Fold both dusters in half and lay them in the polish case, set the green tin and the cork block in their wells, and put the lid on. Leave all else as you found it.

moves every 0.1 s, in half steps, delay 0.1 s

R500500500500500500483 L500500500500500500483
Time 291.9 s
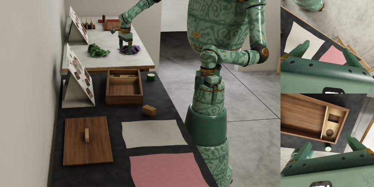C525 R476686804500600500450500587110e525604850 L576684628499600500550501413110e642637658

R500494478494496509500 L486502493493508500500
R500488445485490522468 L466508481482518498468
R494480411474484534500 L453508471475532498500
R488472383463480546483 L448508467469544501483
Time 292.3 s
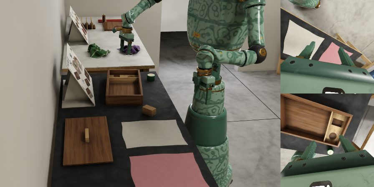C525 R476685796489599493446500584076e525604851 L571685625500600492541492409076e640637657

R481466369456476550500 L451504470470554505500
R479464366454470550484 L464500478477558508484
R477464362454464550500 L477498486483562511500
R477466362456458546500 L487498494489564512500
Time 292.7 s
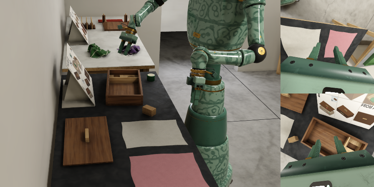C525 R472679772464586464432502573043e529609850 L562686620492597475509476403043e637634653

R477460362460454545500 L492496498493564512500
R480450363462452544500 L494494502497564509500
R486442380467454541500 L493494500501564504500
R495436408474460534500 L492496498506560501500
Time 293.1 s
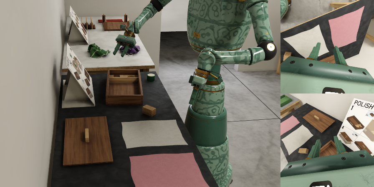C525 R467669739460553425410493543043e526616840 L560685619471593480461469413043e646629646

R503436428479468523500 L489500498509552499500
R510440443482474512500 L486502497512544497500
R511458462486482504500 L489502498511530495500
R505480482 L494500499
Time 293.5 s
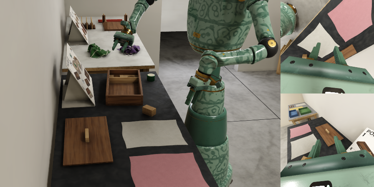C525 R468656724471535411404484525043e512604832 L557685618468595497432475431043e645623640

hold
hold
hold
hold
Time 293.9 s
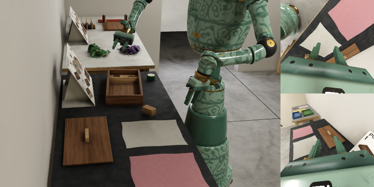C525 R469655723473533410404485523043e509601830 L557685618469595499430477432043e643623640

hold
B502504500
B506510501
B510518501
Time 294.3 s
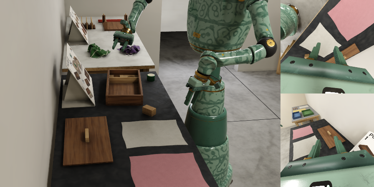C525 R469655722473533410404485523043e509601829 L557685618469595499430476432043e643623639

B514525501
B517532501
B520538502
B524543502
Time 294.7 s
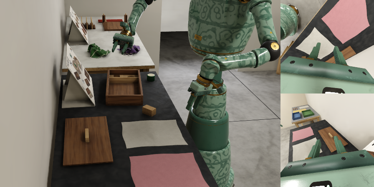C525 R469655708473533410404485523043e509601817 L558685604469595499431476432043e644623628

B526547502
B527551503
B529554503
R503498498 B530554503
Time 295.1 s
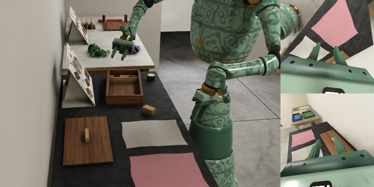C525 R470655683474533409404485522043e509601794 L559685579469595499431476431043e645623605

B530554503
B530554503
B529553502
B527550502
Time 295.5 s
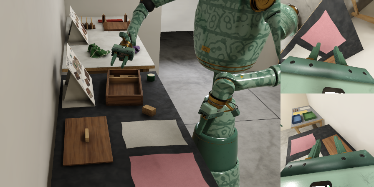C525 R471655655475534409403485521043e509601766 L561685552469595499432477431043e647623578

B525547502
B523541502
B520536502
B516530502
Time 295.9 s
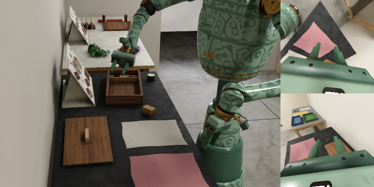C525 R473655631475534409403485521043e510601742 L563685529469595499432477430043e649623556

B512523501
B509516501
B505508500
hold
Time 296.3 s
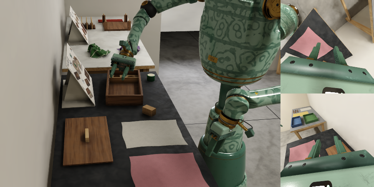C525 R473655620476534409403485520043e510601730 L564686519469595498432477430043e650623544

hold
hold
hold
hold
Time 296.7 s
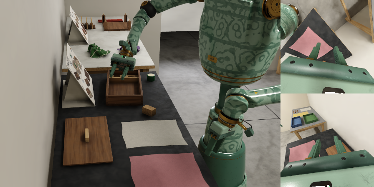C525 R473655621476533409403485520043e510601729 L564685519469595498432476430043e650623543

hold
hold
hold
hold
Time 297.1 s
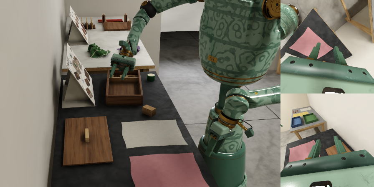C525 R473655621476534409403485520043e510601729 L564685519469595498432477430043e650623543

hold
hold
hold
Re499504503 Le501504497
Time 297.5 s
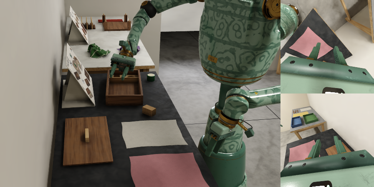C525 R473655621476534409403485520043e510601729 L564685519469595498432477430043e650623543

R500498500 L500498500
Re500510507 Le504510495
Re501514509 Le505512492
R501500502e499516510 Le505516492
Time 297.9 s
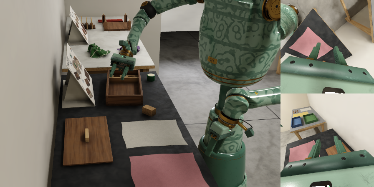C525 R473655621476534409403485520043e510602730 L564685519469595498432476430043e650624542

Re499514510 Le505514492
Re499518510 Le503516491
Re500522512 L500498500e505518490
Re500524512 Le504520488
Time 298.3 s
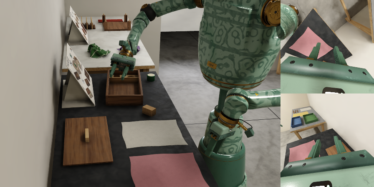C525 R473655621475534409403485520043e510606732 L564685519469595498432476430043e651627541

Re500524512 Le504520488
Re498524511 Le503520486
Re498528511 Le505522485
Re498528511 L500498500e503524486
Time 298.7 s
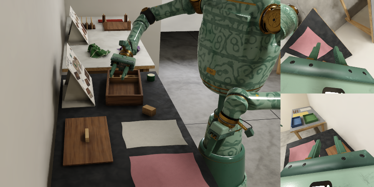C525 R473655621476534409403485520043e510611734 L564685519469595498432476430043e652632538

R500496500e498528511 Le503522486
Re497528509 Le502522484
Re497528509 Le502522484
Re495526508 Le500522486
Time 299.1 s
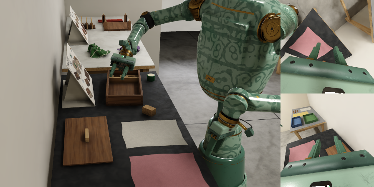C525 R473655621476534409403485520043e510618737 L564685519469595498432476430043e653637535

Re495524508 Le500520486
Re495524508 Le500520486
Re494524506 Le500520486
Re494524506 Le497520485
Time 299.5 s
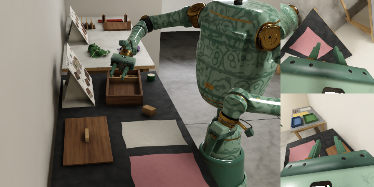C525 R473655621476534409403485520043e509623738 L564685519469595498432476430043e653641532

Re494526506 L498500501e497520485
Re493526504 Le497520485
Re493526504 Le497520485
Re493526504 Le497520485
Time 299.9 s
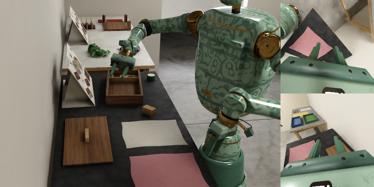C525 R473655621476534409403485520043e508629740 L564685519469595498432476430043e652646528

Re493526504 Le496520486
Re494528502 Le496520486
Re494526502 L500500500e496520486
R500500500e494526502 Le496520486
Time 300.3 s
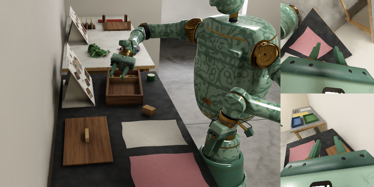C525 R473655621476534409403485520043e506635740 L564685519469595498432476430043e652650525

Re494526502 Le495518489
Re494522502 Le496516491
Re496518501 Le496512491
Re496516501 Le497512492
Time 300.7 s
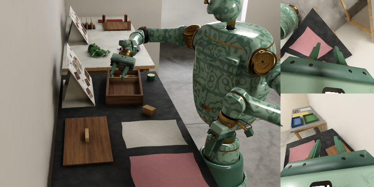C525 R473655621476534409403485520043e505640741 L564685519469595498432476430043e651654523

R500502500e496514501 L500502500e497510495
Re497512499 Le497508495
hold
Re498508501 Le498506497
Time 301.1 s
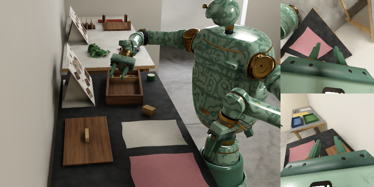C525 R473655621476533409403485520043e504643741 L564685519469595498432476430043e650656521

hold
hold
hold
hold
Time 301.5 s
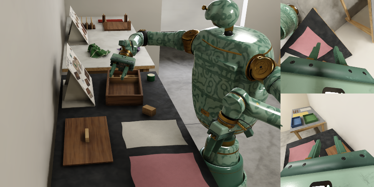C525 R473655621476533409403485520043e504644741 L564685519469595498432476430043e650656521

R523526487513498498500 L489512512499506496500
R545552473528494496500 L474526522498514494500
R564576458542492494500 L462538530498522489500
R577590450551492493500 L458544537497526488500
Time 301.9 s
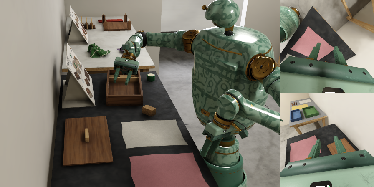C525 R479662617479546414402484516043e502645737 L560689522472596499427478435043e646659521

R584596450553492494500 L454546542497528488500
R584594452555490493500 L454548542496528486500
R586596453557490492500 L454548542496528486500
R584594452555490493500 L453546541497526488500
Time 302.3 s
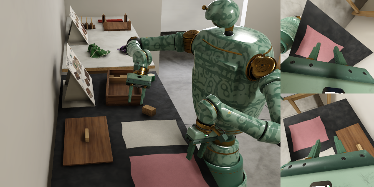C525 R497683606488577437401487503043e493647715 L550699531483598501413485453043e631667522

R585592454556490494500 L453546541497528488500e428534528
R585590454556490494500 L453546541497528488500e428532533
R583586455553492494500 L454544540497526488500e431526533
R579580460549492494500 L458542537497524488500e435522533
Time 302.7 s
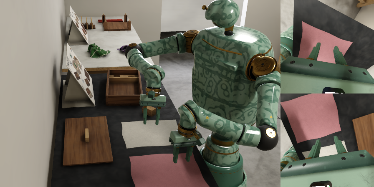C525 R515703595495596474401493492043e492646682 L540709540493600502404494472043e615674528

R563562468539492494500 L468534531496520491500
R545542478528494496500 L477522523498516494500
R526520488 L489510512
hold
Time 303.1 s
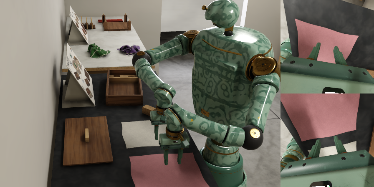C525 R526715589500600499401499486043e502649657 L533715545500600500401500485043e604677534

R501500502500500500500
hold
L500500500
R500502500 L500504500
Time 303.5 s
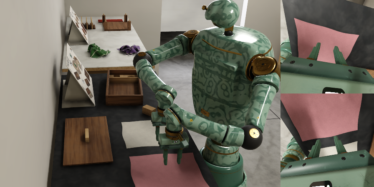C525 R527716589500600500401500486043e503649655 L533716546500600501401500486043e603677535

R502520499 L502520499
R502544496 L501542497
R501564494 L502562496
R501574494 L502572496
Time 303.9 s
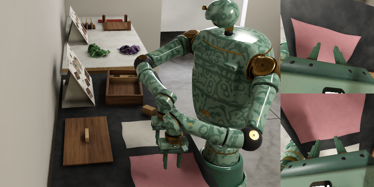C525 R527723588500600501401500486043e504652655 L533722545500600501401500486043e604680536

R504574495 L502570496
R502566496 L502564499498500501500
R502550499 L502550499e505524523
R502534499 L500534500
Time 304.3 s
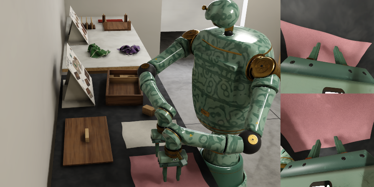C525 R527738587500600501401500486043e508662654 L533737544500600500401500486043e606687541

R500526500 L503526501
R500522500 L503522501
R501516502 L503518501
hold
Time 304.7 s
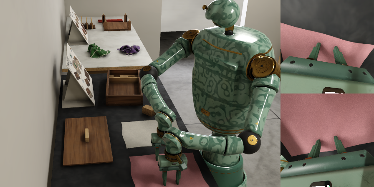C525 R527741587499600500401499486043e511665653 L533741544499600500401499486043e606689544

hold
R501516502500498500490 L503518501502498499490
R501516502500498500490 L503518501502498499490
R498516501502500499490 L503518501502500499490
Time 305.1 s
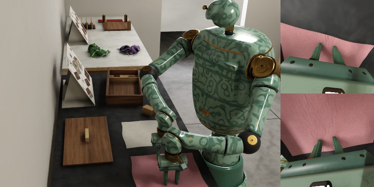C525 R528741587500600499401500485034e510665654 L533741544499600500401499485035e606689544

R498516501502500499490 L503518501501500497490
R498516501500500500490 L502518499501500497490
R498516501500500500490 L503518501502500499490
R498516501502500499491 L503518501502500499491
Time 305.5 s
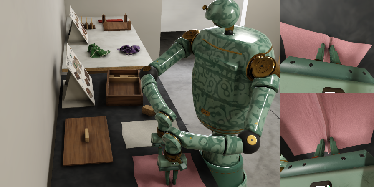C525 R528741587500600499401500485017e510665654 L533741544499600500401499486018e606689544

R498516501502502499491 L503518501502500499491
L503518501501500497495
L503518501501500497495
hold
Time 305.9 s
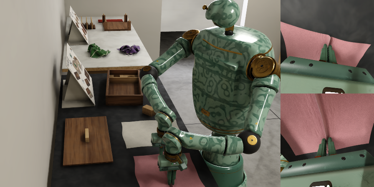C525 R527741587500600500401500486008e510665653 L533741544499600500401499486002e606689544

hold
R498488501 L503490501
R498458501 L502460499
R498422501500500500495 L499422498
R502402506 L501400504
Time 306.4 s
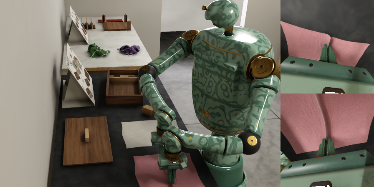C525 R527738587500600500401500486006e509663654 L533737544500600500401500486002e606688542

R499396513 L499396513
R493400519 L495400518
R491400530 L489400531
R488402544 L488402544
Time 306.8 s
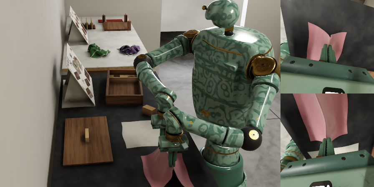C525 R526717589500600500401500486002e503650656 L532716546500600500401500486002e603678535

R487408554 L485408553
R485416558 L484414556
R487434549 L487432546e463450498
R491454534 L491452534
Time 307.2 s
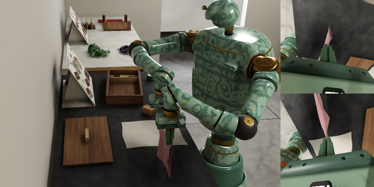C525 R524697599500600499401500486002e496636666 L529697557500600499401500486002e594663531

R497474517 L497474517
L499492506
hold
hold
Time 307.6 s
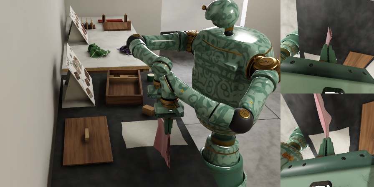C525 R523691604500600500401500486002e494631670 L528690561500600500401500486002e591658531

hold
R501500502
hold
hold
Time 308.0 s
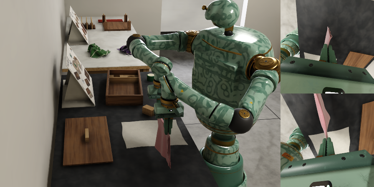C525 R523691604500600500401500486002e494631670 L528690561500600500401500486002e591658531

hold
hold
hold
hold
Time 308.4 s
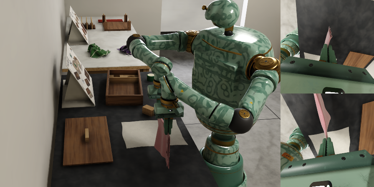C525 R523691604500600500401500486002e494631670 L528690561500600500401500486002e591658531

hold
hold
hold
hold
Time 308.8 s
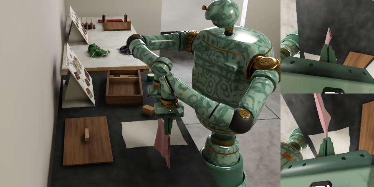C525 R523691604500600500401500486002e494631670 L528690561500600500401500486002e591658531

hold
hold
L501498502e503486493
Le505464485
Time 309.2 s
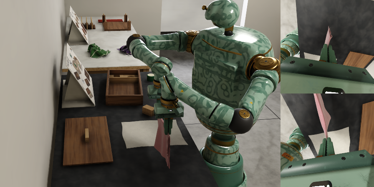C525 R523691604500600500401500486002e494631670 L528690561500600500401500486002e591658531

Le507450481
Le507444481
Le506442484
Le504440488
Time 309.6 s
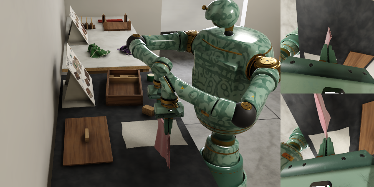C525 R523691604500600500401500486002e494631670 L528690561500600500401500486002e591649528

Le505448492
hold
hold
hold
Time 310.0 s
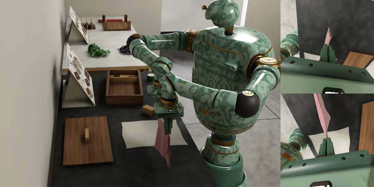C525 R523691604500600500401500486002e495631670 L528690561500600500401500486002e592639526

hold
hold
B500499499
B498493490
B495482474
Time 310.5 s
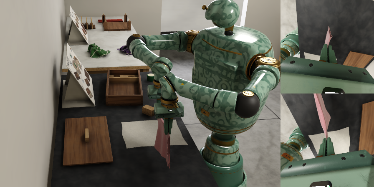C525 R523691604500600500401500486002e494631670 L528690561500600500401500486002e592639526

L498498508500500500500 B492471458
B489462446
L499498506 B487457439
B488458440
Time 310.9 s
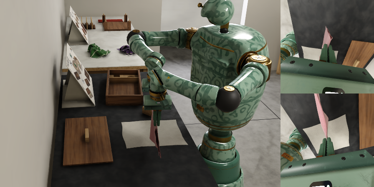C525 R514691626500600500400500497002e494631695 L515690583500600500400500497002e575639541

B490464448
B492473461
B496485479
B499492489
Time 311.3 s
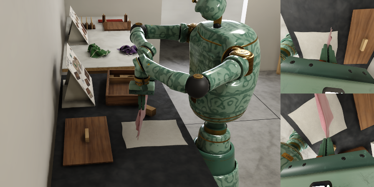C525 R507691658500600499401500513002e498631729 L501690615500600500401500512002e554639564

B500487482
B501475465
B501463450
B500456440
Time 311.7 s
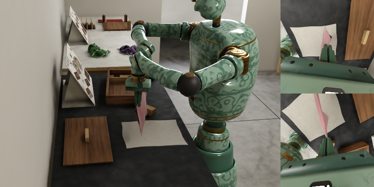C525 R506691665500600501401500517002e500631742 L498691623500600501401500517002e545639574

B499454438
B500459444
B500467454
B500479471
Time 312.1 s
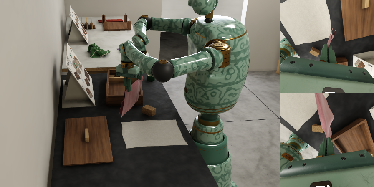C525 R500691707500600500407500536002e508631779 L484690667500600500407500536002e522639605

hold
hold
hold
hold
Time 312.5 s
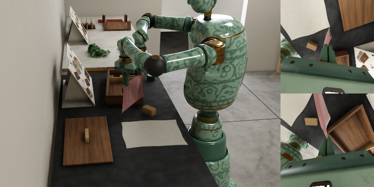C525 R500691718500600500409500541002e512631789 L482690679500600500409500541002e517639615

hold
hold
hold
hold
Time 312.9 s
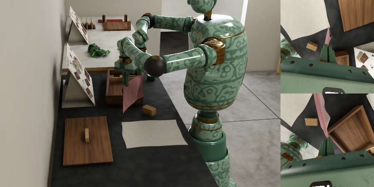C525 R500691718500600500409500541002e512631789 L482690679500600500409500541002e517639615

hold
hold
hold
hold
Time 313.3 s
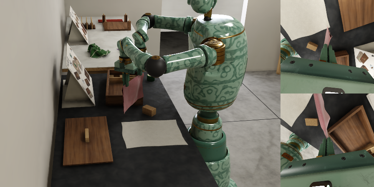C525 R500691717500600500409500541002e512631788 L482690678500600500409500541002e517639615

hold
hold
hold
hold
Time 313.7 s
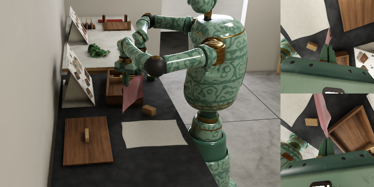C525 R500691717500600500409500541002e512631788 L482690678500600500409500541002e517639615

hold
hold
hold
hold
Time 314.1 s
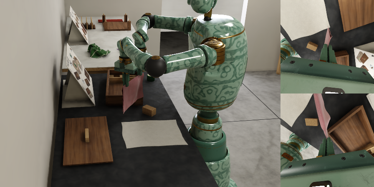C525 R500691717500600500409500541002e512631788 L482690678500600500409500541002e517639615

hold
hold
hold
hold
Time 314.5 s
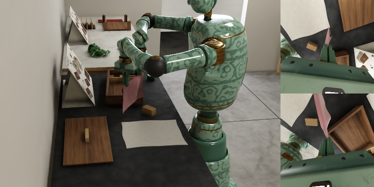C525 R500691717500600500409500541002e512631788 L482690678500600500409500541002e517639615

hold
hold
R490496528502494506500 L498498525502494506500
R478494558502488511500 L495496554502488511500
R467494584503484515500 L493492581501486516500
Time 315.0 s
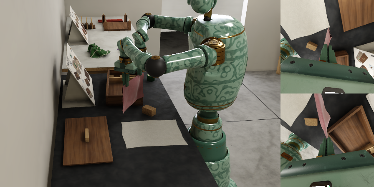C525 R499691719498600500408498539002e512631790 L482690680499600501408499539002e517639616

R460494600503482519500 L492492594503482519500
R458492604504480521500 L490492598504480521500
R457490602504480521500 L489492596504480521500
R459490601504480521500 L489490596504480521500
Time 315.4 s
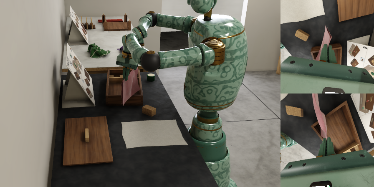C525 R491689740485599501405486526002e519632808 L480689699486599501405486527002e511638629

R458490604506480520500 L490492598504478521500
R458490604504480521500 L491490599504478521500
R457492602504480521500 L490492598505480523500
R454498597505480523500 L484498592505482523500
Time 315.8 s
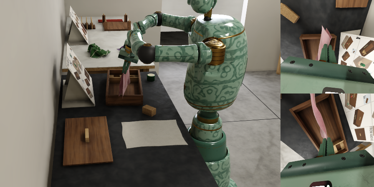C525 R482687762471596501405471511002e531636825 L477687720471596500405471511002e508635648

R449508586504482521500 L473508580504484521500
R443526559502488518500 L461526557502488518500
R438542533503492515500 L451544532503492515500
R441554512500496512500 L448556512502496511500
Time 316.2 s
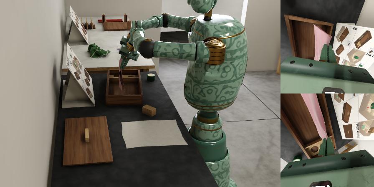C525 R471690780457590499410457499002e542641835 L472689737457590498410457499002e510636666

R454558499 L457562500
R483564497501500497500 L483566497499500496500
R512568497501500487500 L511568498501502487500
R537562498500500481500 L535562499501502480500
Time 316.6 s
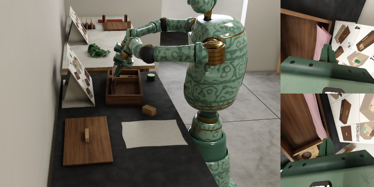C525 R462702782455589499411455497002e540648832 L464702739455589498411455497002e512645671

R549554499501502476500 L548556497502500477500
R555552500501500476500 L555552500501500476500
R555550500501500476500 L556550502501500476500
R556550502501500476500 L556550502501500476500
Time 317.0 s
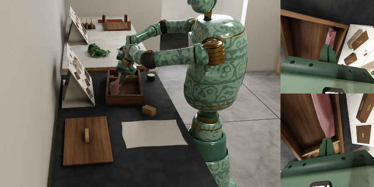C525 R471715782469595499405469497002e540651831 L473715739470595499405470497002e513652671

R556550502501500473500 L555548500501500476500
R556550502501500473500 L555550500501500476500
R553548501501500476500 L553548501501500476500
R546542501501500480500 L547542503500500478500
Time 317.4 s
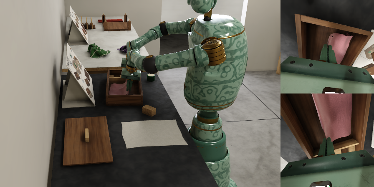C525 R483726783488599500401488497002e541654831 L484726739487599500401487497002e515659672

R537532502501500483500 L537532502501500483500
R523518502 L522518500501500490500
hold
R502500499502500499500
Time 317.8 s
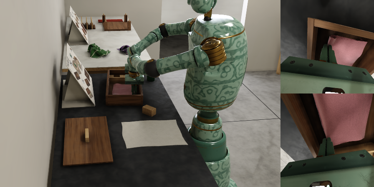C525 R491733783499600500400499497002e541656830 L492734739500600500400500497002e518664673

hold
R500498500
hold
hold
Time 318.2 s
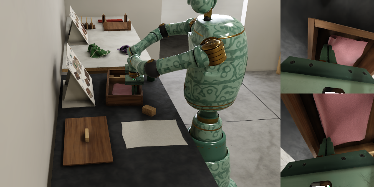C525 R491733783500600500400500497002e541656830 L492734739500600500400500497002e518664673

hold
hold
R503498501
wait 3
R500498500500500500514 L502500499500500500514
hold
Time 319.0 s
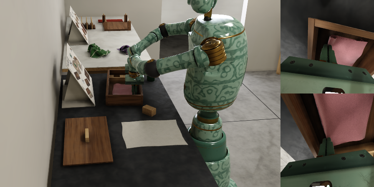C525 R491733783500600500400500497002e541656830 L492734739500600500400500497002e518664673

hold
hold
hold
hold
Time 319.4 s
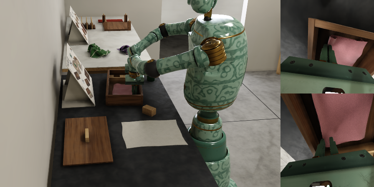C525 R491733783500600500400500497016e541656830 L492734739500600500400500497002e518664673

hold
hold
R502486499 L501484502
R502460499 L503458501
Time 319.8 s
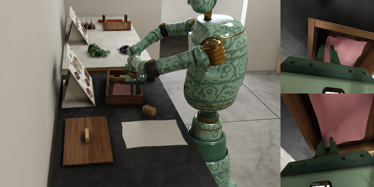C525 R491733783500600500400500497016e541656830 L492733739500600500400500497016e518664673

R504434495 L504434495
R506416487 L505418485
R511422466497498499503 L510422465499498498503
R516440437 L518440436496498498500
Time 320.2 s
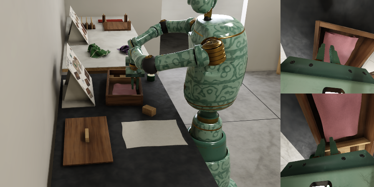C525 R491718781499600500400499497017e541651832 L493719737500600500400500497016e514657669

R519466411496498498500 L521466412494498499500
R521488400496498498500 L522488399494498499500
R521500398494498499505 L525500395494498499505
R521502398496496501500 L525502395494498499500
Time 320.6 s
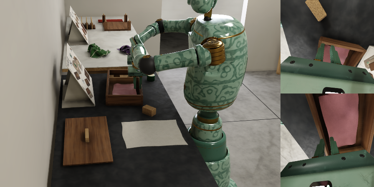C525 R496713762500600497400500495024e534648826 L498713719500600497400500495024e510651651

R523502396496496501503 L526502394494498499500
R523502396494498499500 L526504394493496497500
R521500398494498499500 L526504394493496497505
R520500396496498501500 L526504394
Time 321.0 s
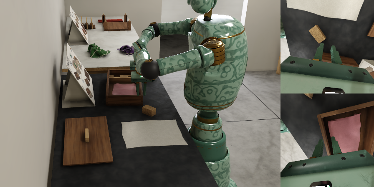C525 R500713740501600494400500493027e524651813 L503713696500600494400500493029e512649631

R520502396496498501505 L525502395494498499500
R523502396494498499500 L526504394493498497500
R524502398494498499500 L525502395494498499505
R521502398493498500500 L525502395494498499500
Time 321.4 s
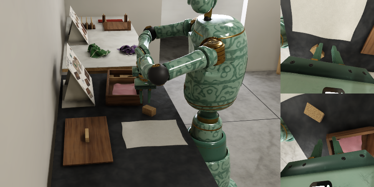C525 R504714720501600491400501492032e516653795 L507714677501600491400500492029e520647611

R521500398494496502505 L526502394494498499500
R521500398496496501500 L526504397494498499500
R521500398496498501503 L526504397494498499505
R521502398493498500500 L526502397494496499500
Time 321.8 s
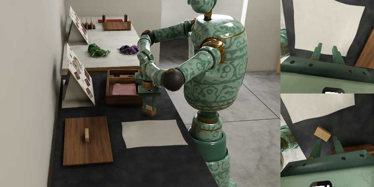C525 R509714695502599488401501489040e512654776 L513714651501599488401500490039e534646593

R521502400 L525502400494496499500
R520502403496498501500 L523502404494498499500
R519500416496498501503 L521500415494498499504
R513500436496498501500 L516500437
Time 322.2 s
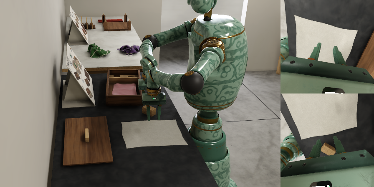C525 R513715673502599485401500488043e514656756 L518715630502599485401500488043e553643580

R506500462 L510500460496500501500
R502500484
hold
hold
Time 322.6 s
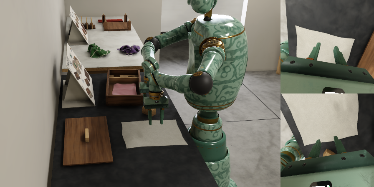C525 R514715666502599484401500487043e517656747 L520715623502598483401500488043e561642577

hold
hold
R503520501 L502520499
R503544501 L504544499500498500500
R503564501498498501500 L506564498
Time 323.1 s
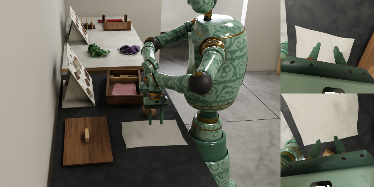C525 R514717666502599483401500487043e517657747 L519717623502598482401500488043e561642577

R503572501 L508572497
R503570501 L508570497
R504560499 L506560498501498502500
R503546501 L503544501
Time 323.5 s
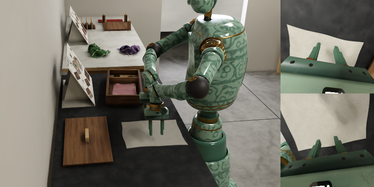C525 R515731666502598483401500486043e521666746 L521732622503598482401500487043e558648579

R501534502 L501532502500500500500
R500526500 L502526499
R502522499 L500522500
R500512500 L503512501
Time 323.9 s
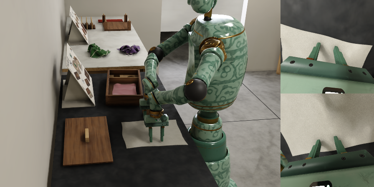C525 R515740666502598483401500486043e524671745 L521740622503598483401500486043e557651580

R500504500 L503508501
R500504500
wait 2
R500506500
R500510500
hold
R500510500500500500490 L503508501502500499490
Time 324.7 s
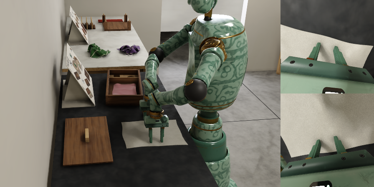C525 R515741666502598483401500486043e524671745 L521741622502598482401499486043e557651580

R500510500500498500490 L503508501502500499490
R500510500500498500490 L502508499502498499490
R498510501502500499490 L500508500499500498490
R498510501500502500490 L500508500499500498490
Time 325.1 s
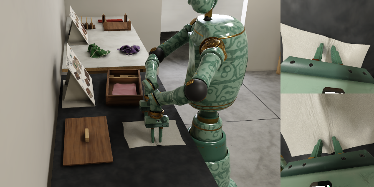C525 R515741666502598483401500485032e524671745 L521741622502599483401499486025e557651580

R498510501500500500490 L500508500502500499490
R500510500500500500490 L502508499502500499490
R498510501500500500492 L498508497500500500492
R498510501500502500493 L497508495500500500494
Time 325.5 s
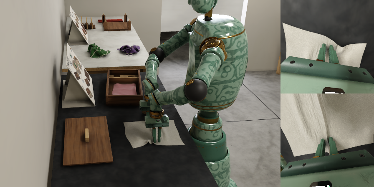C525 R515741666502598483401499485014e524671745 L521741623503599483401500486012e557652580

R497510502502502499500
R497510502502500499495
hold
L499508496
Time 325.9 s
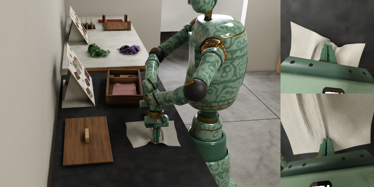C525 R515741666502598483401500486002e524671745 L521741623503599483401500486003e557651580

R498506501 L499504496
R498482501 L499480496
R497450502 L499450496
R499418503 L499420498498500501500
R502402506 L499404503
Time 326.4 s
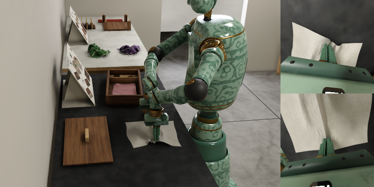C525 R515737666502598483401500486002e523669746 L521736622503599484401500486002e558649579

R498400511 L498400508
R493400519 L494400516
R488400532 L488400529
R485404543 L484404541
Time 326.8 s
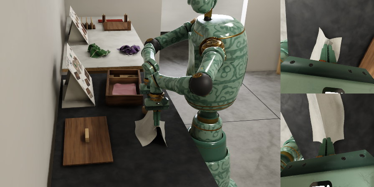C525 R514715668502598482401500486002e516657749 L520715624502599483401500486002e561642577

R482408553 L481408551e445468522
R481418555 L480416554e440462525
R484434549 L484432544
R489454534 L489452531
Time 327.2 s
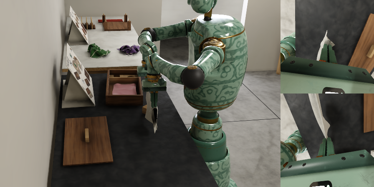C525 R511695678502598482401500486002e511645760 L517695634502599483401500486002e551636581

R495476518 L495472515
R499492506
hold
L500500500
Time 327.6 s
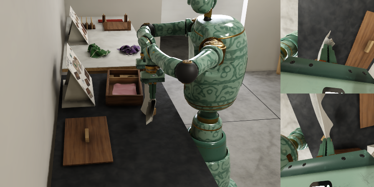C525 R509689682503598483401500486002e510640764 L515689639502599483401500486002e547632583

hold
hold
hold
hold
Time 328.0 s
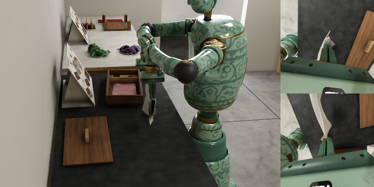C525 R509689682503598483401500486002e510640764 L515689639502599483401500486002e546632583

hold
hold
hold
hold
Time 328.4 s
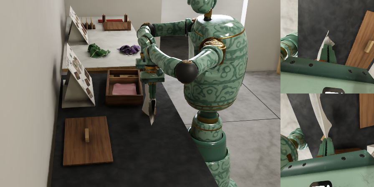C525 R509689682503598483401500486002e510640764 L515689639502599483401500486002e546632583

hold
hold
hold
hold
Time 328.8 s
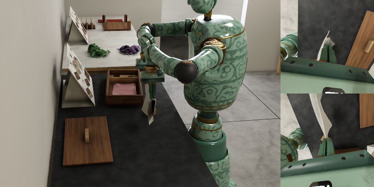C525 R509689682503598483401500486002e510640764 L515689639502599483401500486002e546632583

hold
hold
hold
hold
R491500527501502504500 L490498525498500504500
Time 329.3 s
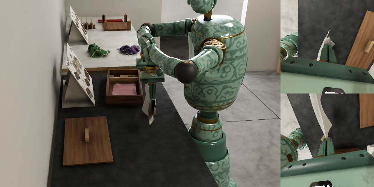C525 R509689682503598483401500486002e510640764 L515689639502599483401500486002e546632583

R481500555499502510500 L480498554498502508500
R470500582500502514500 L468496578497502514500
R465498597499502517500 L461496595498502518500
R463496601499502517500 L460496600499504520500
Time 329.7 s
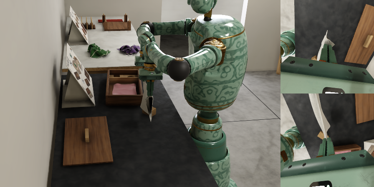C525 R505689692496598482401494487002e510640774 L511689649497598482401494487002e537631590

R464496602499504517500 L461496602498504518500
R465496600499504517500e527510597 L460496600498502518500
R465496600500504519500e534514595 L459496601500504519500
R464496602500504519500 L459496601500504519500
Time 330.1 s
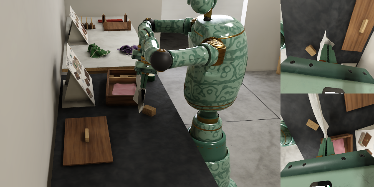C525 R498688714483597480403480489002e514641796 L502688670483597481402481489002e520629609

R464496602500504519500 L460496603499504520500
R463494601499502517500 L460494603499504520500e465500604
R465494600499502517500 L460494603499502520500e474504606
R466494598500504519500 L460494600499502520500e481506603
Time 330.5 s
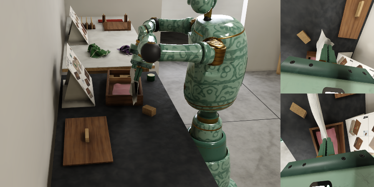C525 R490687736469593480406467492002e525643816 L494687692470593481406468492002e511628631

R465494600499504520500 L460494600499504520500
R463494601498504518500 L460494603500504519500
R463494601498504518500 L460494603499504520500
R464496598500504519500 L459496598499504520500
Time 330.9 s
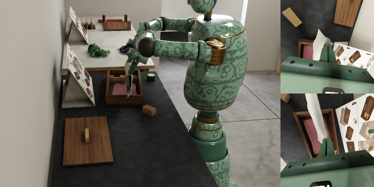C525 R482686758457588480411455494002e540645832 L485686714457588480411455494002e508629653

R461500595500504519500 L455500596499504520500
R453514578499502520500 L450514581500504519500
R445530558498502518500 L443532559500502519500
R443544530498502516500 L440544532499502517500
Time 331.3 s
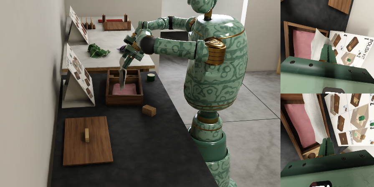C525 R474687778445581480418443496002e553646841 L475687734445581480417444497002e512634673

R446552509499502513500 L446552512500502514500
R463558498 L462560501
R481564496502500499500 L480566499502502499500
R508564497502500489500 L509562499501500490500
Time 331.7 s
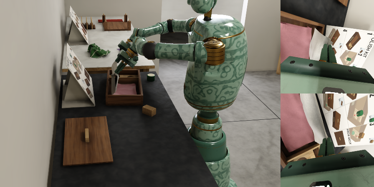C525 R463697782438576480423436497002e552652839 L464698738438576480423437497002e514643680

R532558498501500480500 L533556500501500483500
R548552500499500477500 L546552501502500477500
R553548501501500476500 L550550500502500475500
R550546500501500476500 L550546500501500476500
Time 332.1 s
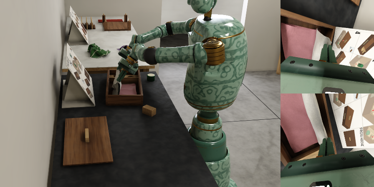C525 R467710782448583481416446497002e552655838 L469711739448583481416446497002e516650680

R549546502501500476500 L549544502501500476500
R549546502501500476500 L550546503501500476500
R552546502502500475500 L552546502501500476500
R550546500502500475500 L550544500501500476500
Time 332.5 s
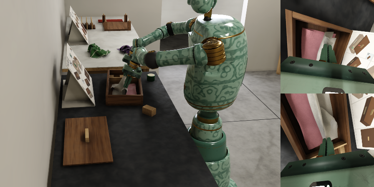C525 R478720783463591481408462497002e553656838 L480721739464591481407462497002e517656680

R549544502502500477500 L550544500501500476500
R543538500501500480500 L543538500501500480500
R534530501501500483500 L534530501502500484500
R520516501501500490500 L522516500501500490500
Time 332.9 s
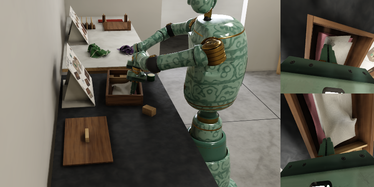C525 R488730783479596482402478496002e553658837 L490730739479596482402478496002e520661681

hold
hold
hold
R502498499500500500514 L500500500500500500513
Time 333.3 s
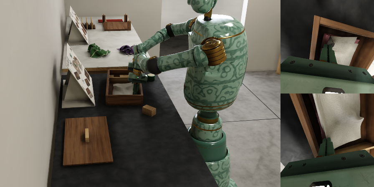C525 R491732783483597482402482496002e553658837 L493732739484597482402483496003e520663681

hold
hold
hold
R500484500 L502484499
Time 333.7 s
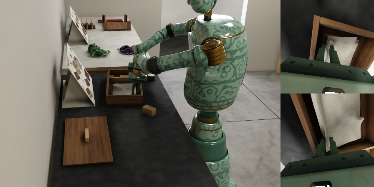C525 R491732783483597482402482496016e553658837 L492733739484597482402483496016e520663681

R500458500 L502456499
R505432504502502499503 L503428493
R514416510501504497500 L503412483
R529420529504510495515 L504416462
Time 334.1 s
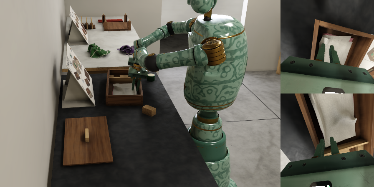C525 R492722784484597483402483497019e554655839 L493722739484597482402483497016e518658679

R547440553506518491500 L507432433
R562466572508524487516 L507454409
R571484583510528486500 L508470395
R572496584510528486517 L510480391
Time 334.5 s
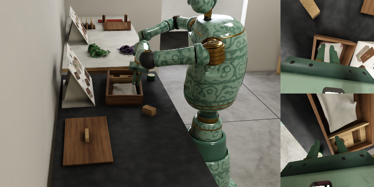C525 R502711796488599489401489511050e563646845 L494709723483597483402482497016e511649664

R573504586509528485500 L510482388
R570516581509528485512 L509482389
R562532569508526487500 L507484390
R546544551508518490500 L508484387
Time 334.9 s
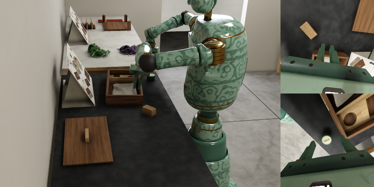C525 R517713813496600497405497531079e578639849 L496705700483597483402482497016e510644640

R523548528504508495500 L508484387
R509536511 L509484389
R504516502502502499500 L507482390e550496398
L509482389
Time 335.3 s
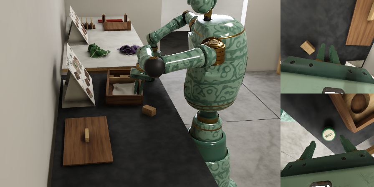C525 R522722819500600500407500537079e581638849 L497701676483597483402483497016e516641617

L509484389
L509484389
R500500500 L509484389
L507482390
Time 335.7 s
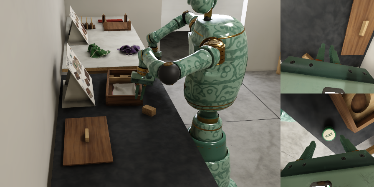C525 R522722819500600500407500537079e581639849 L499698653484597483402483497016e530640597

L508482395
L507486409
L507490431
L503492457
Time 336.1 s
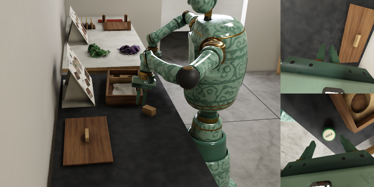C525 R522722818500600500407500537079e581639849 L500694632484597483402483497016e548638582

L501496480
hold
hold
hold
hold
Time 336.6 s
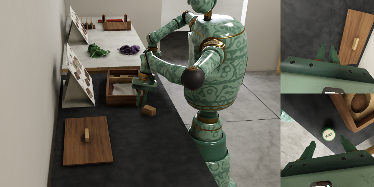C525 R522722819500600500407500537079e581639849 L500694628484597482402483497016e553638580

R496520501
R492540503
R492550503
R494548502
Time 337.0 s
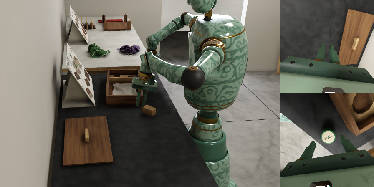C525 R521727819500600500407500537079e579641849 L500694628484597482402483496016e553638580

R500540500
R500530500
R500516500
hold
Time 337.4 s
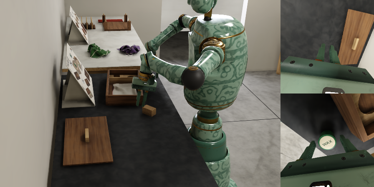C525 R520736819500600500407500537079e575644848 L500694628484597482402483497016e553638580

hold
hold
R500498500500500500460
R500498500500500500460
R500500500500500500460
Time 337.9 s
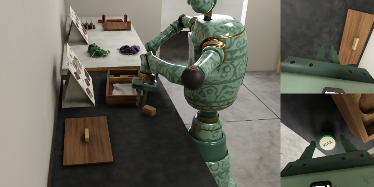C525 R520736819500600500407500537074e575645848 L500694628484597482402483496016e553638580

R500500500500500500490
R501494502500500500490
R500470500500500500490
R500442500
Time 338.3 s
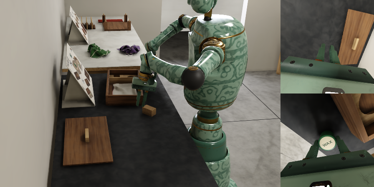C525 R520735819500600500407500537054e575644848 L500694628484597482402483497016e553638580

R499416498
R491408497500502500500
R466418491501512494500
R435438485502522492500e440516489
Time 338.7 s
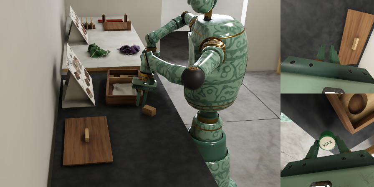C525 R520722819500600500407500537054e579639849 L500694628484597482402483496016e553638580

R410468480502528489500e406526478
R396490477504532488500e389526465
R397504474504532488500e386528453
R405512476503530491500
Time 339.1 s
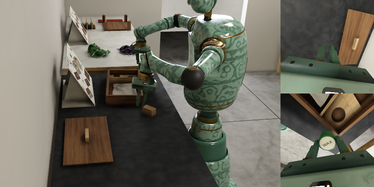C525 R502711815508600501417506555054e562644845 L500694628484597482402483496016e553638580

R436534482503522493500
R468554492502512496500
R490558499
R498548501
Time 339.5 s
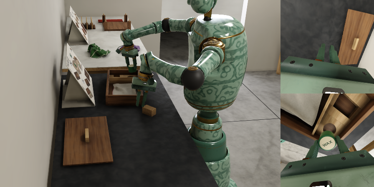C525 R487718811515599501427511568054e545649835 L500694628484597482402483497016e553638580

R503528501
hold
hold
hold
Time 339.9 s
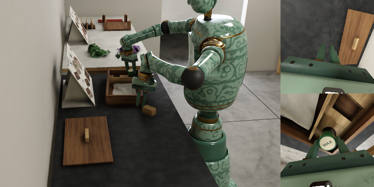C525 R487725811515599501428510568054e545652834 L500694628484597482402483497016e553638580

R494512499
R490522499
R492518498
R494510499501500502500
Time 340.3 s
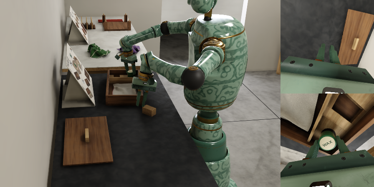C525 R486727811515599501427510568053e544654833 L500694628484597482402483496016e553638580

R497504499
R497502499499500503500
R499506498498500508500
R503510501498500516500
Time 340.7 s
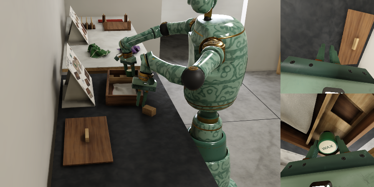C525 R485729811514599501427509568053e543655832 L500694628484597482402483496016e553638580

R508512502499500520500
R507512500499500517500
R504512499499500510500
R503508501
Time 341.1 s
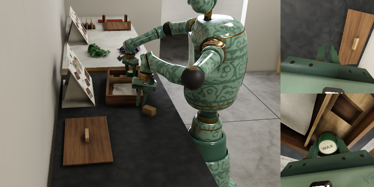C525 R486732811502600501427501568053e549655836 L500694628484597482402483497016e553638580

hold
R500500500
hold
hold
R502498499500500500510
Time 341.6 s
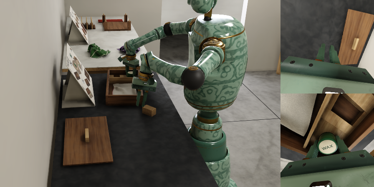C525 R486733811500600500427500568053e550656836 L500694628484597482402483496016e553638580

R502498499500500500509
hold
hold
R501494502
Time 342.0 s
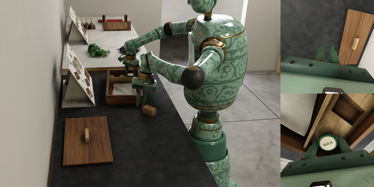C525 R486733811500600500427500568062e550656836 L500694628484597482402483496016e553638580

R501468502
R501436497
R503416483500494500500
R510412465500486500500
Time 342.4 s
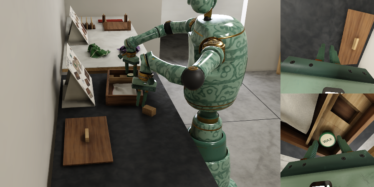C525 R486726811500600500427500568062e550653838 L500694628484597482402483497016e553638580

R518436426500470500500
R528470393499456498500
R531490372499448498500
R533496368500446500500
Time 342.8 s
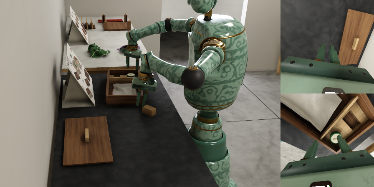C525 R489713796500600500414500551062e548649837 L500694628484597482402483496016e553638580

R533496368500446500500
R533496368499448498503
R533496368499448498500
R533498371500448500500
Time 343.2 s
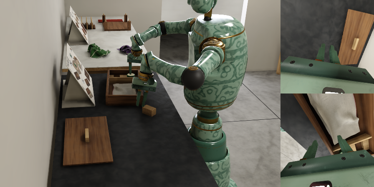C525 R496712768500600500401500514065e536653827 L500694628484597482402483496016e553638580

R534496370500448500500
R533496371499448498500
R533496371497446499500
R533496371498448501500
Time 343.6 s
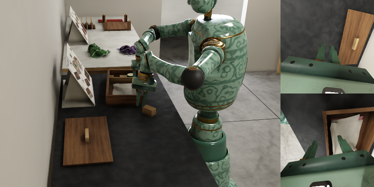C525 R503712740500600501403500475065e522656808 L500694628484597482402483496016e553638580

R533498371498448501500
R533502371497448499500
R530516382497452499500
R525532400498460501500
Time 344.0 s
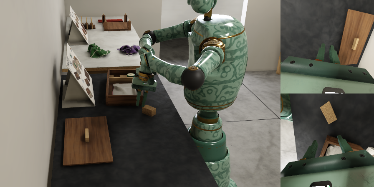C525 R509711715500600501418500443065e514658783 L500694628484597482402483496016e553638580

R516546437498474501500e516546437
R506550470498488501500
R502534492
hold
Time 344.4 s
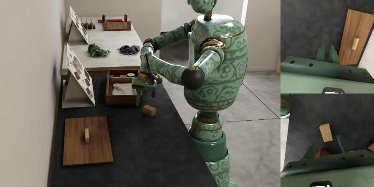C525 R513720696500600501436500424065e516666768 L500694628484597482402483497016e553638580

hold
hold
hold
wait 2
R498500501
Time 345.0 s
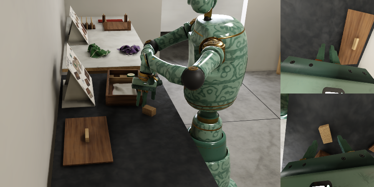C525 R513722696500600500435500424065e517667768 L500694628484597482402483496016e553638580

hold
hold
hold
R504520502500498500500
R508542505500496500500
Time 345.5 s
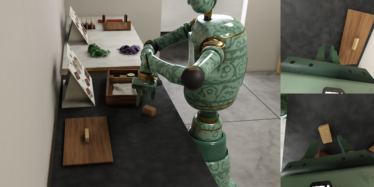C525 R513722696500600500435500424065e517667768 L500694628484597482402483496016e553638580

R508550505
R504546502500498500500
R503540501
R503532501
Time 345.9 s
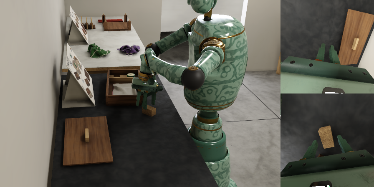C525 R514732697500600500437500422065e520673769 L500694628484597482402483496016e553638580

R501516502
hold
hold
hold
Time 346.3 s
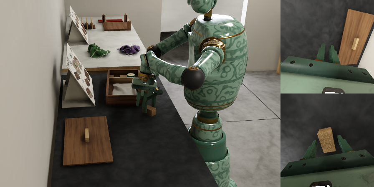C525 R514736697500600500437500422065e521676769 L500694628484597482402483496016e553638580

R500500500
R500500500500500500460
R500500500500500500460
R500498500500500500460
R500498500500500500490
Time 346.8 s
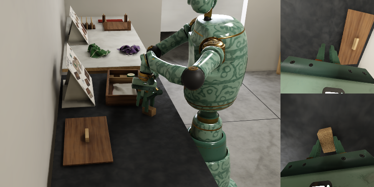C525 R514736697500600500437500422039e522676769 L500694628484597482402483496016e553638580

R500484500500500500490
R502458499500500500490
R503432501
R499414503
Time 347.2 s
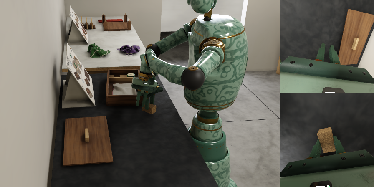C525 R514730697500600500437500422039e520673769 L500694628484597482402483496016e553638580

R493414519500504500500e476448518
R481426544500510500500
R468452569501514502500
R460478588501518502500
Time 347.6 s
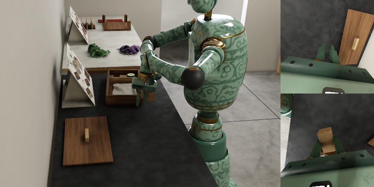C525 R511714703499600500433499425039e515662774 L500694628484597482402483496016e553638580

R457494595501520502500
R454498597501520502500
R455500596502520503500e522498581
R455500596502522503500e527500578
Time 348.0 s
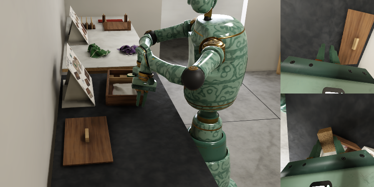C525 R503712721498600500425498434039e517659792 L500694628484597482402483497016e553638580

R455500596502522503500
R454500597499520503500
R455500596499520503500
R455500596502520503500
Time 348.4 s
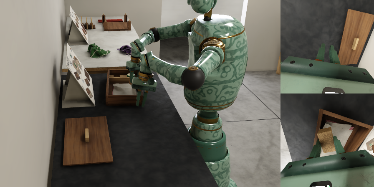C525 R492712745495600501414496449039e523658808 L500694628484597482402483497016e553638580

R455498596502520503500
R454498597501522504500
R455500596501522504500
R455500596501520504500
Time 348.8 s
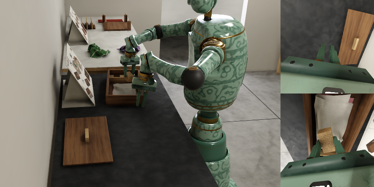C525 R482712766493600502407494463039e530656820 L500694628484597482402483496016e553638580

R455500596502520503500
R455498596502520503500
R455498596501520504500
R455498596501520504500
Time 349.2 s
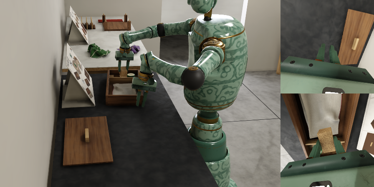C525 R473712787491600504403493477039e536655826 L500694628484597482402483496016e553638580

R457502595501520504500
R457510591501520504500
R467526570501516502500
R480544542501510502500
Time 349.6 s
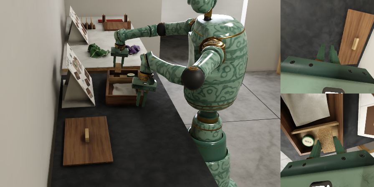C525 R463714807490599505401490492039e537654828 L500694628484597482402483497016e553638580

R492552517
R499550503
R501536497
R501516497
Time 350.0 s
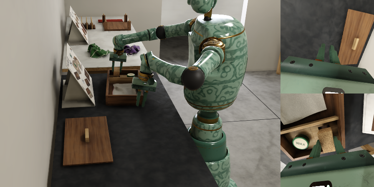C525 R462724810490599505401490494039e537659825 L500694628484597482402483496016e553638580

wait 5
R502498499
hold
R502498499
hold
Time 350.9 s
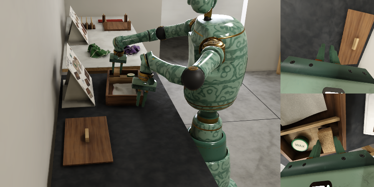C525 R462725810489599505401490494039e537660825 L500694628484597482402483496016e553638580

hold
R501508502
R501516504500502500500
R502516503
R503508498
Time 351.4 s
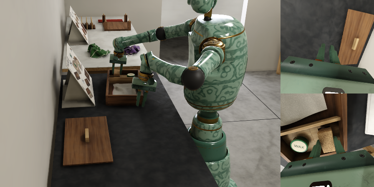C525 R462728811490599506401490495039e537660825 L500694628484597482402483497016e553638580

R507504496
R507502496
R502506499497500495500
R498512501492500488500
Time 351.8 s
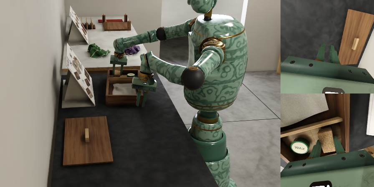C525 R463729810490599505401490495039e537661825 L500694628484597482402483496016e553638580

R497518502493500486500
R497516502494500487500
R498510501496500493500
R500506500
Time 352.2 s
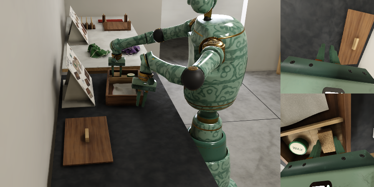C525 R462732810500600500400500495039e533662820 L500694628484597482402483497016e553638580

R500504500
hold
hold
R501500502500500500510
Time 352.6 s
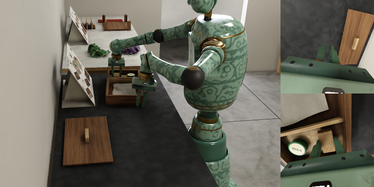C525 R462733810500600500400500495039e532663819 L500694628484597482402483497016e553638580

R501500502500500500509
hold
hold
R500494500
R500474500
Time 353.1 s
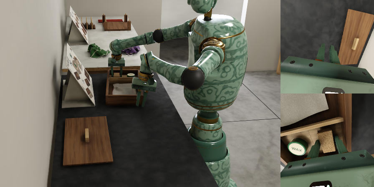C525 R462733811500600500400500495048e532663819 L500694628484597482402483496016e553638580

R500450500
R502430499
R502422499
R500432500
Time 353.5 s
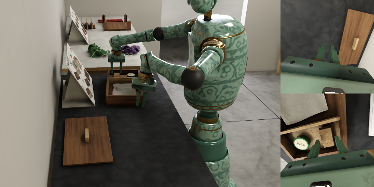C525 R462724810500600500400500495048e533659821 L500694628484597482402483496016e553638580

R500452500
R500476500
R500490500
hold
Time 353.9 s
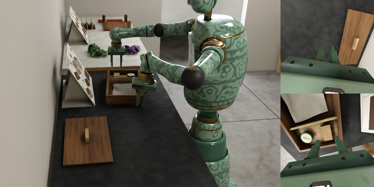C525 R462713810500600500400500495048e533654823 L500694628484597482402483496016e553638580

hold
B500500499
B500500491
B500501478
B500502462
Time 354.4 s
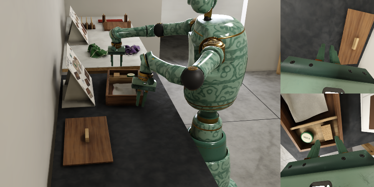C525 R463713811500600500400500496048e534654824 L499694629484597483401483497016e552638580

B501502449
B501502438
R501500502 B501502431
B500502429
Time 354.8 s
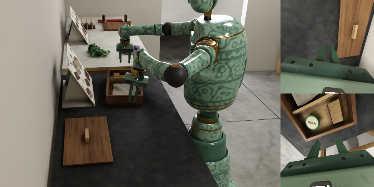C525 R478713830500600500401500511048e551654832 L488694644481597485402483512016e533638588

B500503431
B501503436
B501502445
B501501458
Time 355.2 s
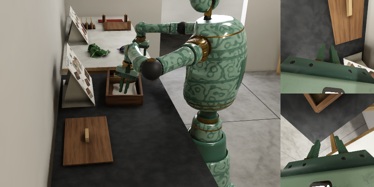C525 R502713850500600500404500529048e576654839 L478694665479597488406483529016e509638604

B500501473
hold
hold
hold
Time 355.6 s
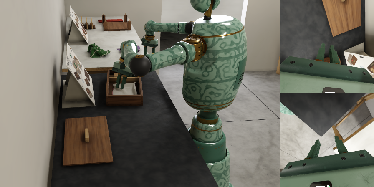C525 R518713859500600500408500539048e588654840 L473694678478597491410483540016e500638612

hold
hold
hold
hold
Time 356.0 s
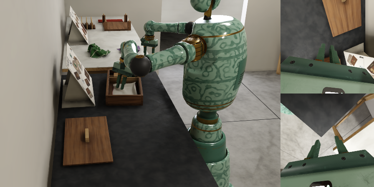C525 R517713859500600500408500539048e587654840 L474694678478597491410483539016e500638612

L486506478503494498503
L470514458507488496508
L455520439510484493500
L447522427513480491505
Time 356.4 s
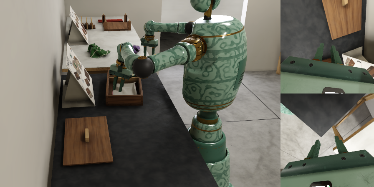C525 R517713859500600500408500539048e587654840 L470695674480598492408484535024e503638608

L444524422513478491500
L441524421514478493505
L441524421514480493500
L440524420513478491504
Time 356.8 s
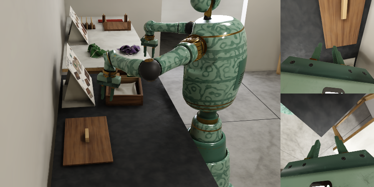C525 R517713859500600500408500539048e587654840 L456701656488599501402488517034e510638601

L441524421513478491500
L442526423512478492505
L441528424512478492500
L443534427512480492503
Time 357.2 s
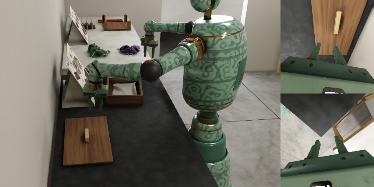C525 R517713859500600500408500539048e587654840 L444707639494599509400494500043e511639601

L451546439511482495500
L462558453508486495500
L478556474505490497500
L491546494
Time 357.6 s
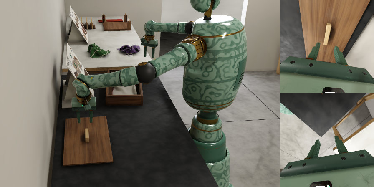C525 R517713859500600500408500539048e587654840 L434717626498599517401500488046e505644607

L498526501
hold
hold
hold
hold
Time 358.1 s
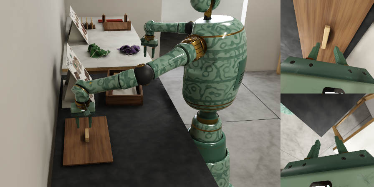C525 R517713859500600500408500539048e587654840 L433722626498599517401500487046e503647609

hold
hold
L501498502
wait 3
L508520497500498500500e500498500
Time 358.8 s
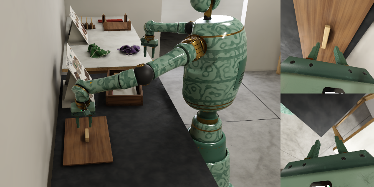C525 R517713859500600500408500539048e587654840 L433722627498599517401500487046e504647609

L514542496
L513550498500498500500
L510548501500496500500
L506542501
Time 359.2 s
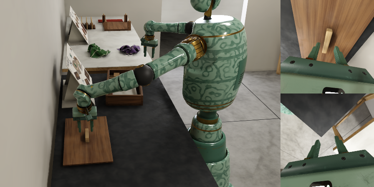C525 R517713859500600500408500539048e587654840 L435729626498599517401500486046e503648610

L503532501
L501516502
L500504500
hold
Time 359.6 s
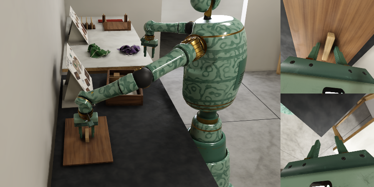C525 R517713859500600500408500539048e587654840 L435736626497599517401500484046e503652612

hold
L501500502500500500460
L501500502500500500460
L502498499500500500460
L502498499500500500483
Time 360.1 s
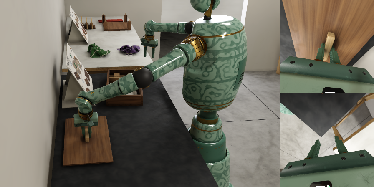C525 R517713859500600500408500539048e587654840 L435737627497599517401500484017e503652612

L502494499
L501472497
L501442494
L502416492
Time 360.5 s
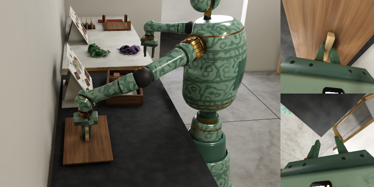C525 R517713859500600500408500539048e587654840 L435733626497599517401500484018e503651611

L502400492
L500394493
L498394494
L499392498
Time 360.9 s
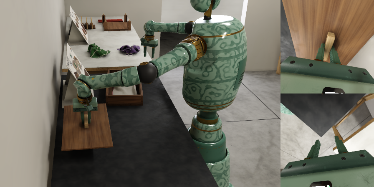C525 R517713859500600500408500539048e587654840 L436713624497599516401500484018e507643605

L500390500
L501390502
L500388500
L498390501
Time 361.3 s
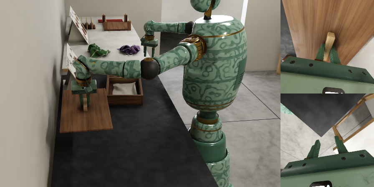C525 R517713859500600500408500539048e587654840 L436693624497599516401500484018e509637603

L499388503
L502392511e489472509
L505398523e489470512
L513434553501502502500e493480507
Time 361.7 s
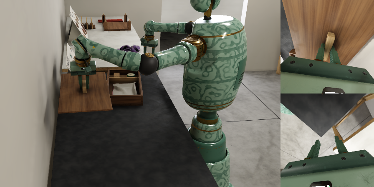C525 R517713859500600500408500539048e587654840 L436668625497599516401500484018e507632604

L520474585
L527506600
L528522601502504499500
L528530601
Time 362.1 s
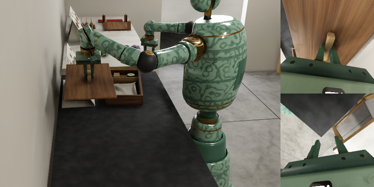C525 R517713859500600500408500539048e587654840 L441664642496599516401499484018e507630605

L528532601501504502500
L527532600501504502500
L528532601500504500500
L530532600500504500500
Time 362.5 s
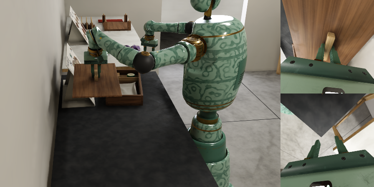C525 R517713859500600500408500539048e587654840 L446672663496599516401498486018e504632608

L529530598
L529530598502504499500e466504544
L529532598500504500500e465504549
L526530598501504502500e466508554
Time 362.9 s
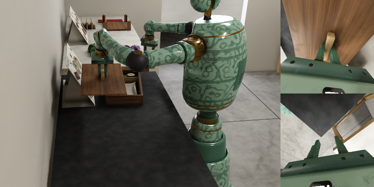C525 R517713859500600500408500539048e587654840 L452679684496599516401498488018e497634616

L529530598501504502500
L529530598
L529530598500502500500
L527532597500504500500
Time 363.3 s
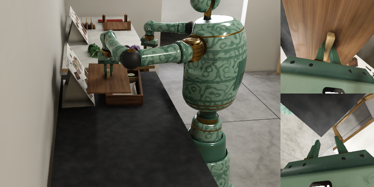C525 R517713859500600500408500539048e587654840 L457687706496599515401497490018e490636629

L527530597501504502500
L529530598
L527530597501502502500
L529532598500504500500
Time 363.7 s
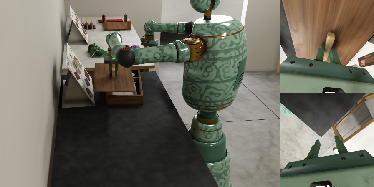C525 R517713859500600500408500539048e587654840 L463694726495599515400497491018e485640645

L527532600500504500500
L526530598
L527528597501502502500
L527530597
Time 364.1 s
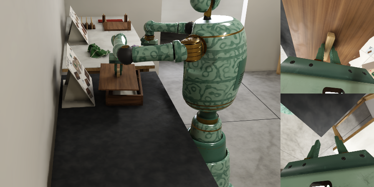C525 R517713859500600500408500539048e587654840 L469702748496599515400497493018e483644665

L527530597501504502500
L528532594
L524534585501502502500
L516536557
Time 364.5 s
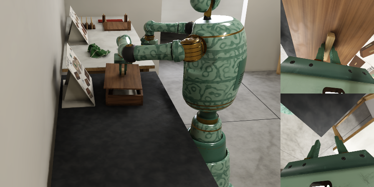C525 R517713859500600500408500539048e587654840 L474709768495599515400496495018e488649686

L510534529
L504520509
hold
hold
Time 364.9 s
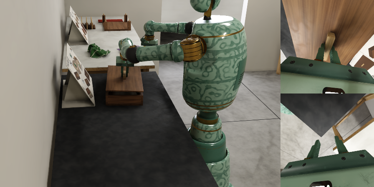C525 R517713859500600500408500539048e587654840 L476716774495599515400496495018e493653695

hold
L495504496498500501500
L491512497
L494512499499500503500
L498506501
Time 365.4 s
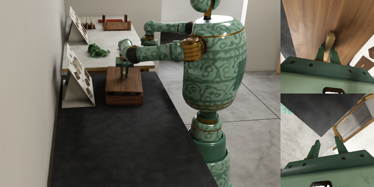C525 R517713859500600500408500539048e587654840 L475717774495599514400495496018e493654695

L501504504
L503502508
L503502505503500501500
L503502501503500501500
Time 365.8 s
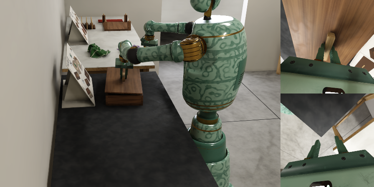C525 R517713859500600500408500539048e587654840 L475719775494599515400495496018e494655697

L506502498
L511500498
L508502497501500497500
L502506496501500494500
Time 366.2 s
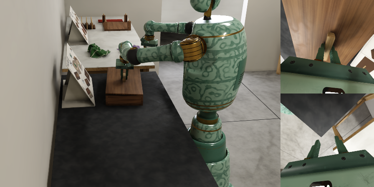C525 R517713859500600500408500539048e587654840 L476720775494599516400495495018e494656696

L501506497501500494500
L499504498
hold
hold
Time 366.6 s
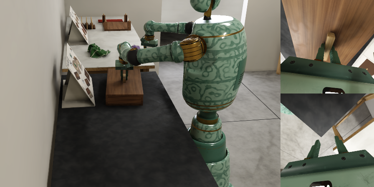C525 R517713859500600500408500539048e587654840 L476721775498599516400499495018e495657696

hold
L499504498500500500518
hold
hold
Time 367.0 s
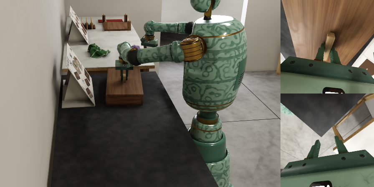C525 R518713859500600500408500539048e587654840 L476722774498599516400499495032e495657696

hold
L501496502
L501476502
L503452501500500500505
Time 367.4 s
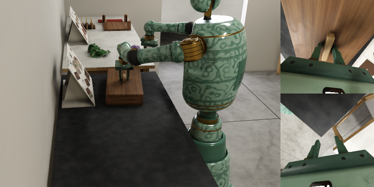C525 R517713859500600500408500539048e587654840 L476721775498599516400499495036e495657696

L507432496e484458487
L514420493500500500519
L529418486
L543422479500500500531
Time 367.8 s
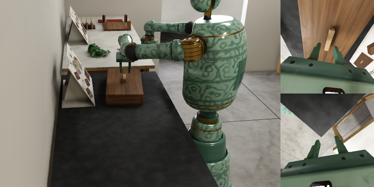C525 R517713859500600500408500539048e587654840 L478706774498599517400499495054e491649694

L550428474
L552436473499500498508
L545450478
L532466484
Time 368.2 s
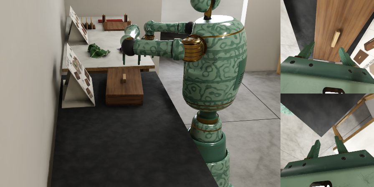C525 R517713859500600500408500539048e587654840 L488692768498599517400499495080e487640687

L518482491
hold
hold
hold
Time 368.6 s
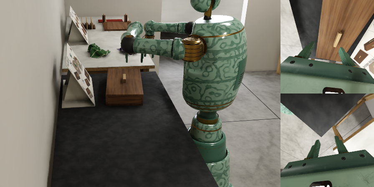C525 R517713859500600500408500539048e587654840 L491689767498599516400499495080e487637685

hold
hold
hold
hold
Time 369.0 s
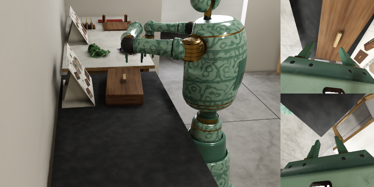C525 R517713859500600500408500539048e587654840 L491689767498599516400499495080e487637685

hold
hold
hold
hold
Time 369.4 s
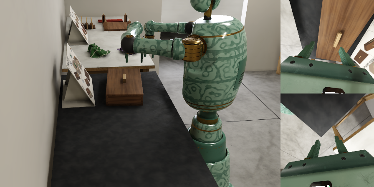C525 R517713859500600500408500539048e587654840 L491689767498599516400499495080e487637685

done
